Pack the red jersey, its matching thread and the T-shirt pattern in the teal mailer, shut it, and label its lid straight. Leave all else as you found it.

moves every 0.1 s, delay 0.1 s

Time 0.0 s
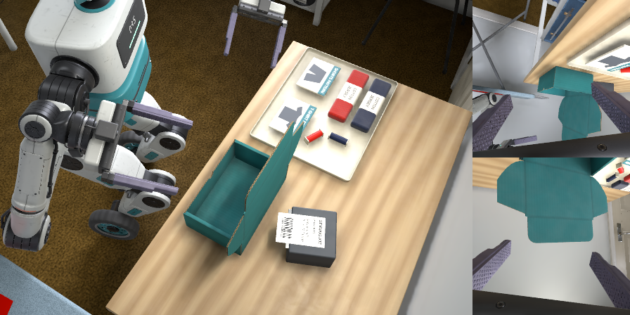C558 R475684359594533490516482597128e386728340 L510733469478545413596525488128e475738571

hold
R500498500 L500498500
R500494500e500494500 L500494500e500494500
R500488500e500488501 L500488500e500487500
R500483500e500483501 L500483500e499482500
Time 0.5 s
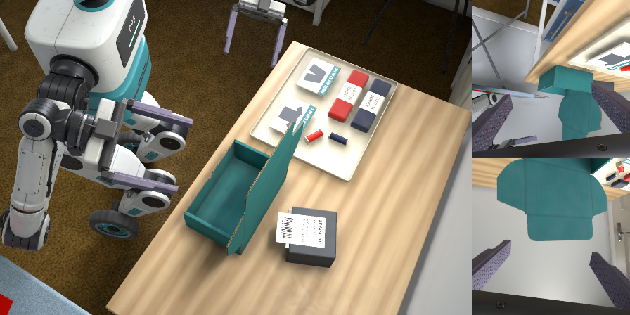C558 R476681359594532490516482597128e386725340 L510730469478545413596525488128e475736571

R500478500e500478500 L500478500e500479500
R500474500e501473498 L500473500e502476500
R500475500e501474498 L500474500e502477500
R500478500e500478499 L500479500e501479500
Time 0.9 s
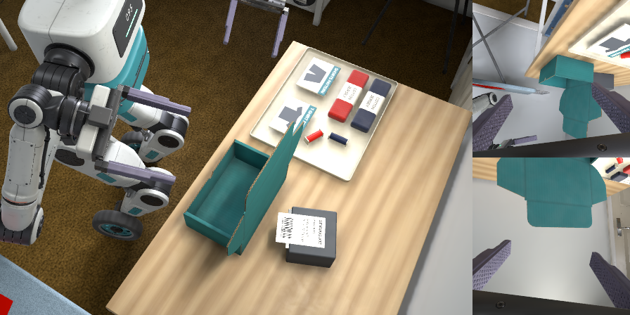C558 R476672359594533490516482597128e386717339 L510721469478545413596525488128e475728571

R500481500e500481500 L500481500e500481500
R500481500e500481500 L500481500e500481500
R500481500e500482501 L500481500e500481500
R500480500e500481501 L500480500e500480500
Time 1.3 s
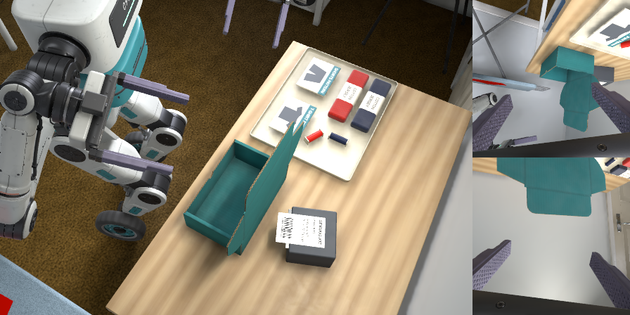C558 R476663359594533490516482597128e386707339 L510712469478545413596525488128e475719571

R500480500e500480500 L500480500e500480500
R500481500e500481500 L500481500e500481500
R500482500e500482500 L500482500e500481500
R500481500e500482500 L500481500e500481500
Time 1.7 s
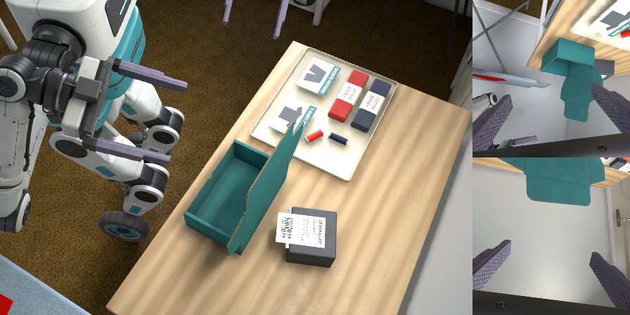C558 R476653359594533490516482597128e386697339 L510703469478545413596525488128e475709571

R500482500e500482501 L500481500e499481500
R500481500e499481501 L500480500e499480500
R500479500e500479500 L500479500e500479500
R500479500e500479500 L500480500e500480500
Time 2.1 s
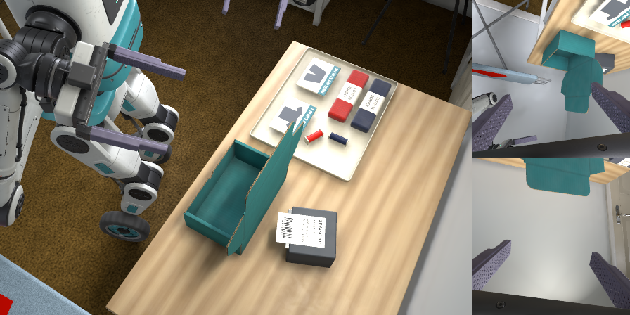C558 R476646359594533490516482597128e386690339 L510695469478545413596525488128e475702571

R500484500e499484502 L500484500e499481501
R500490500e499491503 L500490500e498486501
hold
R500499500
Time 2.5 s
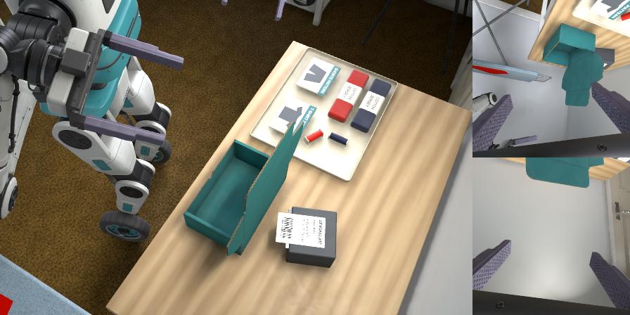C558 R475640359594533490516482597128e386683340 L510689469478545413596525488128e475694571

hold
hold
hold
hold
B501500493
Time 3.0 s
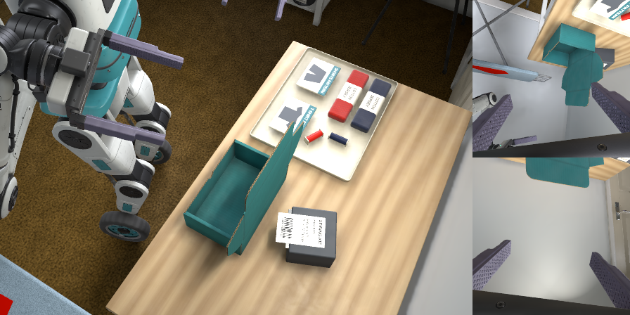C558 R475640359594533490516482597128e386683340 L510689469478545413596525488128e475694571

B502500482
B504500469
R499500499 B506500457
L500500499 B508500446
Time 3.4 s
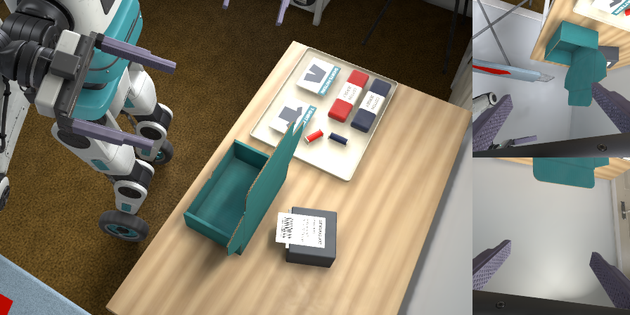C558 R469640354593533484523482596128e376683341 L511689461472545415595525482128e485694564

B509499438
R500500499 B509499431
R499500499 L500499499 B509499427
B510500425
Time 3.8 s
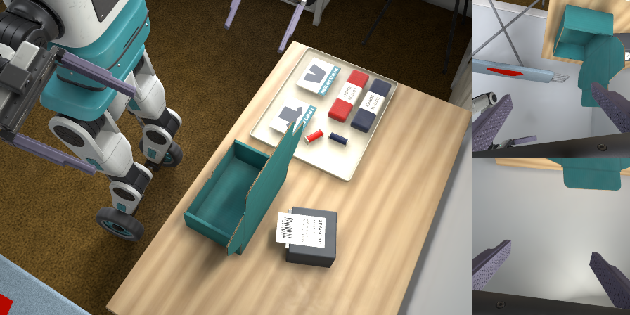C558 R448640341588533466541482589128e353684347 L510689438456545422590525464128e505694543

L500500500 B510500425
B510499427
B509499433
B508499440
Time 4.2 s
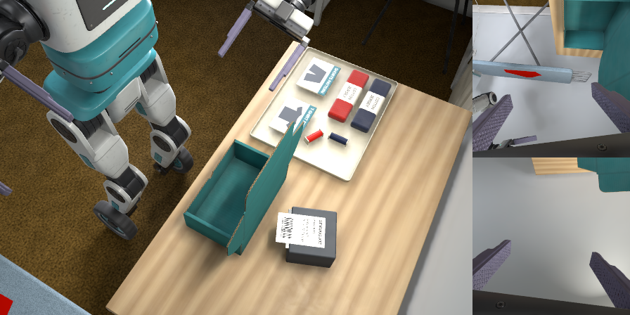C558 R421640332578532447560482578128e331684359 L503689412440545434579525444128e522694516

B507500449
B505500459
R501500500 B504500471
R501500500 B502500484
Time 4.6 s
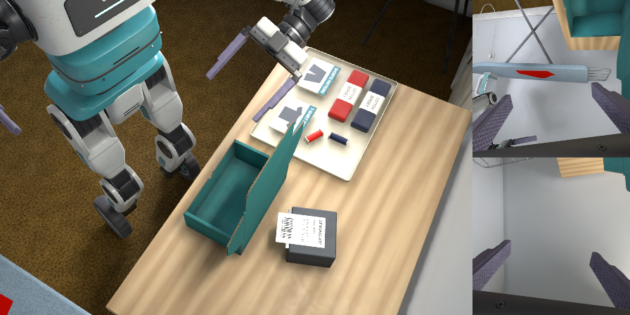C558 R404640330571532437570482569128e321684367 L497689398431545443571525434128e528694501

R502500500 L501500501
hold
hold
hold
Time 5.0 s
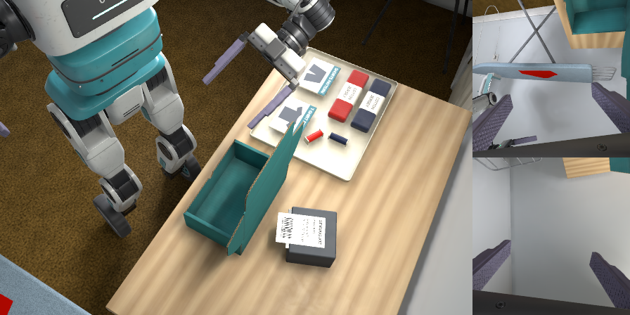C558 R401640330569532435572482567128e318683369 L495689396430545445569525432128e529694498

L500500500
hold
hold
hold
R505501498503496500472 L503503505500498504460
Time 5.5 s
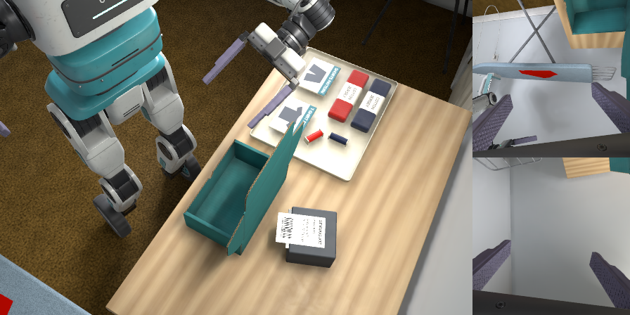C558 R401640330569533435572482567128e318683368 L495689396430545444569525432128e529694498

R511502497505491500500 L505506510500495509460
R520502497508485500500 L506507512500495511460
R529503498511480499500 L506507511500495510500
R536505498513477495500 L507509512501492513460
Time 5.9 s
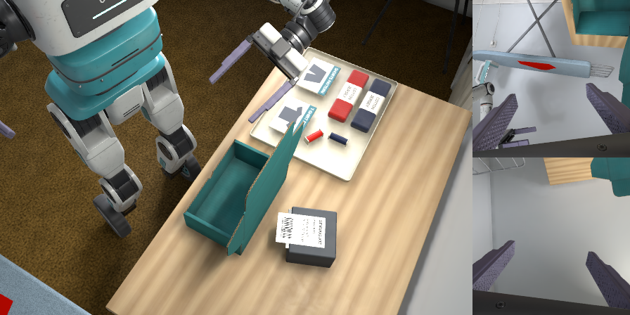C558 R408641329579538451560475576105e318681368 L497691400428536440570534437101e527697505

R540505500514477491500 L509512515501489516476
R543504501514479487500 L512515518502486520500
R544503500515483484500 L515517518503484522500
R540504497515488482500 L518518516504482523500
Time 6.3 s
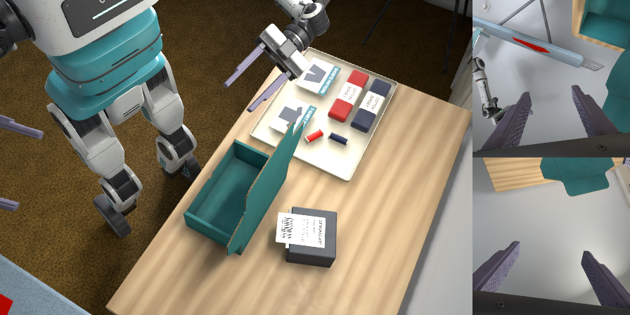C558 R428643329595529492523448582100e319675364 L503698408435517426568557453066e518703525

R534505494515493483500 L520518514504481522500
R525506493512498487500 L521518512505480521500
R519505493509500490500e500502500 L523519511506479521500
R519507493510502490500e501503500 L526518510505479521500
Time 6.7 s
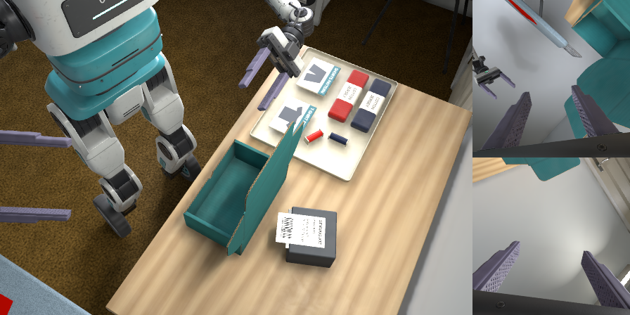C558 R440646326599510501506430571100e320675363 L512706413458504410556580478066e507704541

R522512489514504488500e503507499 L528518509505478520500
R526518486518506486500e506514499 L530517508505478520500
R527522485521509486500e509520499 L532516507505478519500
R527524488523511487500 L535515507504477519500
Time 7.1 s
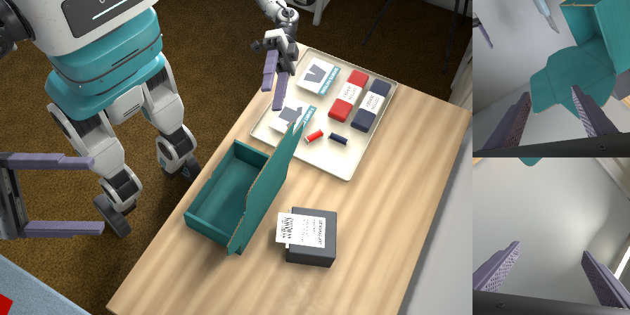C558 R449652321600494495498416554100e321678363 L524712417484503401536593497066e499704548

R526524492524511488500 L536513507503477519500
R522522496523511489500 L538511505502477519500
R518520499522511491500 L539509503502477519500
R512516499518509495500 L540508501502477519500
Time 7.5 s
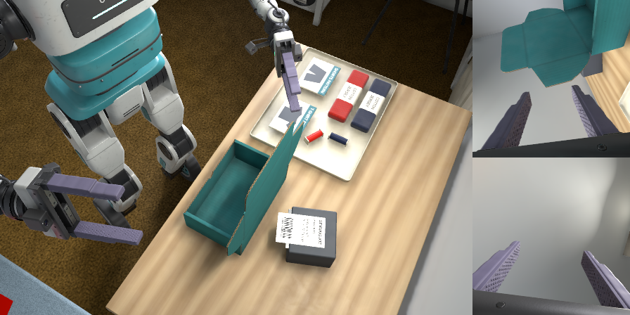C558 R461663318594482471488403519100e327686361 L542718419521508403502600509066e496702553

R506513498514507498500 L541507500502477518500
R503513498512507499500 L539508499504479516500
R502516498513508500500 L535509500506482514500
R501523497517510504500 L528509502506486510500
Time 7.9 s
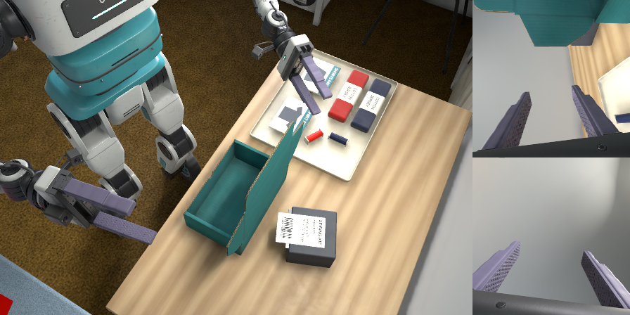C558 R463670317590488458487401500100e328682358 L558721419546521414474596510066e509693549

R498532496520511508500 L522508504506490508500
R495539498521511513500 L525510507509490509500
R492542502521510517500 L532513512514488510500
R489541506520507519500 L536516519518487513500
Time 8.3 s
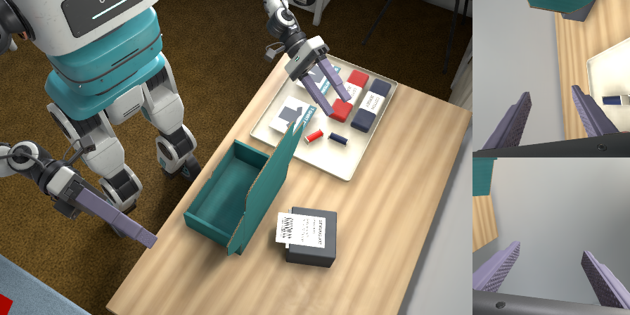C558 R461685316581518444502404471100e331676354 L570726422556539427459590517066e519684544

R486538510519504521500 L535517526520489515500
R483534514518501521500 L530516530521492518500
R482530517518499521500 L525515532520495520500
R479527518519497521500 L519513533518499523500
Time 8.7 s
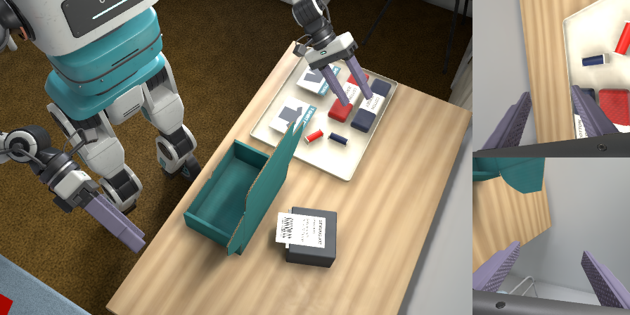C558 R453700322567556451529420447100e334672351 L584733435550572452435568535066e525677538

R477523520521495520500 L515513535515501526500
R474519522522493519500 L511513536511503528500
R473516523523492517500 L508513535507504529500
R474513523523492514500 L505512535504504527500
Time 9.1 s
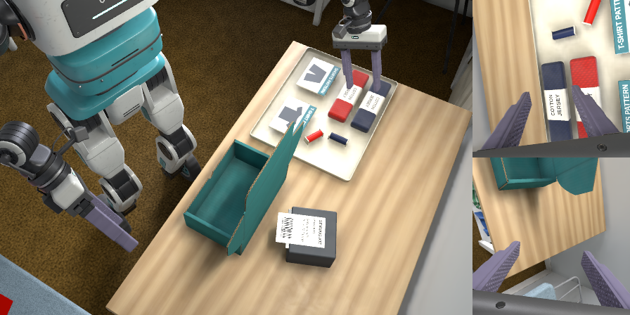C558 R442709331550584480553452431100e336669350 L590739451513593465417530547066e530677530

R475510522523493512500 L502512535501504525500
R475509521523494510500 L500510532500502520500
R475508520523494508500 L498508526500501515500
R477507516520495506500 L498505518500500509500
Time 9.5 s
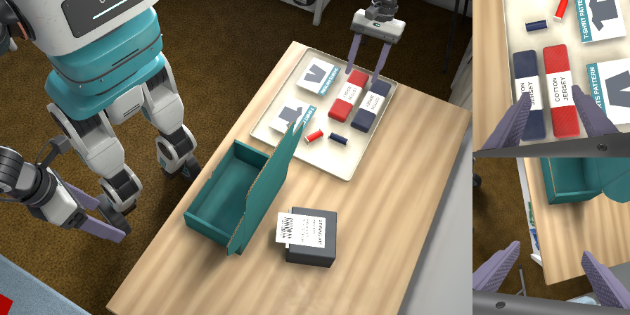C558 R433712339538592511565482426100e337669349 L590742463485592464414505550066e532679521

R483504511515496504500 L499502508
R490502507509498502500 L500501503
hold
L501501501501500500500
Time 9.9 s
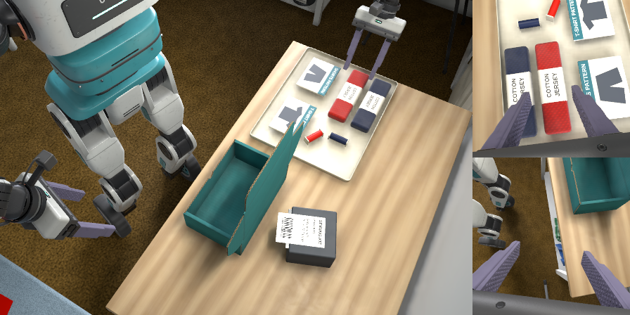C558 R426714343533590530569499427100e336670350 L589743466480591464414500550066e533679518

R500501500500500501500
hold
hold
L498507498
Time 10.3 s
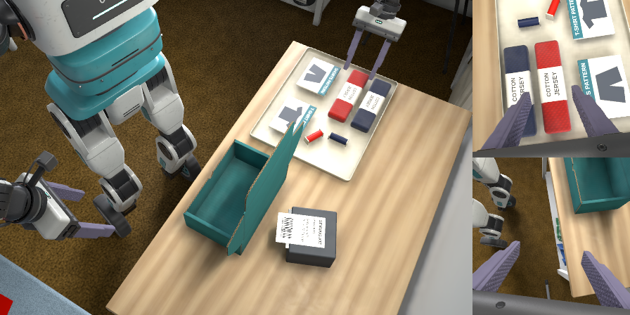C558 R426714343532590530569500427100e337670349 L590743466479591465414500550066e533679517

L496516496
L494522494
L494523493
L494521494
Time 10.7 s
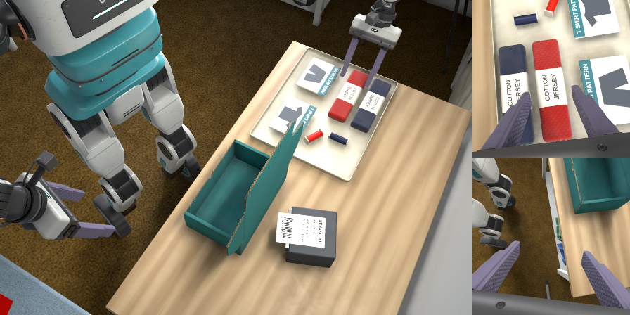C558 R426714343532590530569500427100e337670349 L588751464479591465414500550066e533681517

L495518494
L496517494
L497516494
L497515495
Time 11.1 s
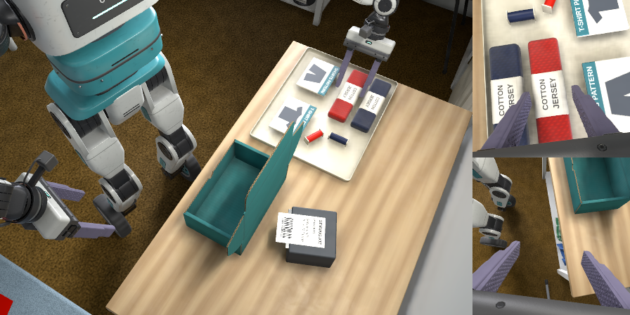C558 R426714343532590530569500427100e337670349 L586759461479591465414500550066e531686515

L497512495
L498507497
hold
hold
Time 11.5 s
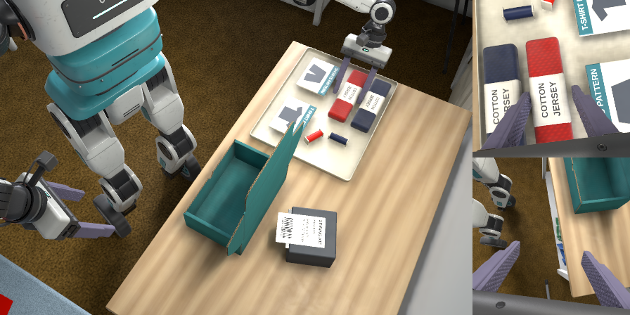C558 R426714343532590530569500427100e337670349 L585763460480591465414500550066e531687514

L500500500500500500487
hold
hold
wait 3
L500499500
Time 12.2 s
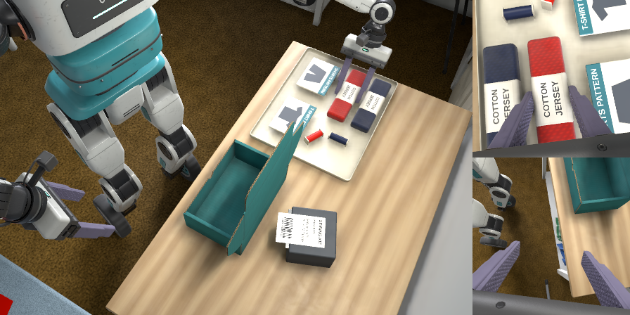C558 R426714343532590530569500427100e337670349 L585763460480591465414500550056e531687514

L500492500500500500496
L501484500
L501474500
L500469501
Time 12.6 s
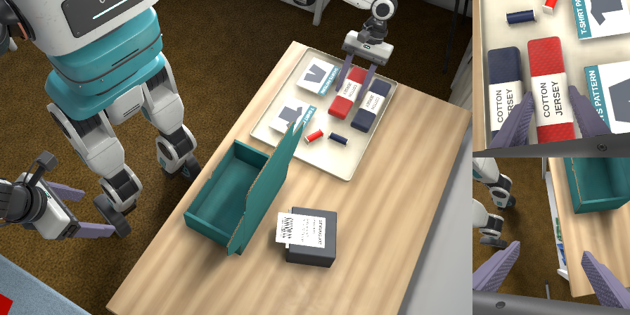C558 R426714343532590530569500427100e337670349 L585758460480591465414500550056e531686515

L500472500
L500481500
L499491500
L500497500
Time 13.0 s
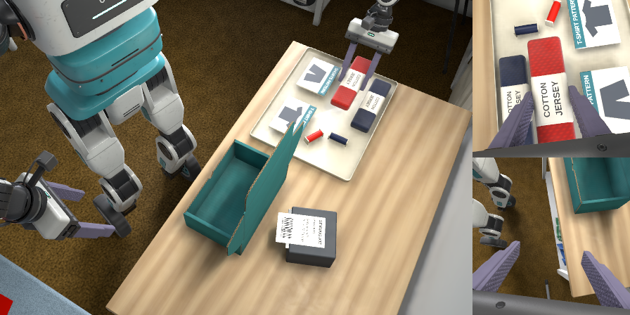C558 R426714343532590530569500427100e337670349 L585748460480591465414500550056e532682518

hold
hold
L492498495
L483496489
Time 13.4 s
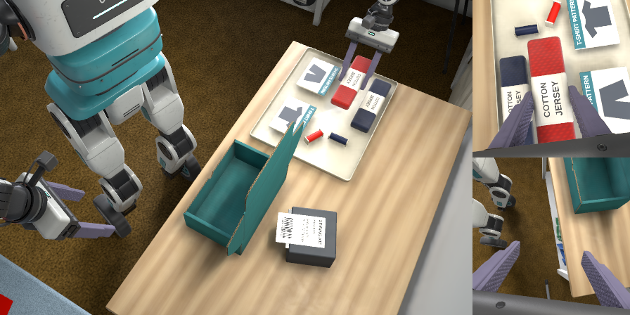C558 R426714343532590530569500427100e337670349 L585748460479591465414500550056e532682518

L472495483
L463493478
L458491474e495496517
L456491473
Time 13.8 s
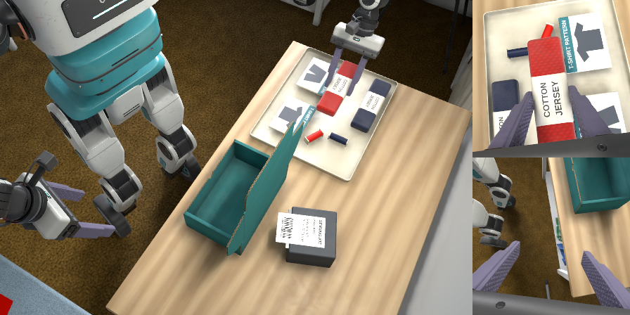C558 R426714343532590530569500427100e337670349 L571745451480592465413500550056e530683525

L455492472
L454492472
L454491472
L455491472
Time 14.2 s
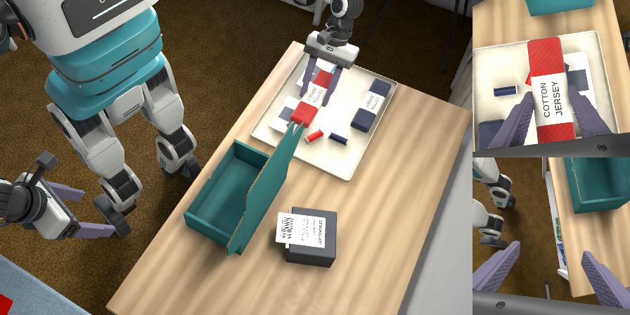C558 R426714343532590530569500427100e337670349 L552742439480592465413500550056e529682528

L456491471
L457492470
L458493467
L460494465
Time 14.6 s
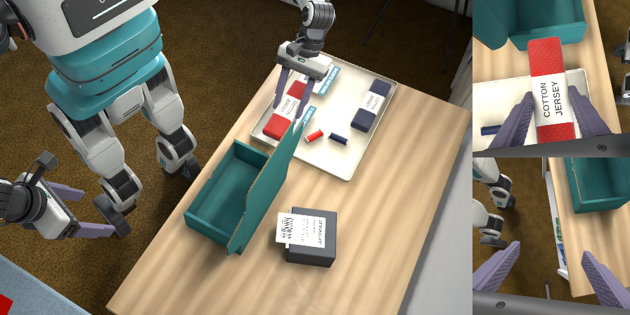C558 R426714343532590530569500427100e337670349 L530738424480591465413500550056e529687521

L462495463
L464496461
L466497459
L469497456e498508454
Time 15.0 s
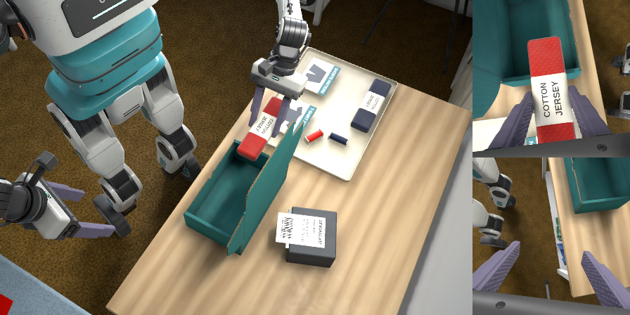C558 R426714343532590530569500427100e337670349 L514736407480591465414500550056e530693503

L471498455
L472499455
L474500456
L477500460
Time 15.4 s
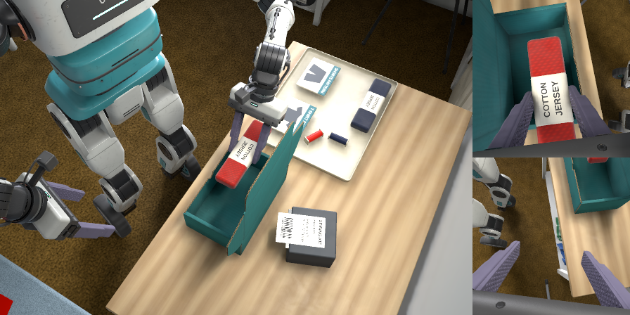C558 R426714343532590530569500427100e337670349 L502736387479592465414500550056e526695482

L482504469
L487510478
L492519487
L497528494
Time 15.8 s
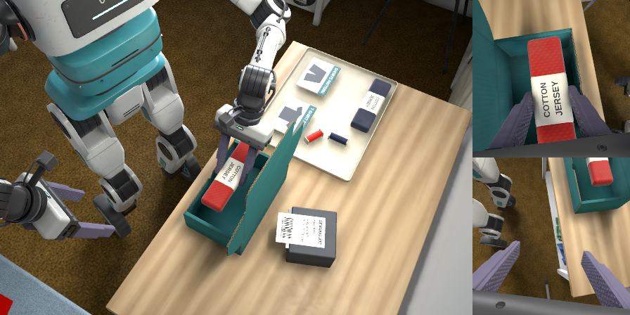C558 R426714343532590530569500427100e337670349 L496741376480592465414500550056e522697472

L499533499
L500534500
L500528500
L500521500
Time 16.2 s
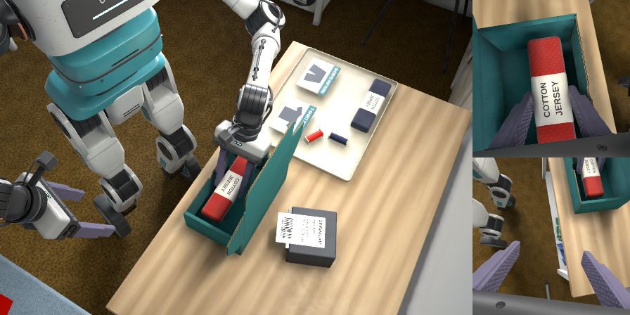C558 R426714343532590530569500427100e337670349 L496753376479591465414500550056e520701473

L500516500
L500515500
L501514501
L500512501500499500500
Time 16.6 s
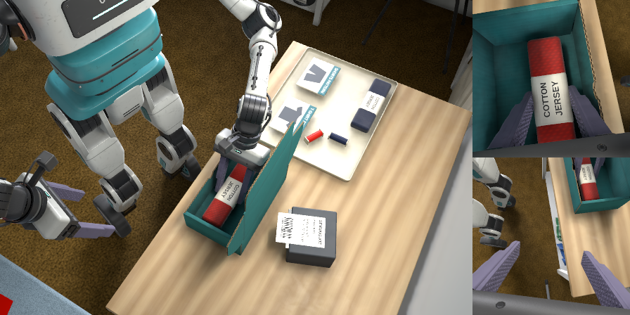C558 R426714343532590530569500427100e337670349 L496761376479591465414500550056e518704474

L500507500
L500502500500500500510
hold
hold
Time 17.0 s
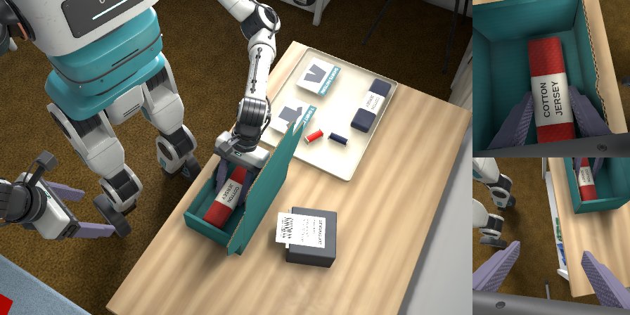C558 R426714343532590530569500427100e337670349 L496763376480591465413500550056e517705475

hold
hold
hold
L501491502
L502479504
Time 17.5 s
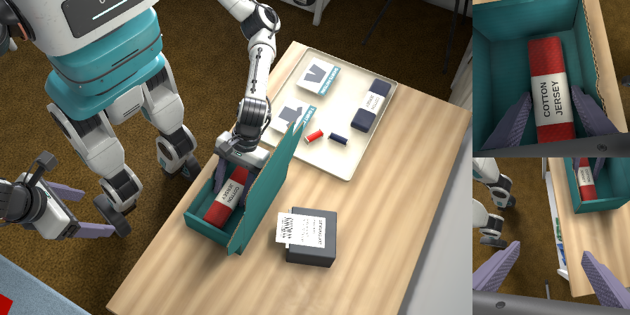C558 R426714343532590530569500427100e337670349 L496763376480591465413500550066e517705475

L504465506
L505457508
L506458510
L507464512500502500464
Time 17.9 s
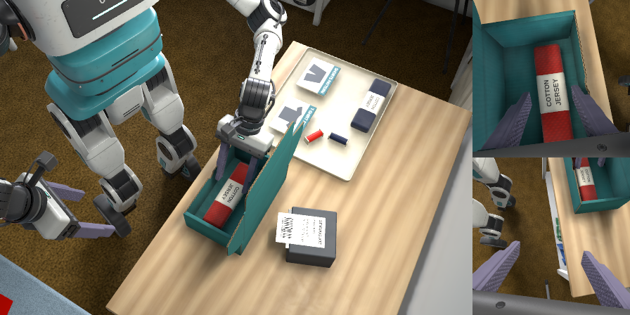C558 R426714343532590530569500427100e337670349 L498745380480591464413500550066e522699477

L511475517500503500500
L516486524500505500500
L522494534501508500500e513490531
L527498541500510501500
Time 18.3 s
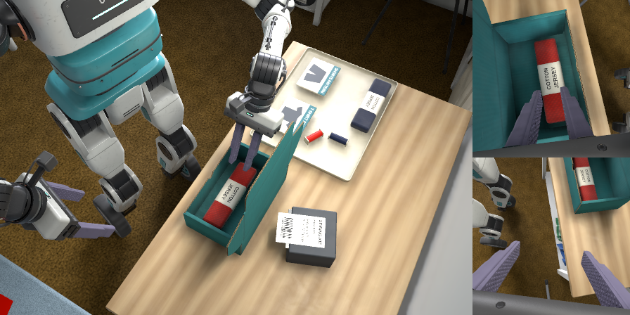C558 R426714343532590530569500427100e337670349 L505738391478591466417501556030e527695486

L530500545500511501500
R500500500 L532501545500511501500
L536502541500510500500
L539503538500510500500
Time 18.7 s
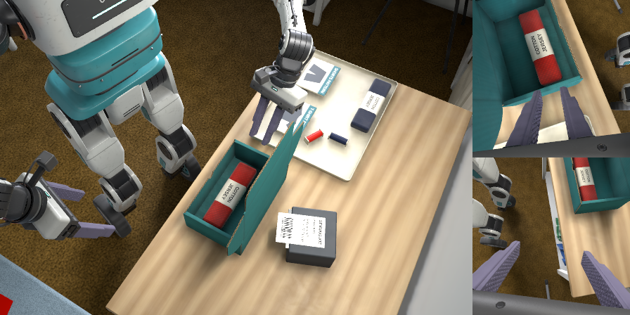C558 R426714343532590530569500427100e337670349 L517738408472591469426500567030e530692500

L544504532500510500500
L547506526501510500500
L550507520501510500500
L552508515500509500500
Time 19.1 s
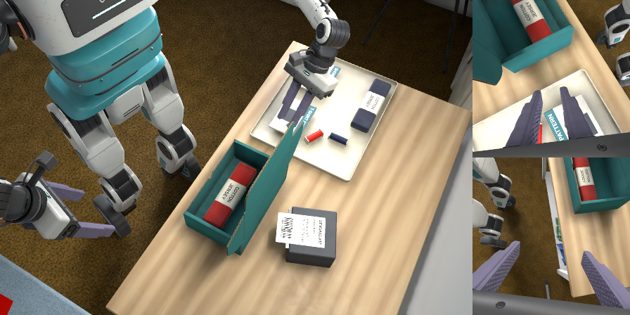C558 R426714343532590530569500427100e337670349 L540740422467591474438500579030e532687508

L550508511500508500500
L547508509500507499500
L535507506500505499500
L523505504500503499500
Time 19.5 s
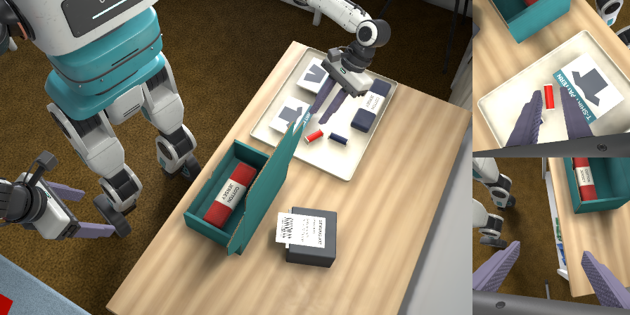C558 R426714343532590530569500427100e337670349 L557743426463590477446500584030e533685500

L512502502501502498500
hold
L500501500500500499500
L500501500
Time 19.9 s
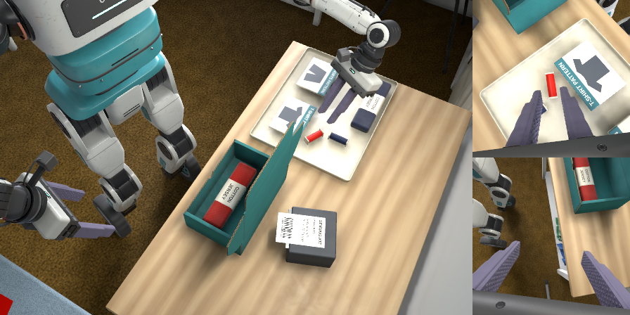C558 R426714343532590530569500427100e337670349 L562744427464591478448500586030e534684496

L500501500
L498508498
L496516497500499500500
L494522497
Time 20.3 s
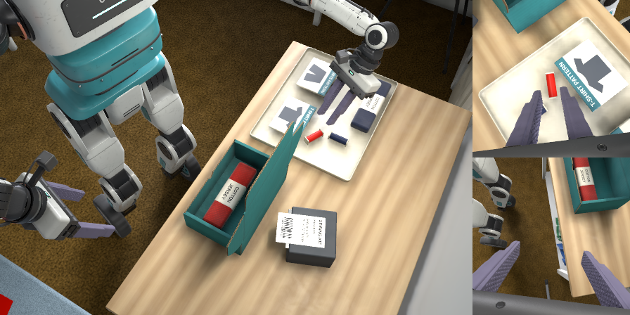C558 R426714343532590530569500427100e337670349 L561746427464591478448500586030e533684496

L494524496500499500500
L493523496
L494518496
L494516496
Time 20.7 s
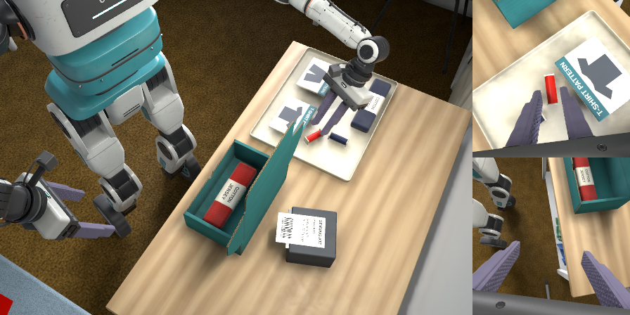C558 R426714343532590530569500427100e337670349 L558757425464591478447500585030e531689495

L494516496
L494515497
L495512497
L497507498
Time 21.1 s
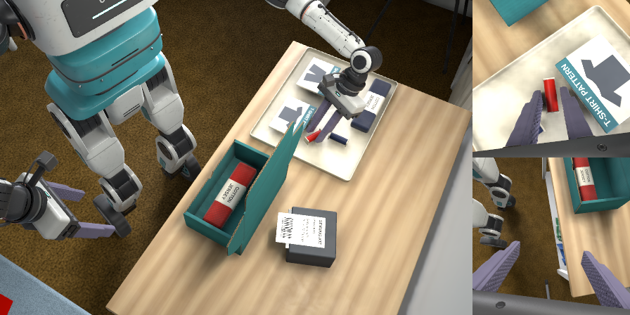C558 R426714343532590530569500427100e337670349 L556762424464591478447500585030e530692494

hold
hold
L500501500500500500486
hold
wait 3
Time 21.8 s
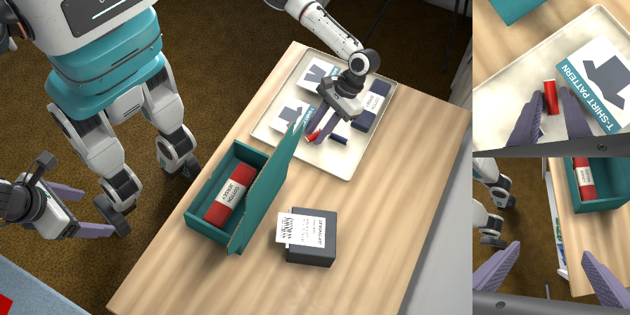C558 R426714343532590530569500427100e337670349 L555763423464591478447500585024e530692494

hold
L500499500
L500493500500500500496
L500485500e505492505
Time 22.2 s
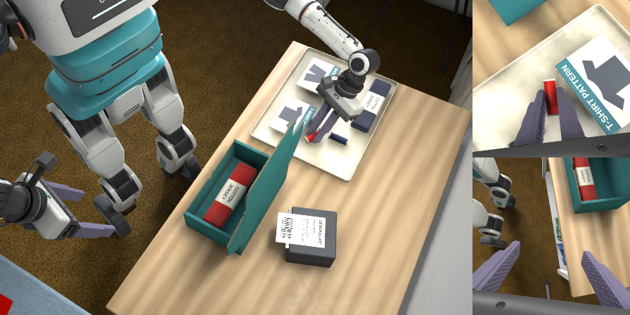C558 R426714343532590530569500427100e337670349 L555762423464591478447500585018e530692494

L500475500
L500469500
L500473500
L500481499
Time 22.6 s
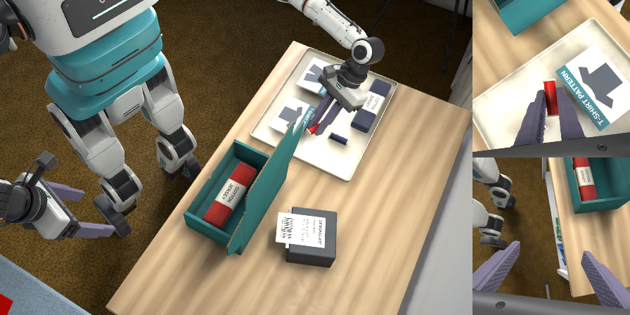C558 R426714343532590530569500427100e337670349 L555751423465591478447500585018e532688497

L500490500
hold
hold
L500500499
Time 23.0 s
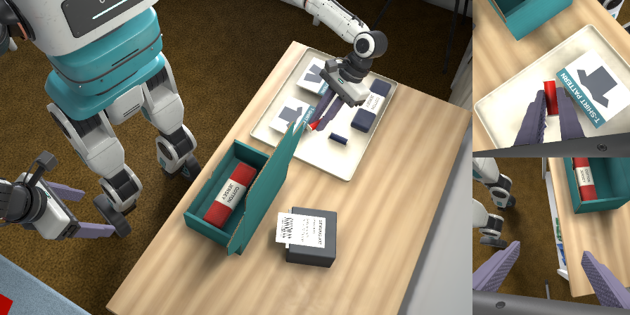C558 R426714343532590530569500427100e337670349 L555749423464591478447500585018e533687497

L499500499500499500500
L493497499500495500500
L486495499500490500500
L476491498500483500500
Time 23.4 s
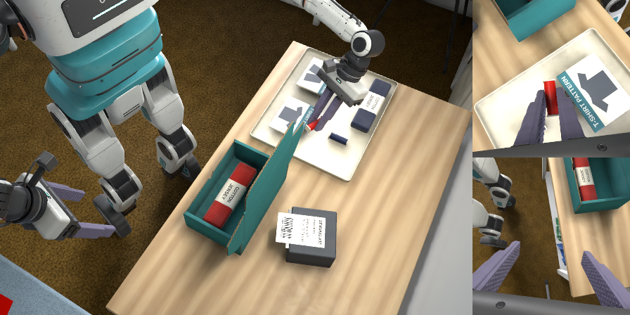C558 R426714343532590530569500427100e337670349 L552747423467591475441500581018e532688501

L467488496500477501500
L462486495500474501500
L460485494500472501500
L462486490500471501500
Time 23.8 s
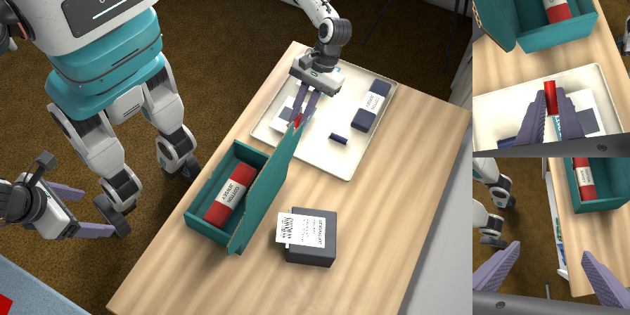C558 R426714343532590530569500427100e337670349 L539743421477591466418501557018e531689513

L465488486500472501500
L468490480500472501500
L470492476500471501500
L474494471500471501500
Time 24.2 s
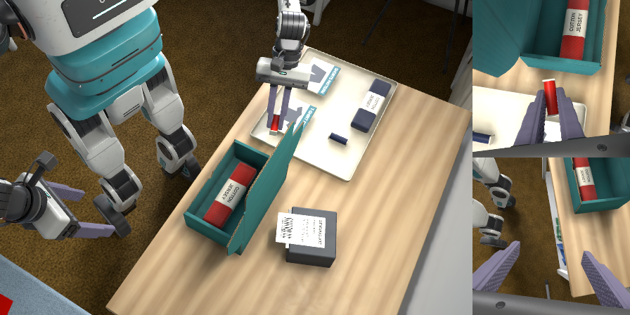C558 R426714343532590530569500427100e337670349 L524738414493591459402501517018e529690517

L477496466500471501500
L479497460500471501500
L481498457500471500500
L483500455500471500500
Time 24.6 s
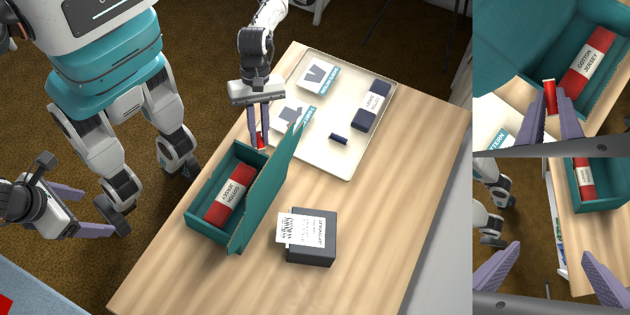C558 R426714343532590530569500427100e337670349 L514736396513591460405500469018e525699490

L484500455500472500500
L485500457500474500500
L486501462500476500500
L491506470499482500500
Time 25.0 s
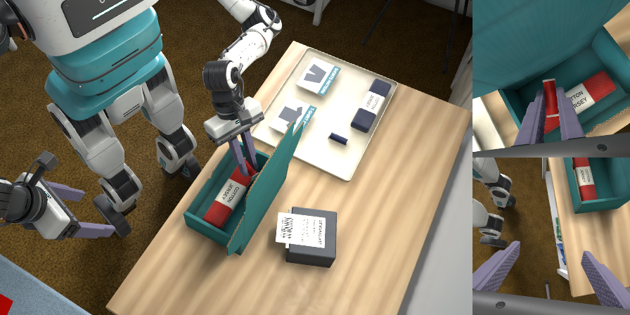C558 R426714343532590530569500427100e337670349 L508736379526591468422500438018e517701469

L496513479499488499500
L502522487499494500500e492502492
L505530492
L508533495
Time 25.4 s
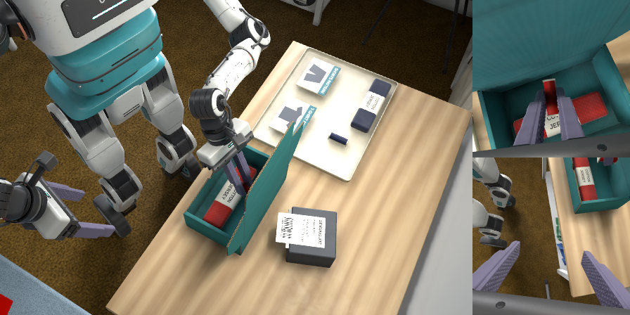C558 R426714343532590530569500427100e337670349 L507745370531591472433500426018e509702458

L508533496500499500500
L506527497
L503520498
L501516499
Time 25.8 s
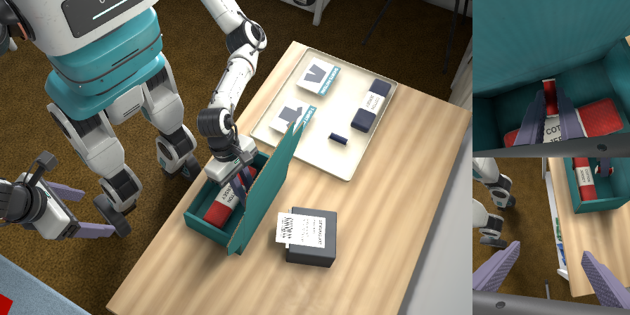C558 R426714343532590530569500427100e337670349 L510756369531591473434500425018e507705459

L500515499
L500514500
L500512501
L500507500
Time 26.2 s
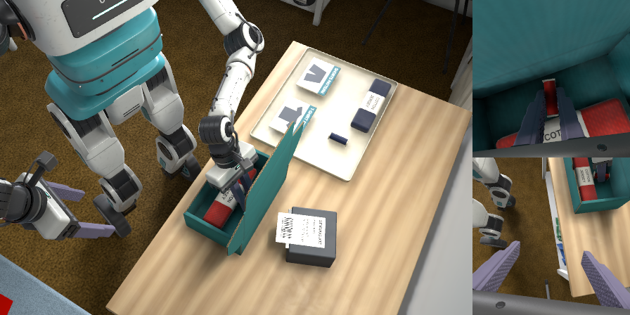C558 R426714343532590530569500427100e337670349 L510762369531591473433500425018e506707460

L500502500500500500512
hold
hold
hold
hold
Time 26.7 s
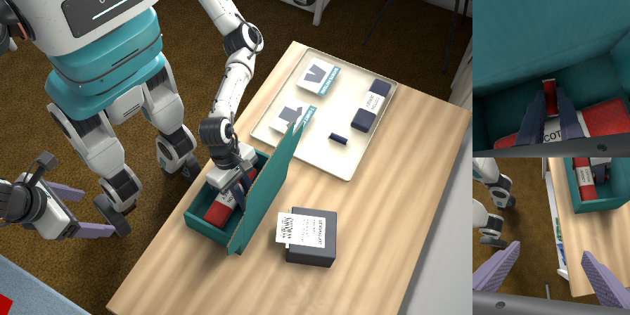C558 R426714343532590530569500427100e337670349 L510763369531591472433500425018e505707460

hold
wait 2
L497492502
L494483504
L490472507e507493500
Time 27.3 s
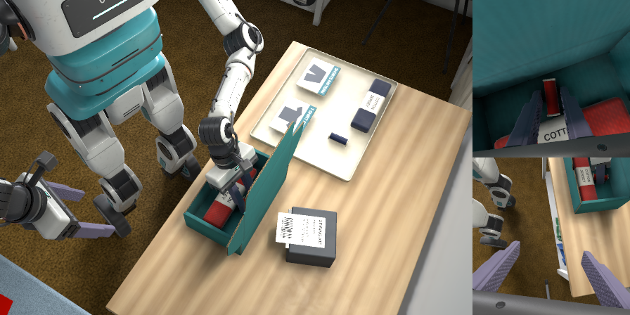C558 R426714343532590530569500427100e337670349 L509761369531591472433500425030e506707461

L488464509
L487460511
L488462512500501500540
L494471514500504500540
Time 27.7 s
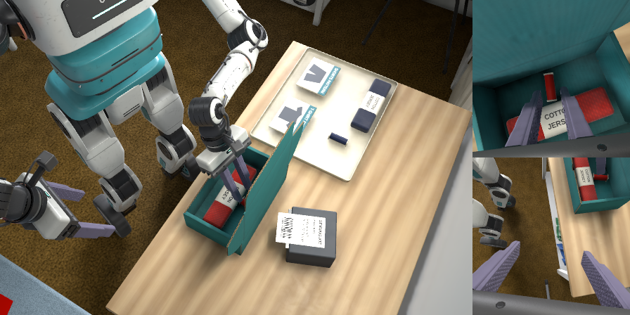C558 R426714343532590530569500427100e337670349 L505747373531591472433500426030e508704460

L500481517501507500540
L508489524501511500540
L514495530500516500540
L519499537500520501537
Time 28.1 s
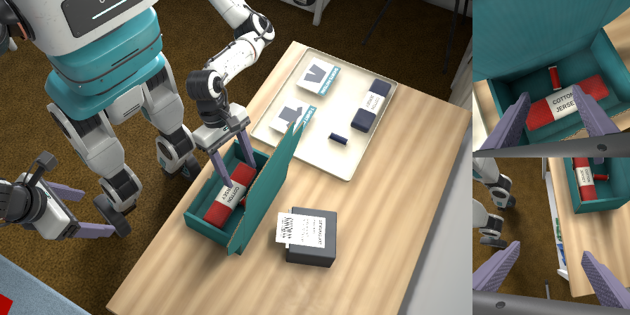C558 R426714343532590530569500427100e337670349 L505738382527591468424500435086e516703471

L522500541501522501500
L523501543501523500500e525486563
L523501543501524500500
L524501543500524500500
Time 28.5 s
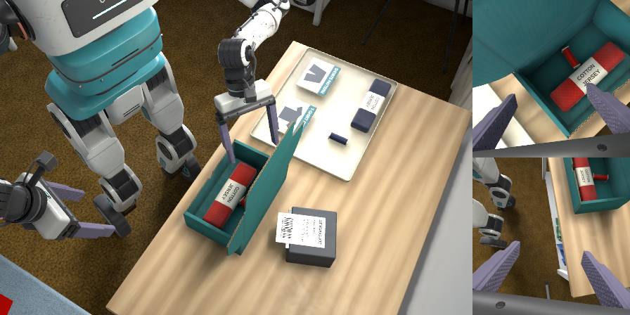C558 R426714343532590530569500427100e337670349 L514738400515591461406500465113e527698499

L525502542500524500500
L526504542501524500500
L528505541501525500500
L529506540500526500500
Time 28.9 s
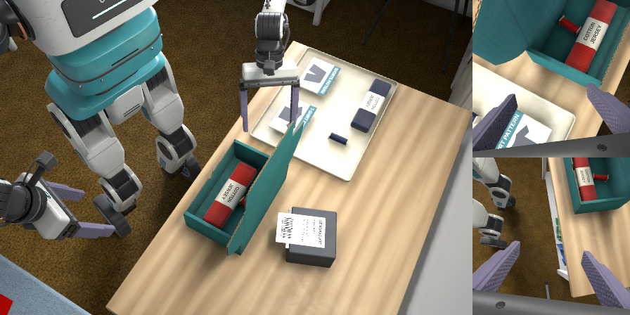C558 R426714343532590530569500427100e337670349 L525739419500591459400500501113e528687524

L530506539500526500500
L529507536501524500500
L526507532500522500500
L520506524500517499500
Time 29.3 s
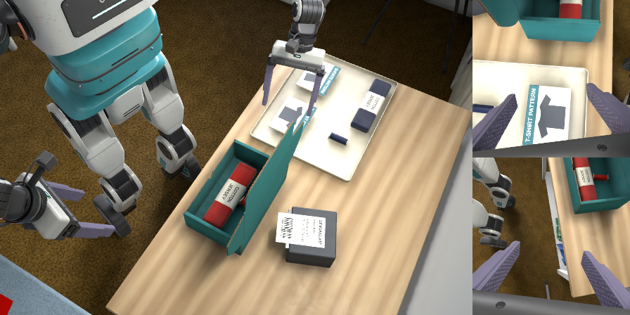C558 R426714343532590530569500427100e337670349 L536741434486591461406500533113e527680533

L513505516501511499500
L506503507501506500500
L502500502500502500500
hold
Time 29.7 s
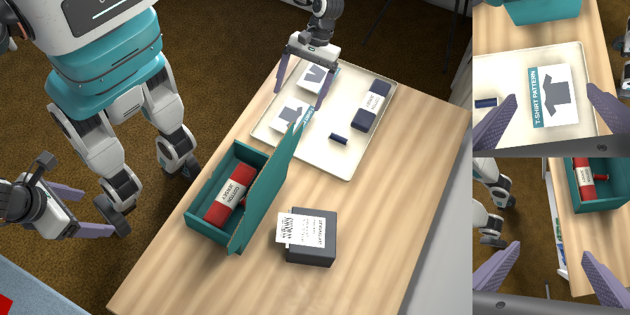C558 R426714343532590530569500427100e337670349 L543743441479591465414500551113e527679534

hold
L498509497
L497517495
L496522493501500500500
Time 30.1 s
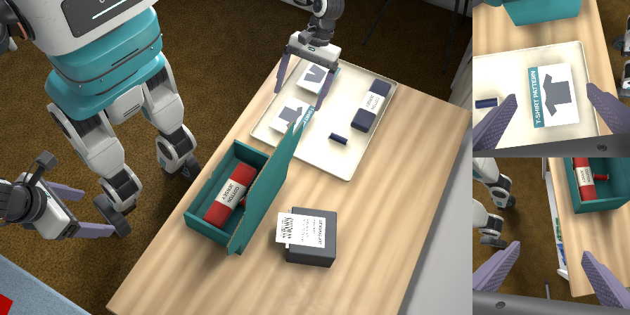C558 R426714343532590530569500427100e337670349 L542744441479591464414500550113e527679534

L496524492
L495522492
L496518494500499499500
L497516494
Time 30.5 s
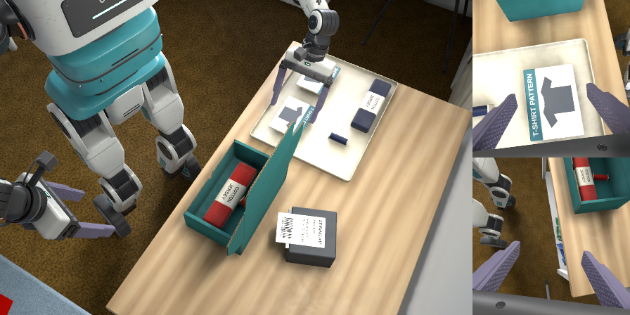C558 R426714343532590530569500427100e337670349 L540755437479591465414500550113e526685530

L496516494
L497514494
L497512496
L498508498
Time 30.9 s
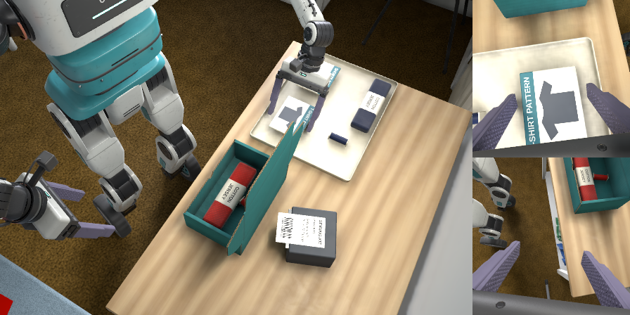C558 R426714343532590530569500427100e337670349 L539761435480592465413500550113e526688528

hold
hold
L500499500500500500481
hold
hold
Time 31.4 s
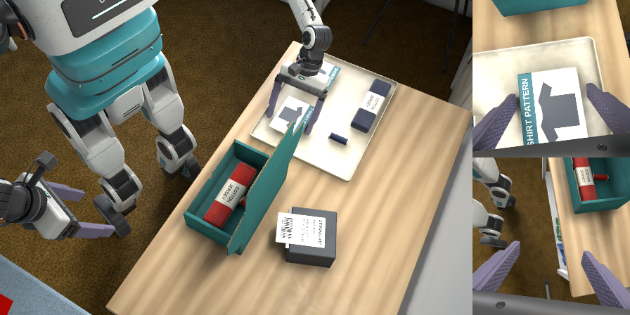C558 R426714343532590530569500427100e337670349 L539763435480592465413500550113e526689528

hold
hold
L500500500500500500497
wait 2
L500499500
L500493500
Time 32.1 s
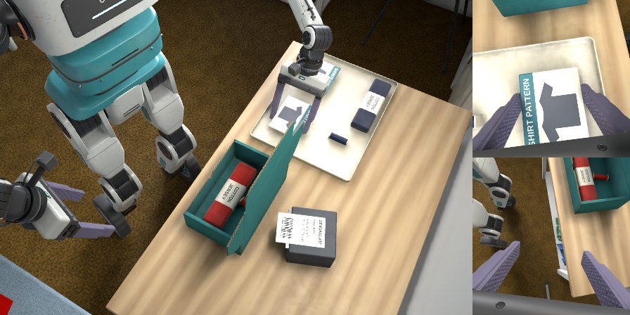C558 R426714343532590530569500427100e337670349 L539763435480592465413500550095e526689528

L500484500
L500475500
L500470500
L500473499
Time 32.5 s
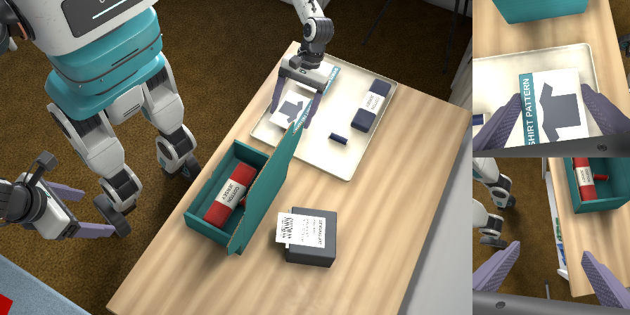C558 R426714343532590530569500427100e337670349 L539753434480592465413500550095e527685529

L500481500
L500490500
hold
hold
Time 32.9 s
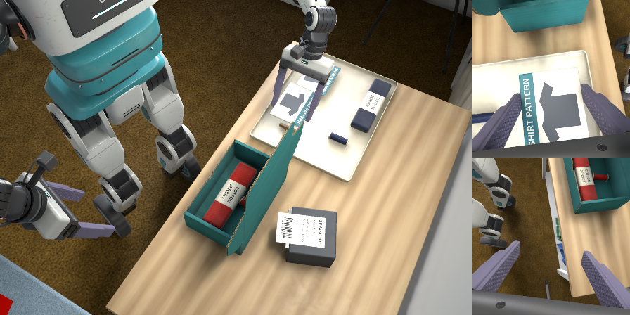C558 R426714343532590530569500427100e337670349 L539748435480592465413500550095e527684529

hold
L496497496500495500500
L491493491500489500500
R500500500 L484489486500482500500
L479486481500476500500
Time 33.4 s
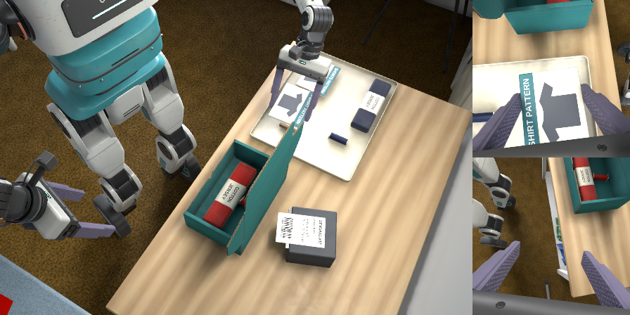C558 R426714343532590530569500427100e337670349 L536746432484592463408500539095e527684529

L477485477500472500500
L476485473500470501500
L476487468500470501500
L476490464500470501500
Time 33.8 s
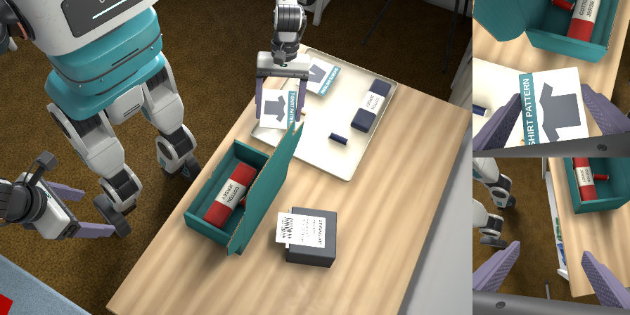C558 R426714343532590530569500427100e337670349 L527740423499592460400500504095e528687525

L477492459500470501500e499523437
L478493455500470500500
L480495453500471500500
L480498452500473500500
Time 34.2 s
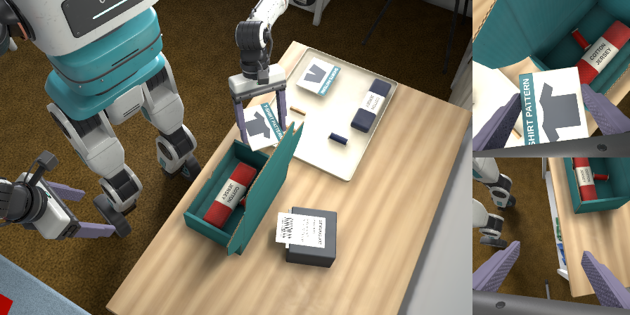C558 R426714343532590530569500427100e337670349 L516736403518592464411500455095e526699490

L480499451500474500500
L480499452500475500500
L482500457499478500500
L485503465499482500500
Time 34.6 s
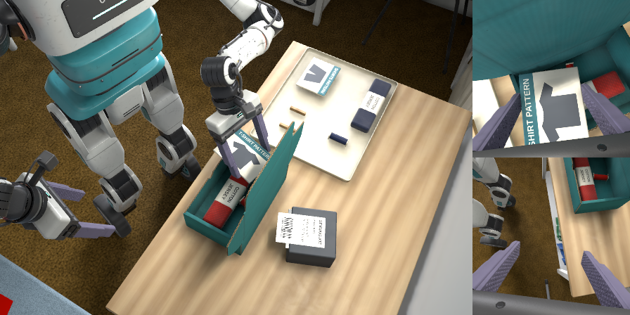C558 R426714343532590530569500427100e337670349 L509735384529592474432501427095e516700467

L491511475499487500500
L496519484499493501500
L500528491499497501500
L502534496
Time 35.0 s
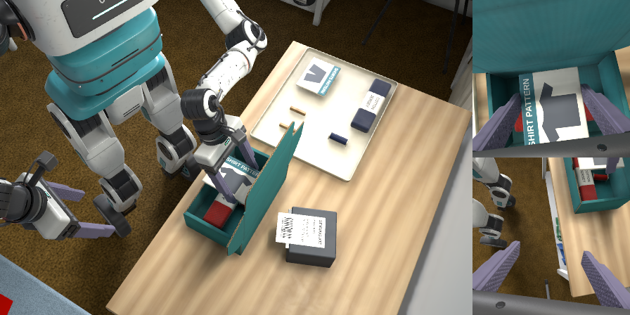C558 R426714343532590530569500427100e337670349 L505741372534592480449500414095e506701454

L502531499e498508506
L502524499
L501519500
L500516500
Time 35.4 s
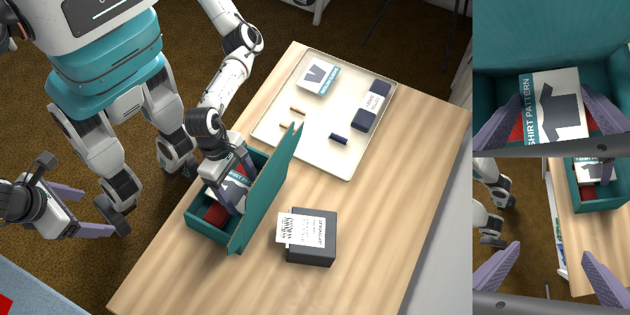C558 R426714343532590530569500427100e337670349 L506754371534592480449500414095e504704456

L500514500
L500513500
L500508501
L500502500500500500513
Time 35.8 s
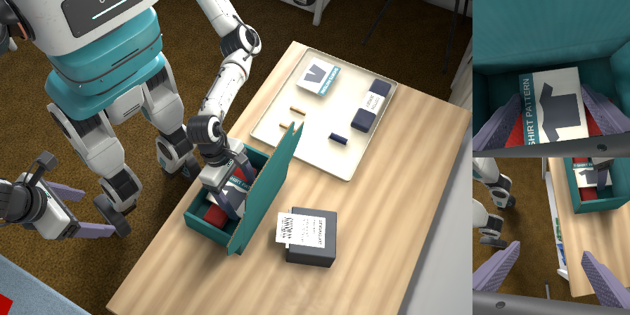C558 R426714343532590530569500427100e337670349 L506760371534592480449500414095e503706457

hold
hold
hold
hold
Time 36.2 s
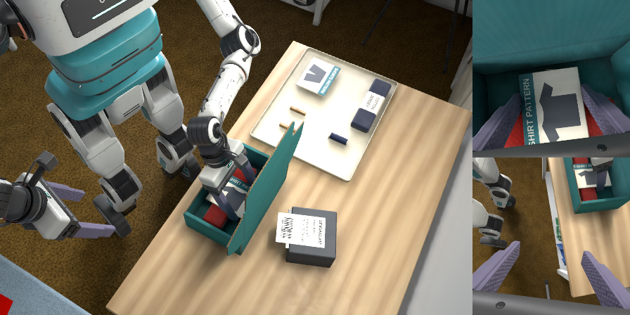C558 R426714343532590530569500427100e337670349 L506760371534592480449500414108e503706457

hold
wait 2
L497492502
L493481504
L489468506
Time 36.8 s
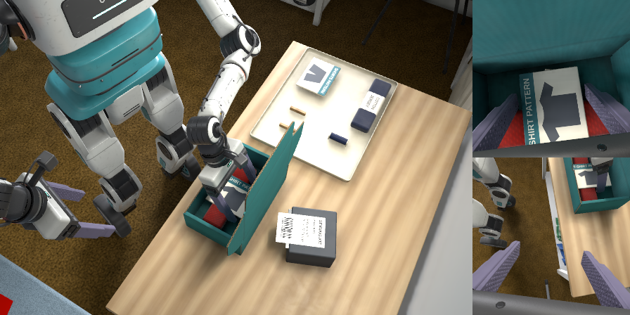C558 R426714343532590530569500427100e337670349 L505757372534592480449500414108e504705457

L486460508500500500460
L487459510499502499460e507490496
L489464511499506497460e510491500
L494473511497511495500e513495508
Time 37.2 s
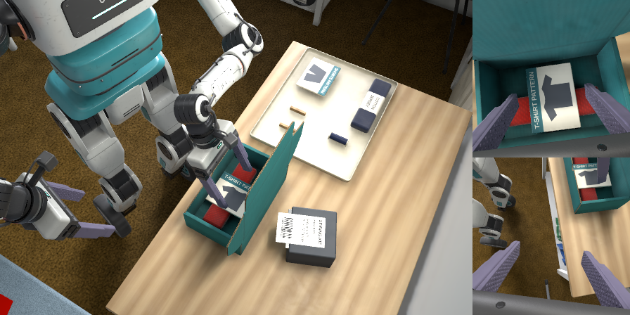C558 R426714343532590530569500427100e337670349 L500743375535591478448499415108e506703455

L498482510496514494460
L500489509496512494476
L500493506497509496500
L500497503499505498500
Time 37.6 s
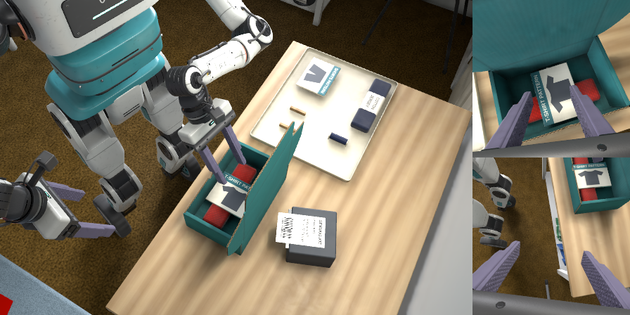C558 R426714343532590530569500427100e337670349 L498733380537586465432500426060e512702462

L500499501500502499500
hold
hold
hold
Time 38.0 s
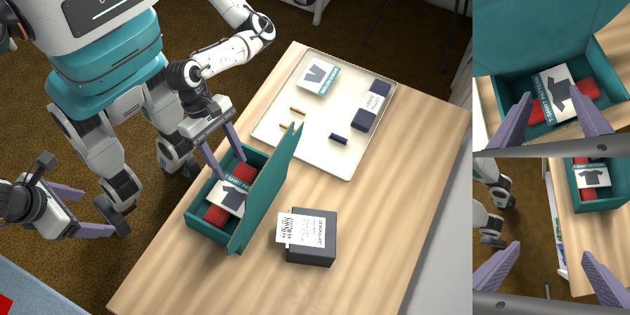C558 R426714343532590530569500427100e337670349 L498733380537585464430500429060e513702463

hold
B500500505
B501500518
R501500500 B501500535
B502500550
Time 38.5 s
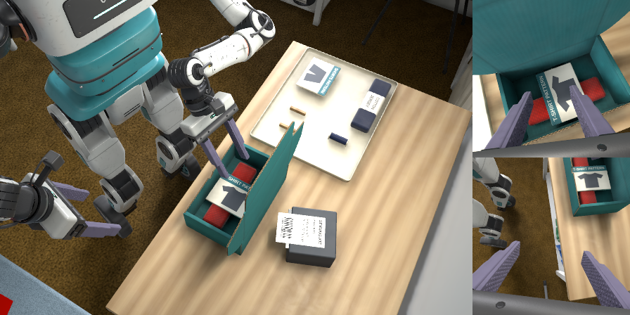C558 R433714344530590532572500431100e343670345 L503732385539585466434501425060e513702468

L501501501 B502500560
R501500501 L501500501 B503500562
B502500557
R500500500 B502500546
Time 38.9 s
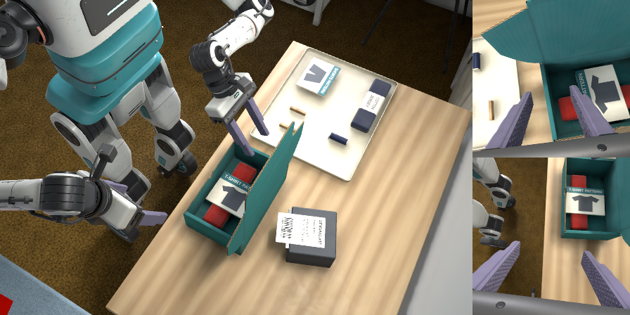C558 R456714350524590537584500445100e367670335 L517733403545586473448500414060e512702486

B501500530
R499500499 L499500499
R498500499
L499500499
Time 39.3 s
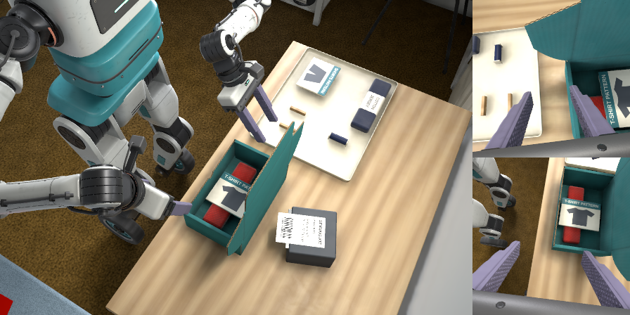C558 R462714352522590538587500450100e374670333 L521733408546585476453500412060e511702491

hold
R501500500
L500500500
hold
hold
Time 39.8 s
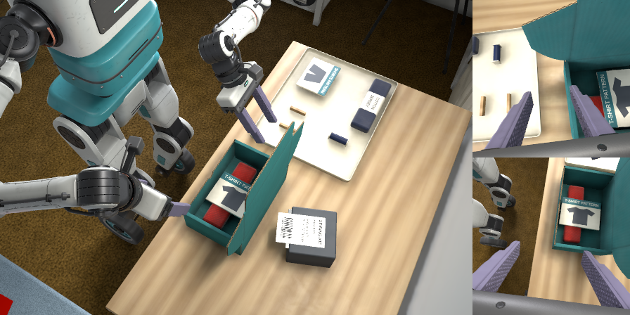C558 R462714352522590538586500450100e374670333 L520733408546585476453500412060e511702491

R505502494500500500460 L501499502501505500472
R510504487499500501460 L503497503501510500500
R517507479498500501460 L505495506502517501500
R523509472498500501500 L506495508503523502500
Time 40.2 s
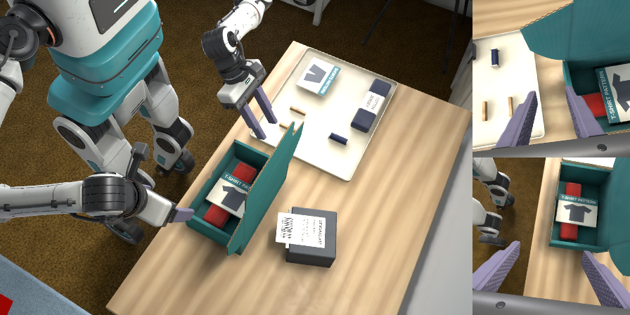C558 R465715348521590537586500450100e377671333 L521732409543586472444501417035e512701494

R527512467498500502500 L507494509503526502500
R530512464497501502460 L507494510503528501500
R531512463496501502468 L507493510504528501500
R530512463496500502500 L508493510504528502500
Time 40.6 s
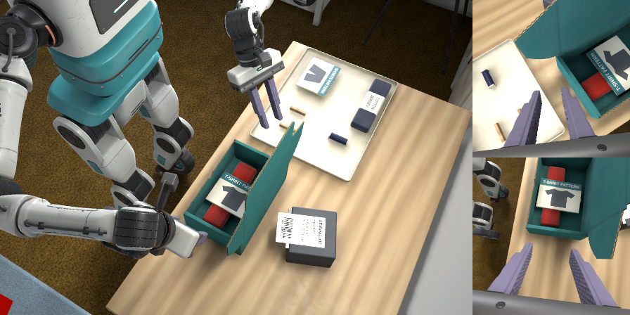C558 R477720334519592535586502450060e392675332 L524729413528588462416504446032e517697506

R528511465496500501500 L510494507504528502500
R525510469496501501500 L513495505503529501500
R518508477497501501500 L517496501503529501500
R512505485 L521498497504528501500
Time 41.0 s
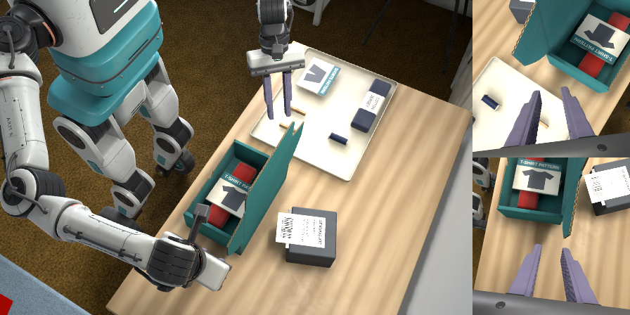C558 R489725319516593532586502449032e414674336 L530726416506591460400503492032e522689514

R506503491 L523498494504528501500
L525498492503528501500
R500500499499500500500 L525499492503527501500
L523499493503525500500
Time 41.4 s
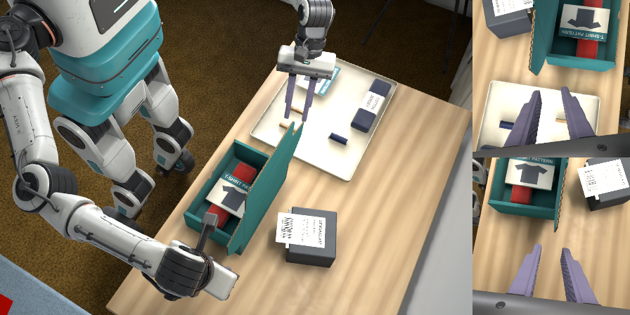C558 R491725317516594531586502449032e417673337 L539726413490593465404500528032e523684508

L518499496502519500500
L512500498501512500500
L506501499501506499500
hold
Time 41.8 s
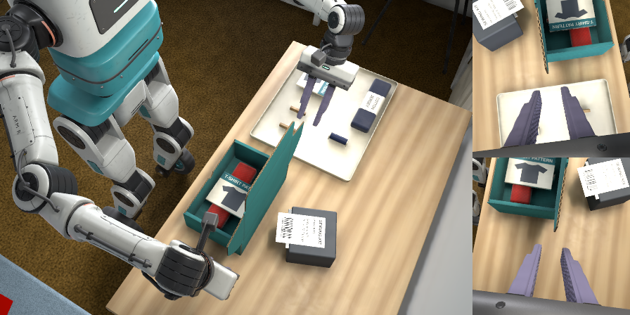C558 R491725317516594530586501449032e417673336 L546725411481594471414498552032e524678495

hold
hold
R502501502502500499500 L497502495498499501500
R503502504504499497500 L493504489496499502500
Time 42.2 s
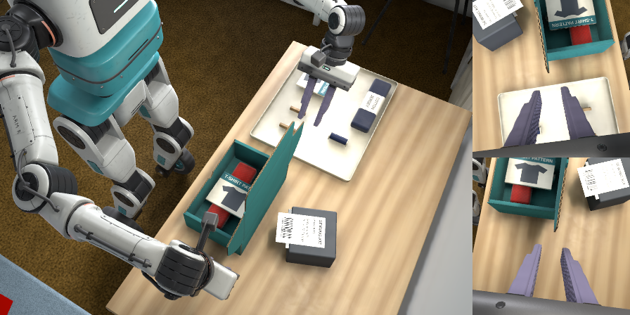C558 R491725317517593531586501449032e417673337 L546726411481594470414499551032e524678495

R504503506507499495500 L490505485495499501500
R505503507508499494500 L489505484496499501500
R507503509507499495500 L490505484498499501500
R507504511505499497500 L491505484
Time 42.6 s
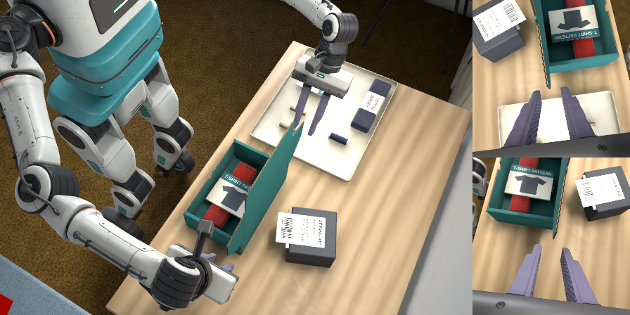C558 R493727320522589540587500451032e417674337 L542728405480592465414500550032e523681494

R508505514503499498500 L492505486
R508505515 L494504489
R508504514 L496502494
R507504512
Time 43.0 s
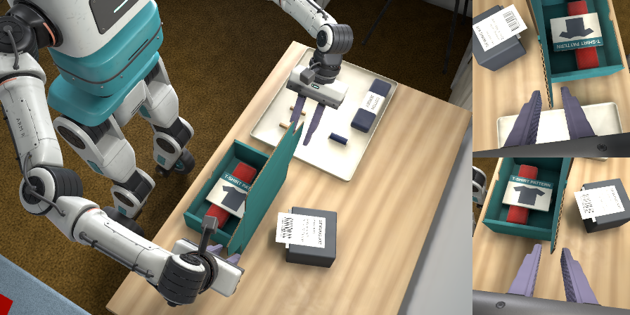C558 R496729327524587544588500452032e418678338 L539730399480592465413500550032e521682489

R504502507
hold
hold
R500500500500500500468 L500500500499500500468
R500500500
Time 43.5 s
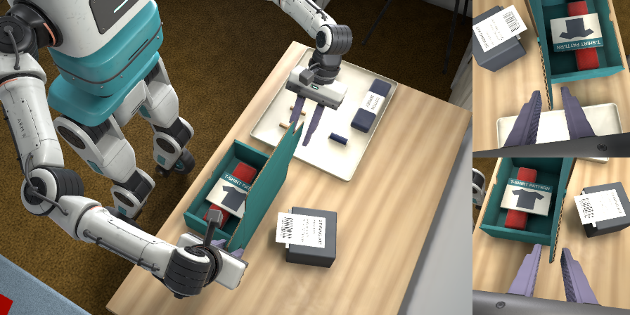C558 R497729328524587544587500452032e418679338 L539730399480591465414500550032e521682490

Re499497499 L500500500500500500500
hold
L500500500
hold
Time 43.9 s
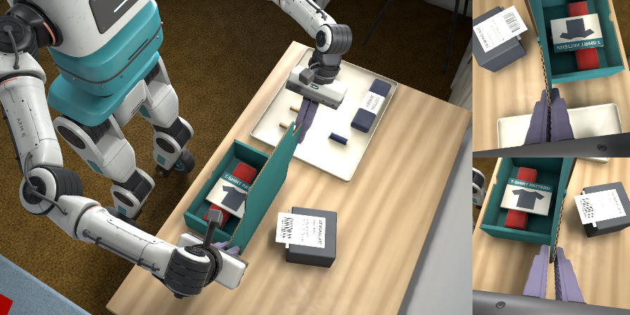C558 R497729328524587543587500452002e417678338 L539729399480591464414500550002e521682490

hold
hold
R499500501500503500500 L499500501500497500500
R497500501501507500500 L497500502501493500500
R495501503501512500500 L494500503501488500500
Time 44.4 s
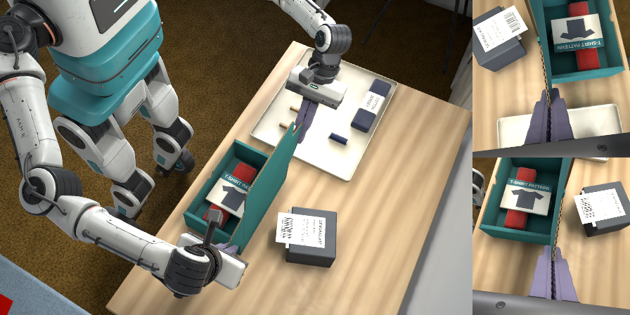C558 R497729329525587543587500450002e416678338 L539729399480591464413500549002e521682491

R494501504501516500500 L493500503501485500500e502505515
R493500505501517500500 L492500503501484501500e502504514
R494500505501516500500 L493500502501484501500
R495500504500513500500 L494501502501486501500
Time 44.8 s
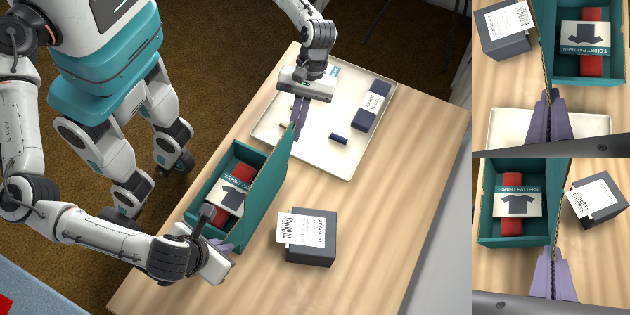C558 R495729330535587536572500430002e402682335 L535729400490591461404501527002e522685498

R496500504500511500500 L495501501501489501500
R497500504500512500500 L495500501501488501500
R497500505501514500500 L494500501501486500500
R497500505501514499500 L493500501501486500500
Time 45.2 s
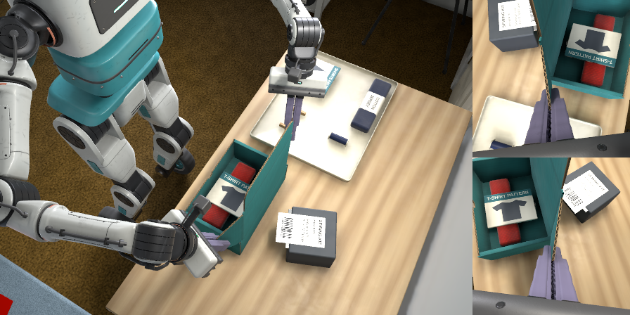C558 R493729332541587529557500418002e394683334 L533729401497591459400500508002e521687500

R497500505500513500500e482497499 L494500500501487501500
R498500505500512500500e487494498 L495501500501488501500
R498500505500511500500e488496499 L495501500501489501500
R498500505500513499500 L494500499501487500500
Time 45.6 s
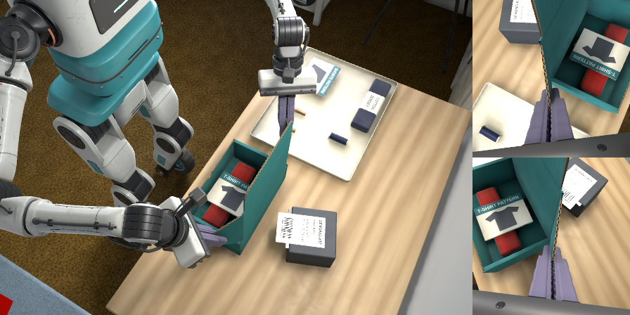C558 R492729334545587521542500409002e388681334 L531729401504591459400500490002e521689501

R498500507500516499500 L492500498501484500500
R498500508500518499500 L491500498501482500500
R498501509500519499500 L491501498500481500500
R498501509500519498500 L491502498500482499500
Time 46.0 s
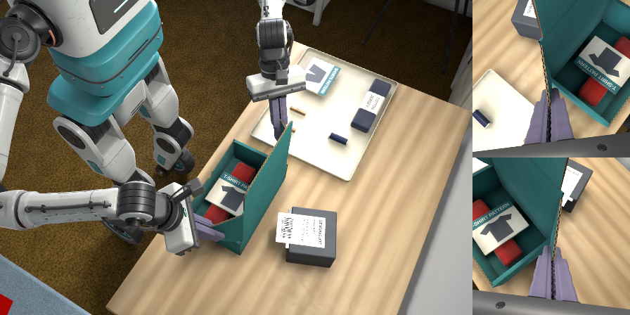C558 R491730338550586508516500401002e382681334 L527729400516591461407501464002e519691498

R498501509500518497500 L490502497499482499500
R498502509499518496500 L490502497498482498500
R499503510499518495500 L490502497498482497500
R499503510499518494500 L491503497497483497500
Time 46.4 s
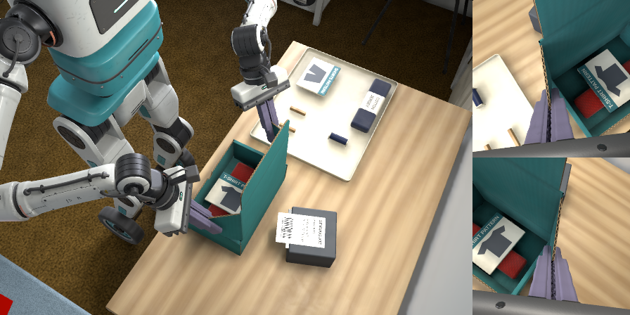C558 R490730342554584491487498401002e380682335 L523730399530589464420503440002e516694492

R499504510499517493500 L491504497496483496500
R499505510498516492500 L491505497494484495500
R498506509498516490500 L490506497493485494500e490509490
R498507508497514489500 L491508497492487493500
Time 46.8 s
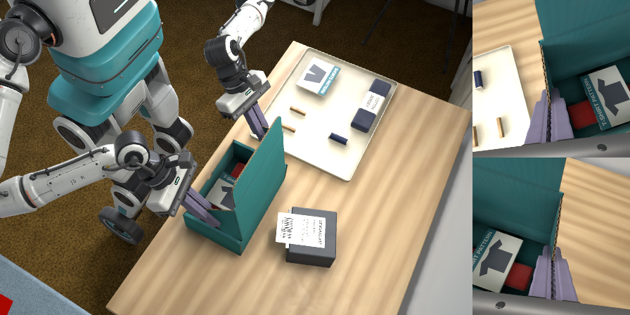C558 R489732345558578476465497406002e380686336 L520732398544584467436503423002e513698488

R498508508497512489500 L492508498492489492500
R498507506497508490500 L493508500493492493500
R498506504497504492500 L495507500495496494500
R498507503496503492500 L496508501495498494500
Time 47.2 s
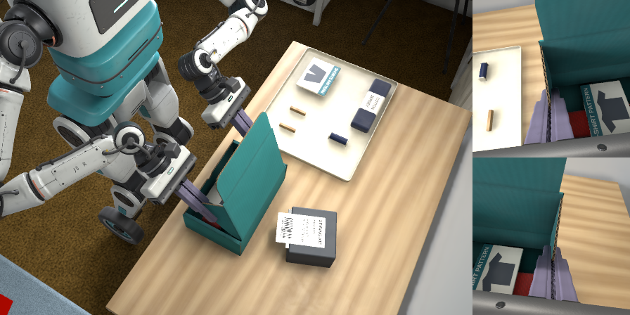C558 R488734349565566461448501415002e378694340 L517734397559573466451500413002e508702486

R498507502496502491500 L496509501494498493500
R497509502494501489500 L496510502493499490500
R496510502493501489500 L496511502493500489500
R497509502494501491500 L496510502494500491500
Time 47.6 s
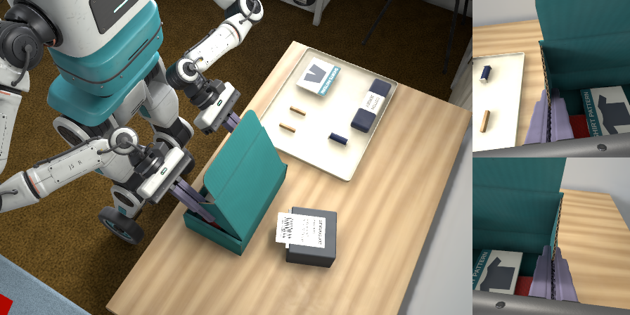C558 R487738350573552455446503416002e372698344 L515737397570560462453498412002e506706487

R498506501496500494500 L497507502496500494500e498503502
R499503500 L498505501
hold
hold
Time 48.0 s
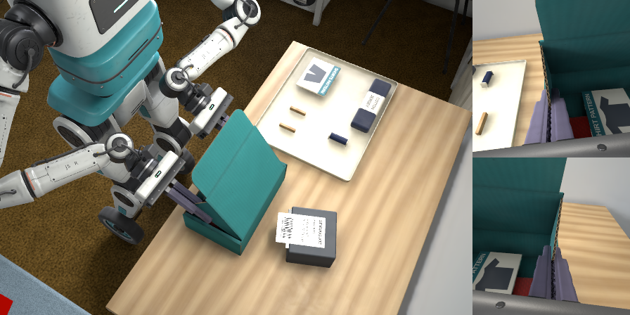C558 R486740351578540452446504416002e368702348 L514740398576549458453497412002e504708489

L499502500500501501514
hold
hold
hold
R500501500500501500500
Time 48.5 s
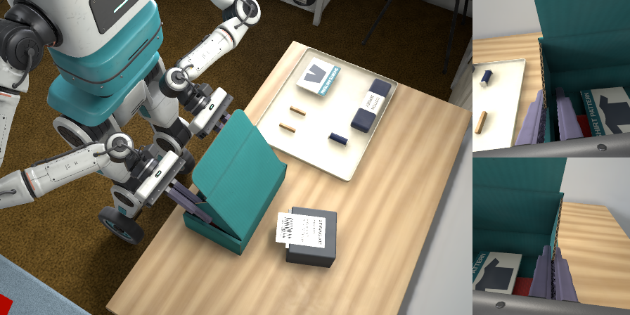C558 R486740351578541452446503416002e369701347 L514740398576550458453497412016e504709489

hold
L497500502
L489499507
L480498511
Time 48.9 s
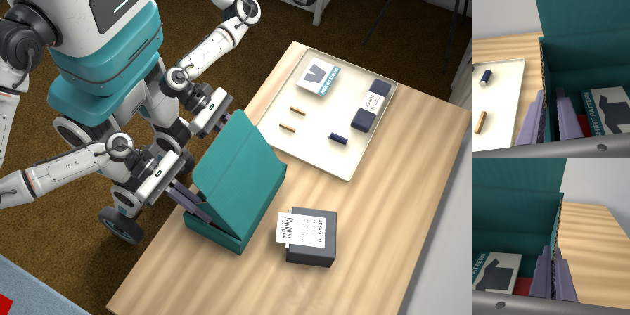C558 R486740351577541452446504416002e369702348 L513740398575550458453497412016e504709489

L475498514500500501500
L480499514501502501500
L491498512501505501500e507497511
L501497512502509502500
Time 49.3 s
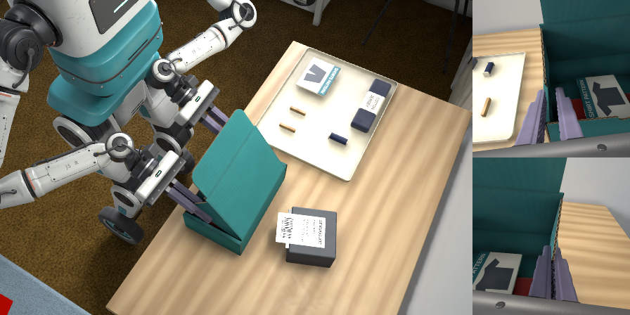C558 R486740351578541452446504416002e369702348 L504739405574551456451497413016e503711492

L508496513503513502500
L511495515504516502500
L511495517504518503500
L510494517504518503500
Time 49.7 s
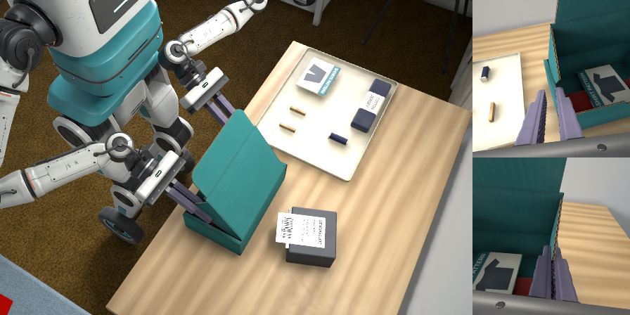C558 R486740351578541452446504416002e369701348 L506738410564555446436499423016e511706504

L510492515504518503500e520465546
L511489509505518503540e518461538
L512485503506517502540e515460527
L513481497507517502540
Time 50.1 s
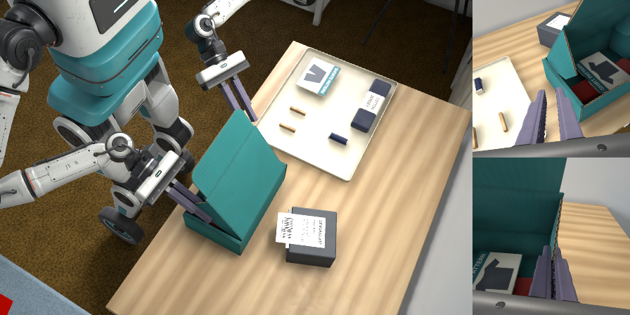C558 R486740351578541452446504416002e369702348 L511734416545562435418500443016e520691524

L513479492508517502540
L513478490509517502540
L512477490509517502540
L512477491509517501526
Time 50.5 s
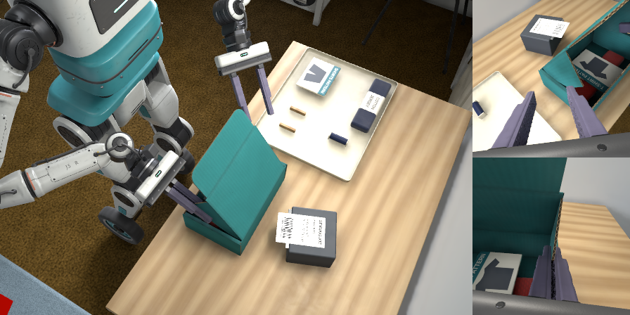C558 R486740351578541452446504416002e369702348 L516725414526570434406503466056e525674529

L513477492509517501500
L513477492508517502500
L512477492508517502500
L511478492509517502500
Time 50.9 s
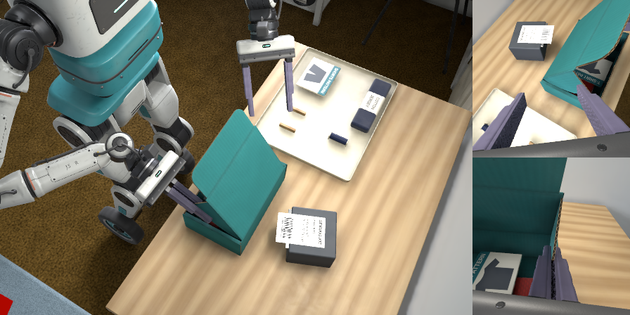C558 R486740351578541452446504416002e369702348 L523713409506579440400504495082e527658524

L511477490509517501500
L507479487508517501500
L501482483507516501500
L494487476507514500500
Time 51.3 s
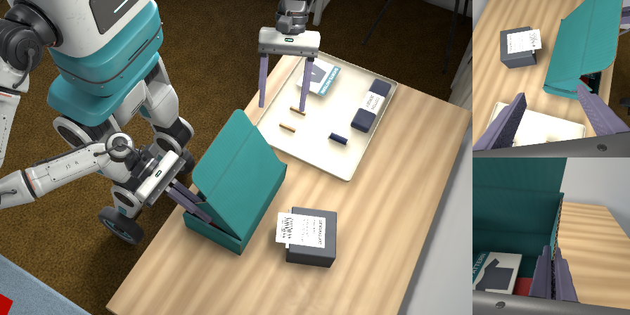C558 R486740351578541452446504416002e369702348 L527704404490586451402500521082e528653510

L486490468507512498500
L479494462506511498500e488486446
L474497458505510498500
L472499457504509497500
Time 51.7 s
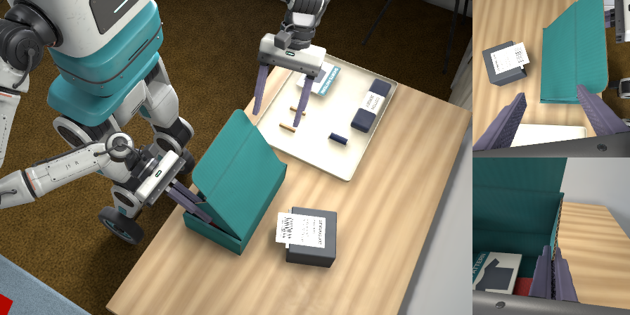C558 R486740351578541452446504416002e369702348 L521700392483591461407499537082e525649493

L472500458504508497500
L475501466503506498500
L480503476502505499500
L483506489501503499500
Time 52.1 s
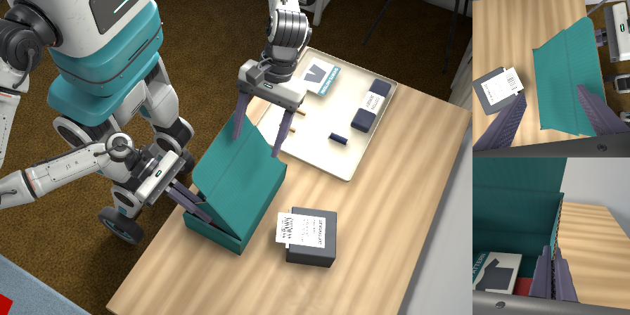C558 R486740351578541452446504416002e369702348 L509700375482593469412498548082e515648470

L482511500
L483515506e507502508
L487515507
L490516507
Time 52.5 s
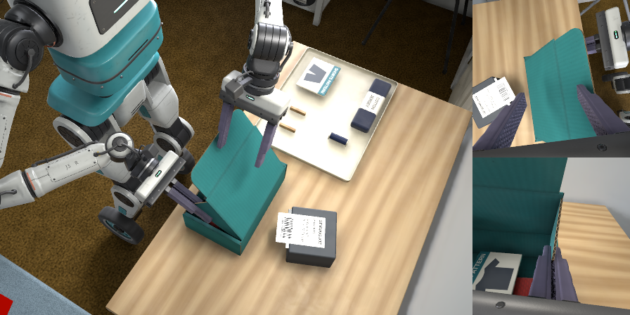C558 R486740351578540452446504416002e368702348 L501705373482594471414499550082e514649468

L491519506
L492522505
L492525505
L494526504
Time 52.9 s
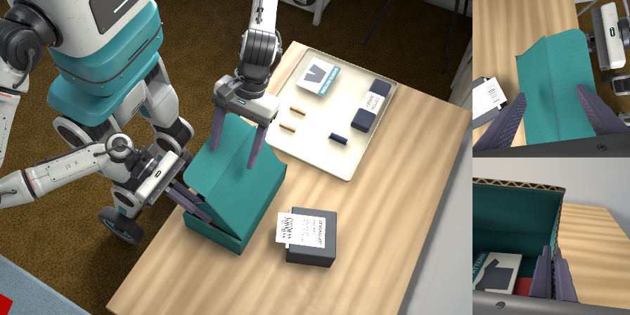C558 R486740351578540451446504416002e368702348 L498711375481594471414499550082e516651470

L497526502
L502525499
L506523497
L508521496
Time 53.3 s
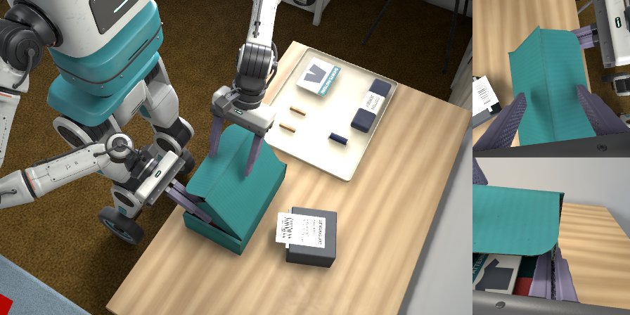C558 R486740351578540452446504416002e368702348 L497720376481594471414498550082e516657470

L507520497
L506519497
L504518498e498507497
L504514498e499503500
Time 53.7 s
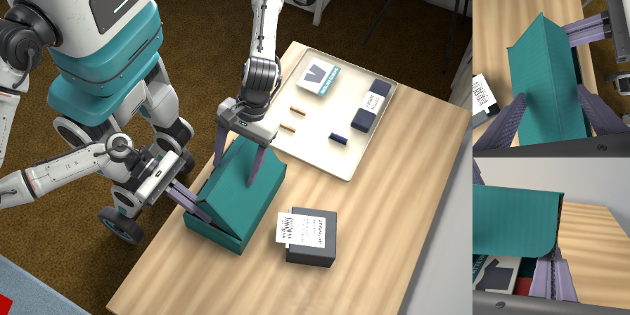C558 R486740351578541452446504416002e369702348 L499728374481594471414498551082e515661469

L504510499
L504508500500500498497
hold
hold
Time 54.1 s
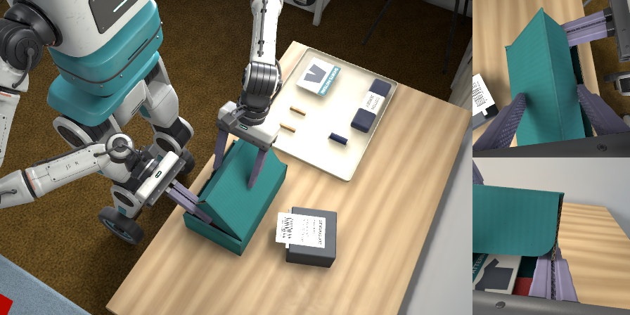C558 R486740351578540451446504416002e369702348 L499729374480594471414497551083e515661468

hold
L504507500500500498496
L504507500500500498508
hold
hold
R500500500500500501514
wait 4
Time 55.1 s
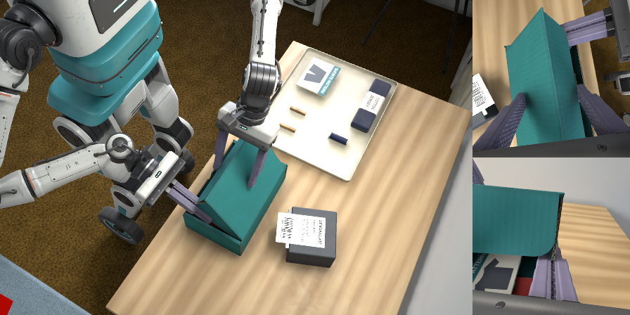C558 R486740351578540452446504416012e369702348 L499730374481594471414498551084e515661468

hold
R496500502
R488499507501499501500e493491496
R480498510
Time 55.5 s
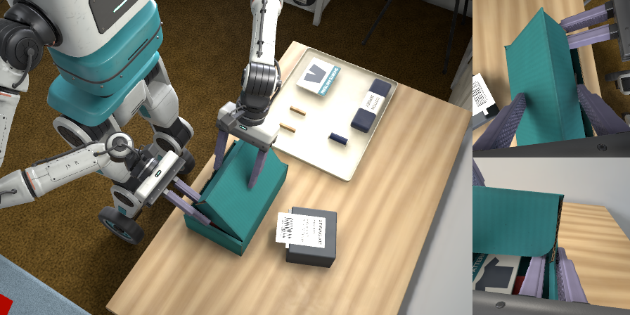C558 R486740351578540451446503416016e368702348 L499730374481594471414499551084e515661468

R476498511501499501500
R478498506502499502500
R484498497505500503500
R488497486509500504500 L501508500500499500500
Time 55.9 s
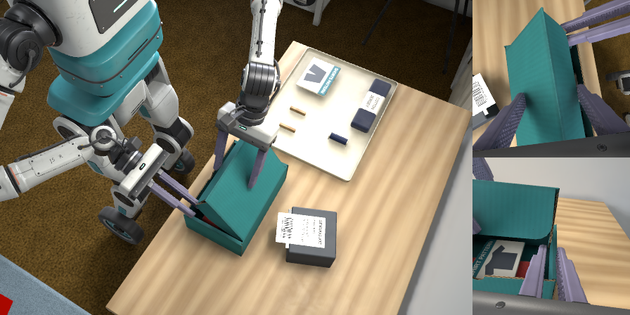C558 R475739355577544454447504415016e361692345 L499730374482594471414499551084e515662469

R488496477513500505500 L498513501500498500500
R489495474516500506527 L495517503
R492495475518500507500 L493521504
R497496479518501506500 L491519506502499502490
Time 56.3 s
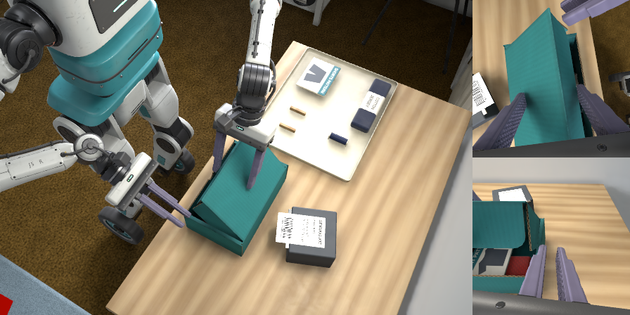C558 R470737347574556462446515417016e357675340 L498733374484594469413501550083e515662470

R503497484518501505500 L490518506
R508498488519502504500 L490518507
R510498491519502504500 L489518507502501502504
R511499493519502504500 L489522508503501503518
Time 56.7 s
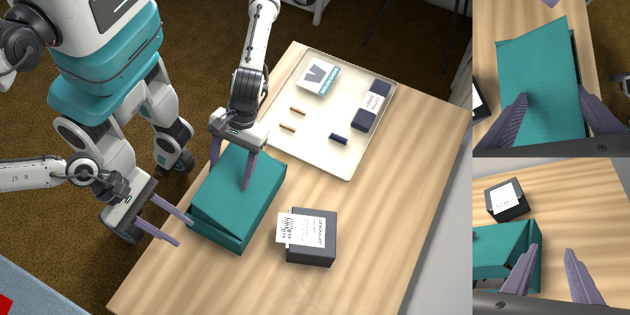C558 R471735339569570478443533425043e356663338 L496737376485594468413503549078e516665471

R512499493519502504500 L487524509
R512499493519502505500 L490522507
R512497493519502504500 L495512504
R512497494519502504500 L495508504502500503500
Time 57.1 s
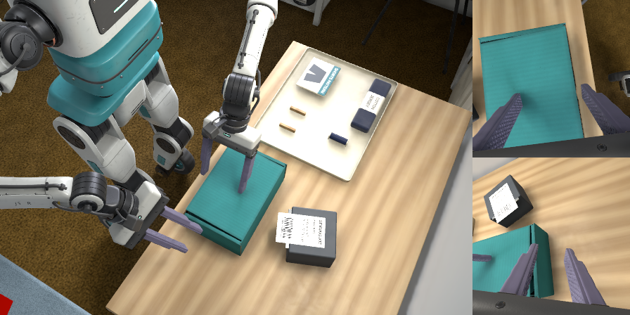C558 R476734336563577497438548438043e360668337 L492744378485594469413502549096e516668471

R512497494519502504500 L496505503
R512496494519502504500
R512496493518502504500
R512496493518502503500
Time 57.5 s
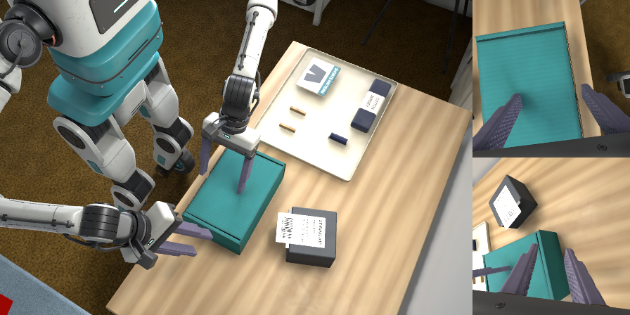C558 R482732333559579518433560456043e369677336 L491745378484594469413501549097e516669472

R512496493518502503500
R513497494518501502500
R516498496518501499500
R518499499517502495500
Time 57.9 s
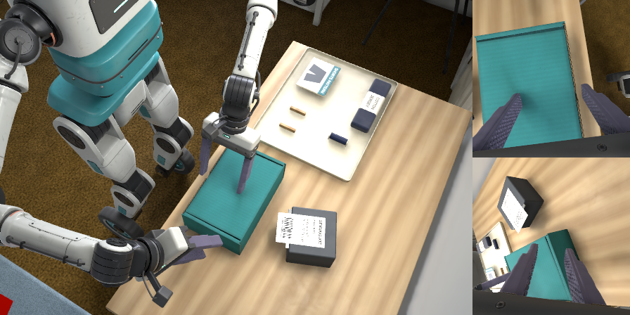C558 R488730330556572541430568477043e385686336 L491745378484594469413501549097e516669472

R519502502514502490500
R519504505512501486500
R519505506510501485500
R519504506509502485500
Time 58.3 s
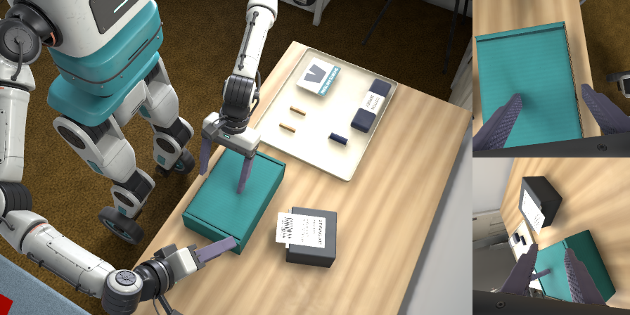C558 R495731331565555553440579493043e390692338 L491745378484594470413501549097e516669472

R517503507509502485500
R514503506508501487500
R510503503505501491500
R506502502503501495500
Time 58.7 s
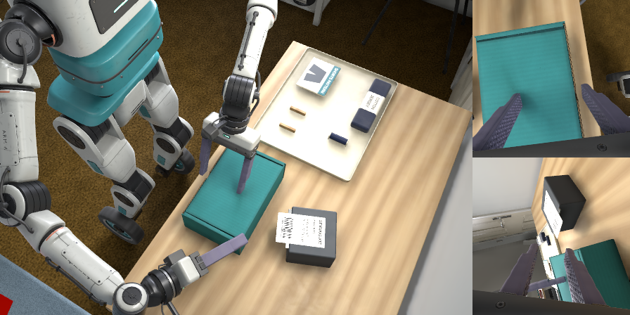C558 R503732334576530557460591506043e396702344 L491745378484594470413501549096e516669472

R502500501501500498500
hold
hold
hold
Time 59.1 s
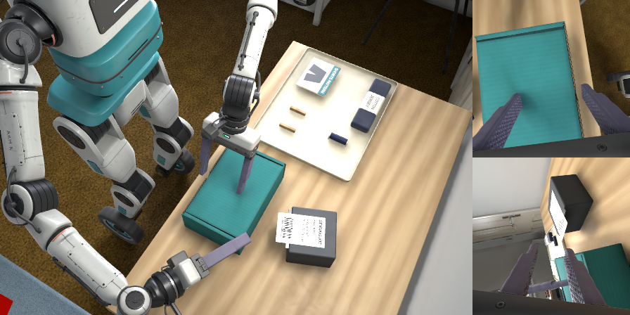C558 R504732335577526558463592508043e396702345 L491745378484594470413501549097e516669472

L498497502e500496499
L498489502e501490499
L502480501500498501500
L505476504499496501500
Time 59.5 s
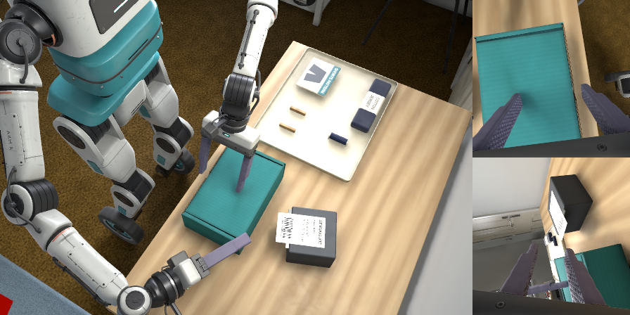C558 R504732334577527558462592508043e396702345 L491742379483594470413500549096e517665472

L510478508498492501500
L515484512498489502500
L519487515497486502500
L520490516496484502500
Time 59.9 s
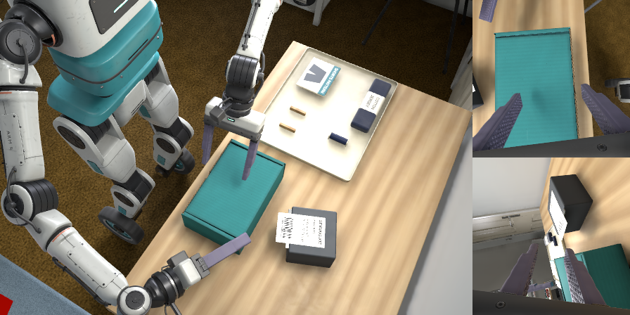C558 R504732335577527558462592508043e396702345 L495734382485593466408499539096e520662478

L516493514497486501500
L511495509498491501500
L506498504499496501500
hold
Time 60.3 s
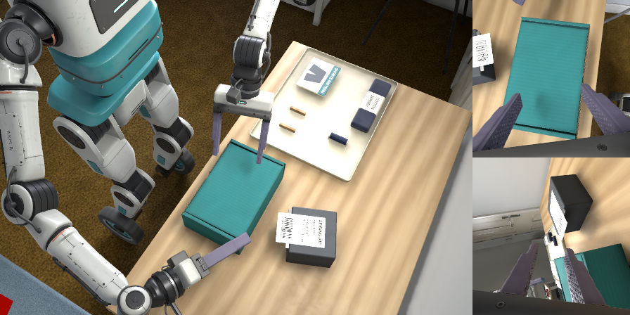C558 R504732335577527558462592508043e396702345 L502730388491591459402499520096e525660489

L499500500500500500500
hold
hold
B501500501
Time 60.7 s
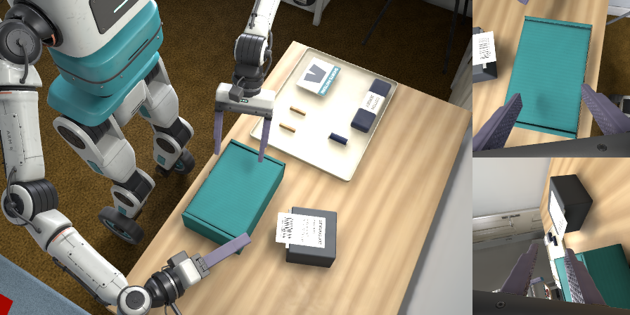C558 R504732335577527558462592508043e396702345 L502730388491591459402499519096e525660489

B508500509
B517500520
B522501526
R503502500 L502502500 B516500518
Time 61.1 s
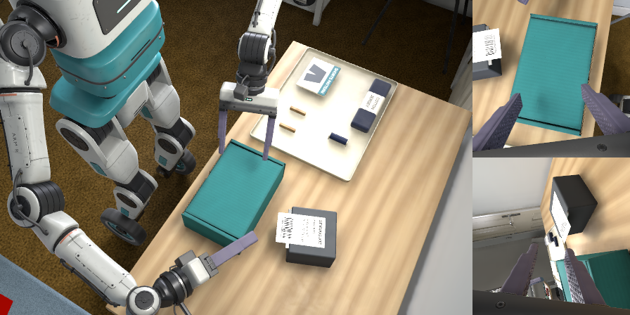C558 R513732336575527561462592506043e408702341 L509730390493591458401499515096e529660492

R500500500
hold
hold
hold
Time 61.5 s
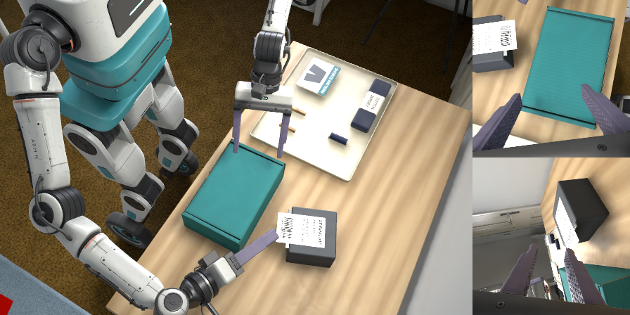C558 R518732337574527562462592505043e410702340 L513730390493591458401499513096e530660492

hold
hold
R500501500
R501508501500501500500
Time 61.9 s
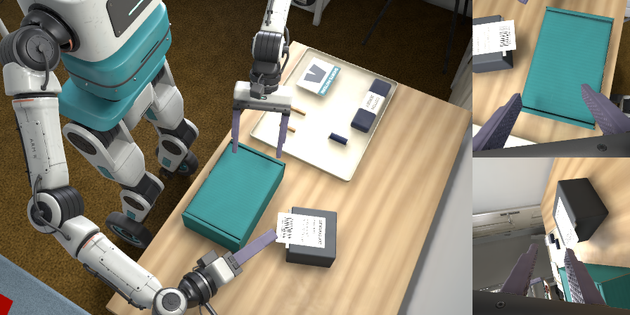C558 R518732337574527562462592505043e410702341 L513730390493591458401499513096e530660492

R501515502499502500500
R501521502499503500500
R502524503499503499500
R507519505499503499500
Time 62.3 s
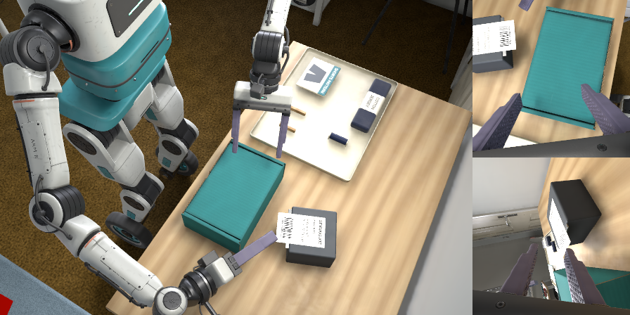C558 R519738337575527560462592505043e410704342 L513730390493591458401499513096e530660492

R510512508
R512505509
R514502510
R513501509
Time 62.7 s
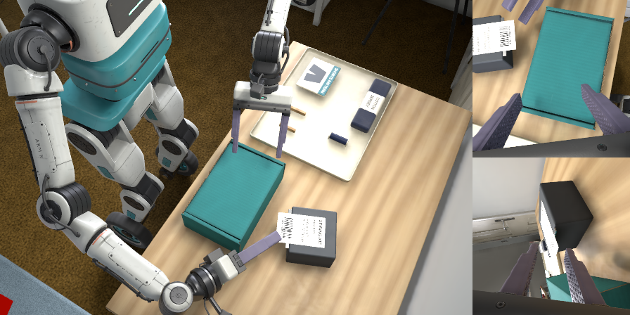C558 R522744341577527558463593506043e412707345 L513730390493591458401499513096e530660492

R511501508
R506501505
hold
hold
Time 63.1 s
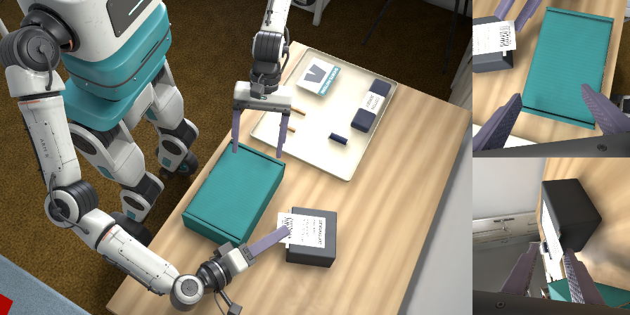C558 R527744344577527558463593506043e415708346 L513731390493591458401499513096e530660492

R500500499500500500460
R500500499500500500460
R500500500500500500460
R500500500500500500469
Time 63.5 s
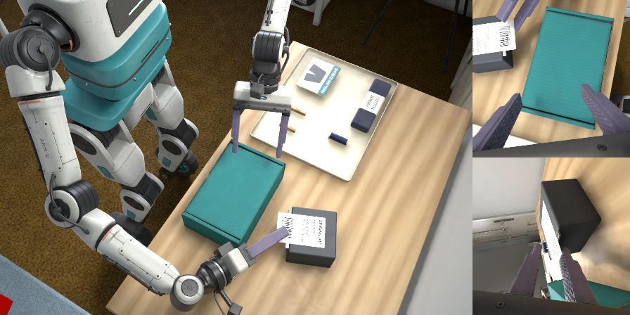C558 R527745344577527558463593506009e415708346 L513731390493591458401499513096e530660492

R500500500
hold
hold
hold
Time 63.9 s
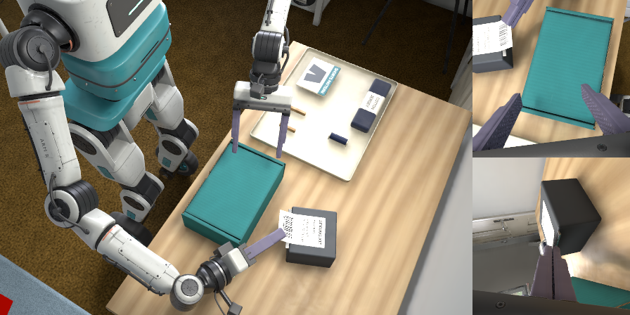C558 R527745344577527558463593506000e415708346 L513731390493591458401499513096e530660492

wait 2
R498491501
R495482501
R492476501
R491473502
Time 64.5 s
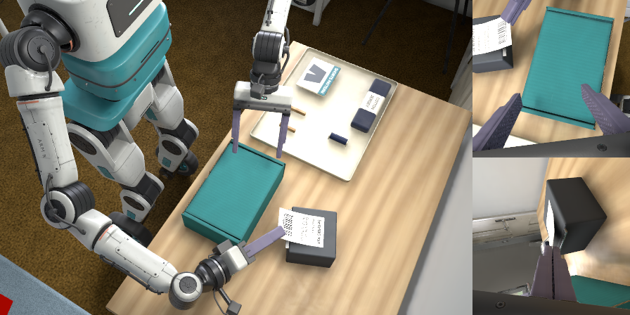C558 R526739344577527558463593506000e410707344 L513731390493591458401499513096e530660492

R489473504499501499500e475492490
R486477508499502499500
R481485514500505498500
R477493519500507497500
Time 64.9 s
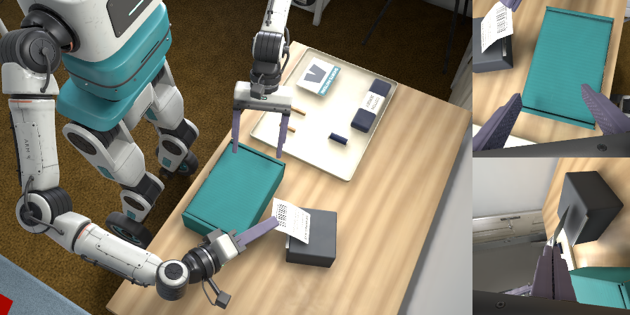C558 R521730346578528556463593505000e401705341 L513731390493591458401499513096e530660492

R471500527499509495500
R466502532499510494500
R463504535499511494500
R464504535498511495500
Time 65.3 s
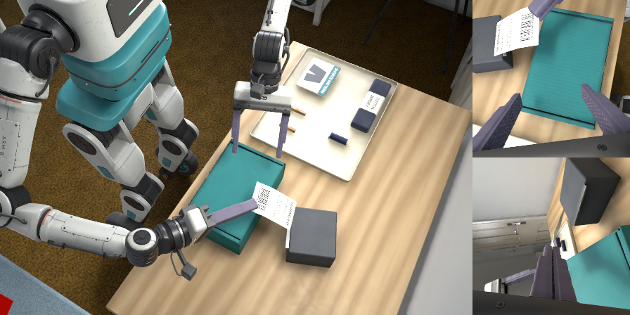C558 R507729358588523542471595509000e372704348 L513730390493591458401499513096e530660492

R465504534498510495500
R468503530499509495500
R475503522500507496500
R484502515500505498500
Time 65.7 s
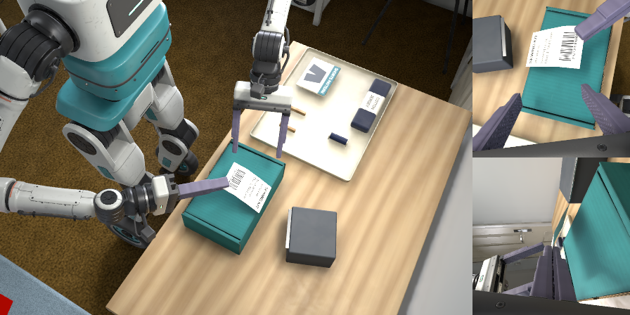C558 R492730372594517528479597510000e354705363 L513730390493591458401499513096e530660492

R492501508
Re498498501
hold
hold
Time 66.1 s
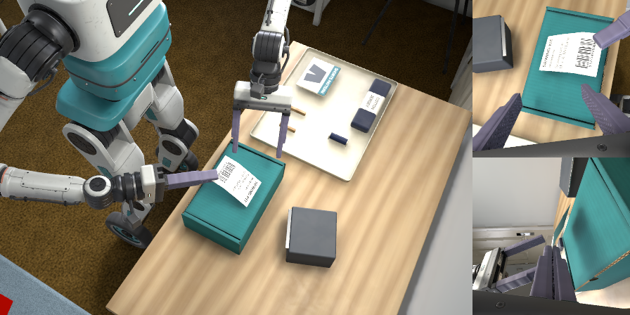C558 R489730375596516525481598510000e351705366 L513730390493591458401499513096e530660492

hold
hold
R499507500 L500500500500500500460
R498513500 L500500499500500500460
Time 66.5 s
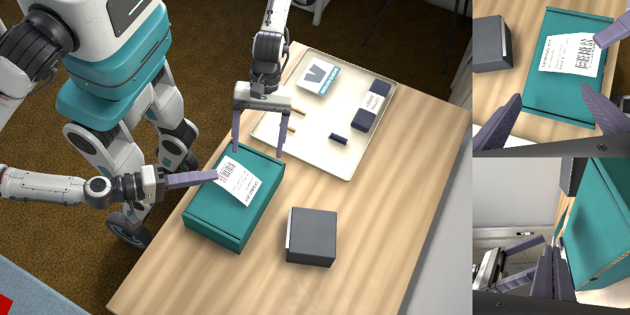C558 R489731375595516525481598511000e351706367 L513731390493591458401499513096e530660492

R498515501 L498503492500499500460
R498514501 L496506484500498500460
R498514501 L494511472500496499460
R498512501 L492514463500494499460
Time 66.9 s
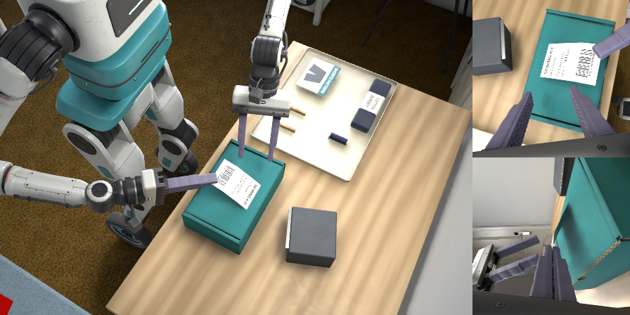C558 R488737375596516525481598511000e352710372 L512732386494591458401499511054e527662485

R497511501 L491515461500494500460
R497510501 L492514465500495499478
R499506501 L494512475499496499500e486505476
L497512485e491504486
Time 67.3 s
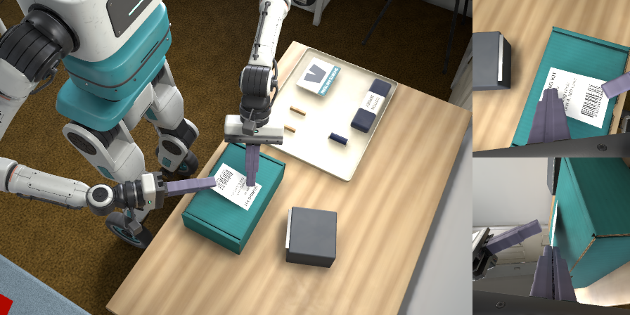C558 R487741376596516525481598511000e352712376 L509738371498591458400499504000e521665473

L500511493
L499512497500499500500
L500511499
L500510500
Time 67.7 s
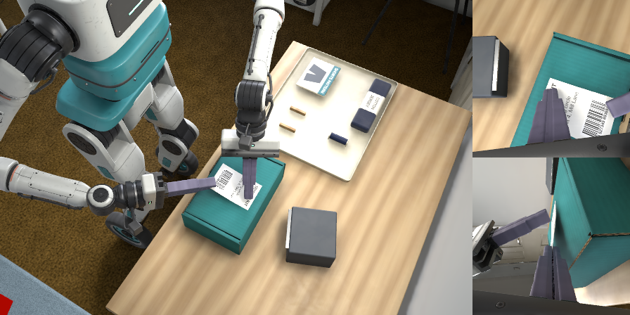C558 R487742376595516525481598511000e352712376 L508744367499591458400500501000e518668468

hold
R500500500500500499511
hold
hold
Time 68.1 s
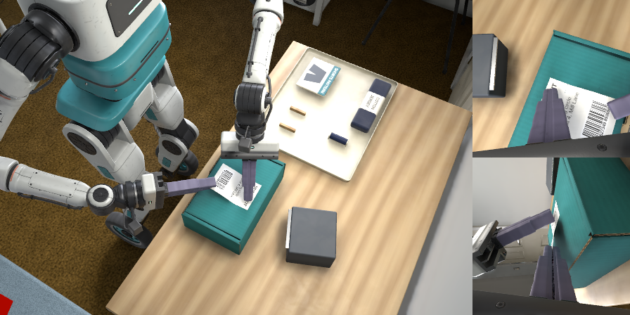C558 R487741376596515525482598510000e352713377 L508744367499591458400500501000e518669468

hold
hold
hold
R499500500
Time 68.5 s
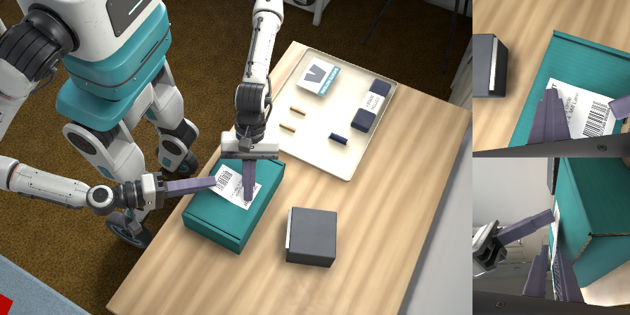C558 R487741376596515525482598510011e352713377 L508744367499591458400500501000e518669468

R493499501
R486497502
R483496503
R482495501499499501500e486486503
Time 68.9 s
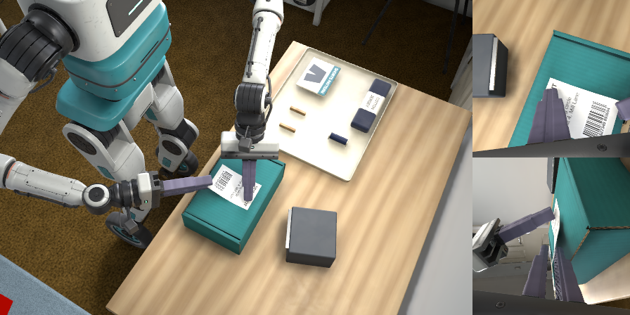C558 R484741376596515525482598511011e349711379 L508744367499591458400500501000e518669468

R485495494498498502500e489484492 L498500501
R489495485497497503500 L495496503
R489493474495495504500 L489495506
R487491465493494506500 L485496509
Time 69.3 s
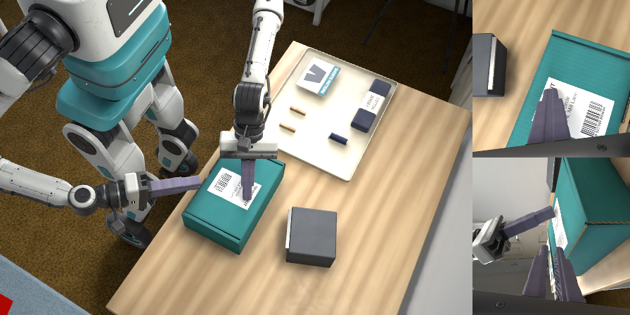C558 R477738372594520528478597506011e344702373 L506744368499591458400500501000e519668469

R486491459492493507500 L484501509
R486491457492493507500 L487504508
R487491459493493507500e505476472 L491507505
R488491464494494506500e506479476 L496508502
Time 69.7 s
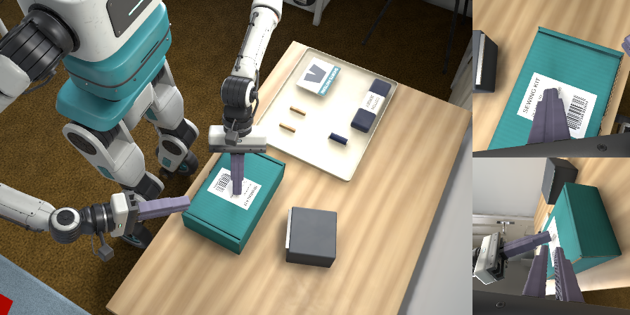C558 R471735357589531534469595493011e345694363 L501744371499591458400500501000e520667470

R491494473495496504500e505486484 L499506501
R494497482496497503540 L499505501
R497498490498499501540 L497501502
R499500497500500500540 L494496504
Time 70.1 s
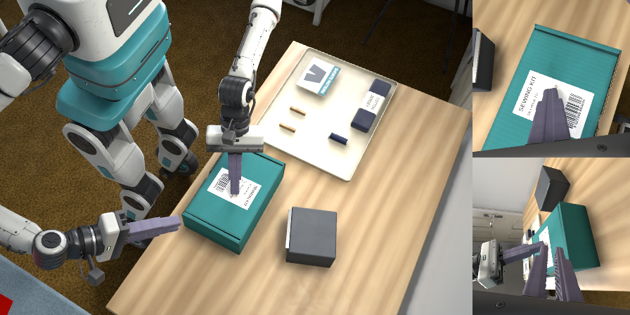C558 R467731344583541537463591483011e347687355 L500745371500590457400500501000e520668471

R500500500500500500540 L488495506
R501500500500500500540 L485497508e502494502
R501500500500500500531 L484501509
L487503508
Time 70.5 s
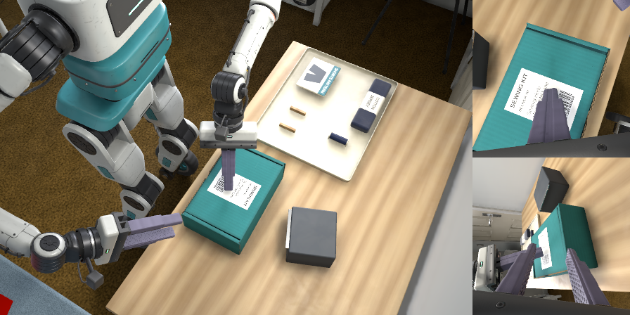C558 R467732344583540537463591483051e347687355 L494744374499591458400500501000e521666471

L492506505
L496509502
L498506501
L498504501
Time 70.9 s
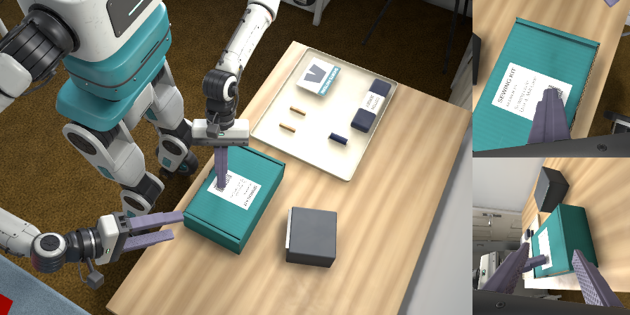C558 R467731344583540537463591483070e347687355 L491745376500590457400500501000e521667472

L498497501
L499489501501501500540
L503478504500501500540
L506474510500500500540
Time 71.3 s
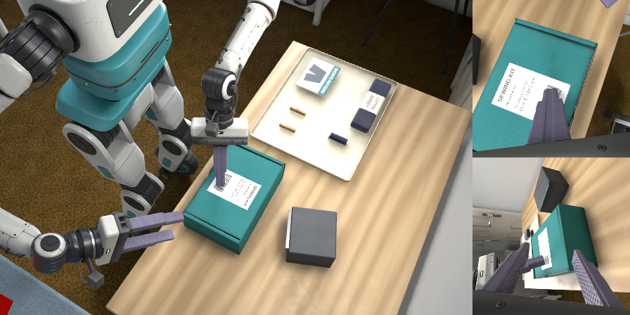C558 R467732344583540537463591483070e347687355 L491743376500591458400500502000e521666472

L511476519500500500540e512484521
L515479526500500501540e515483529
L518481531500500501540
L517483532500500500536
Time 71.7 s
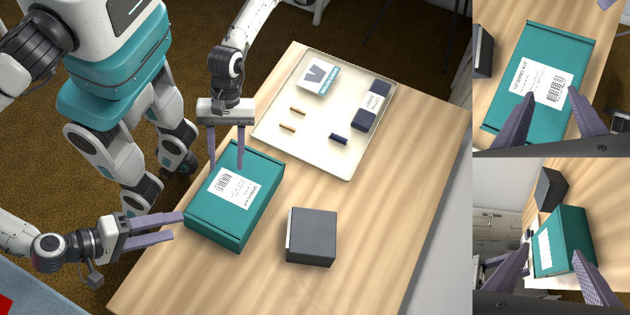C558 R467732344584540537463591483070e347687355 L496732386499591458400500502074e527658485

L513486526
L509491517
L505496508
hold
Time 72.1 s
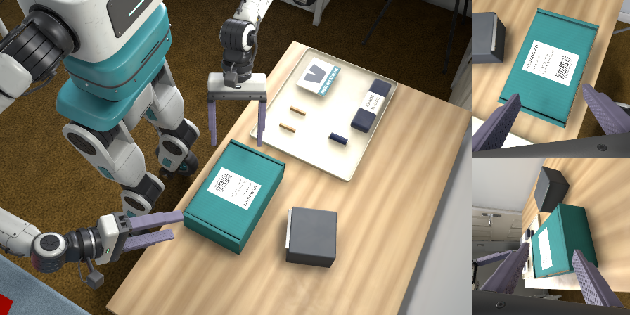C558 R467731344583540537463591483070e347687355 L501726395499590457400500502100e530655493

hold
hold
hold
hold
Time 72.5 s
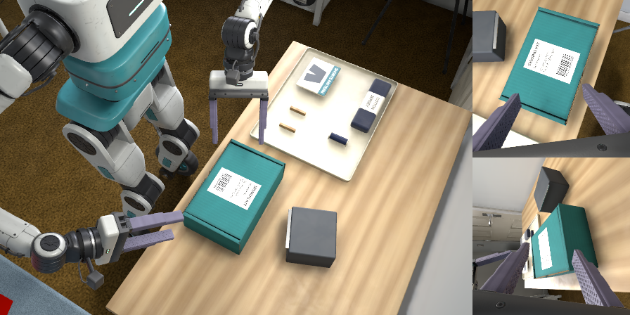C558 R467731344583540537463591483070e347687355 L502726396499591458400500502100e530655494

hold
hold
hold
hold
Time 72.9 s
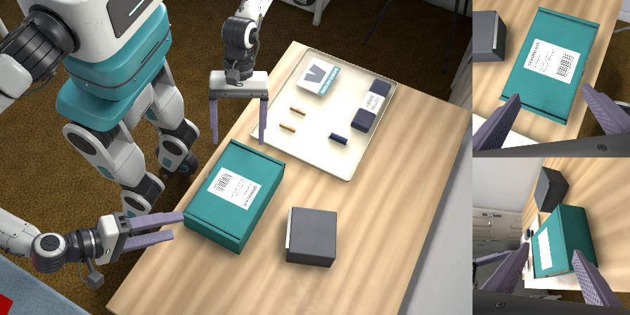C558 R467731344583540537463591483070e347687355 L502726396499591458400500502100e530655494

done
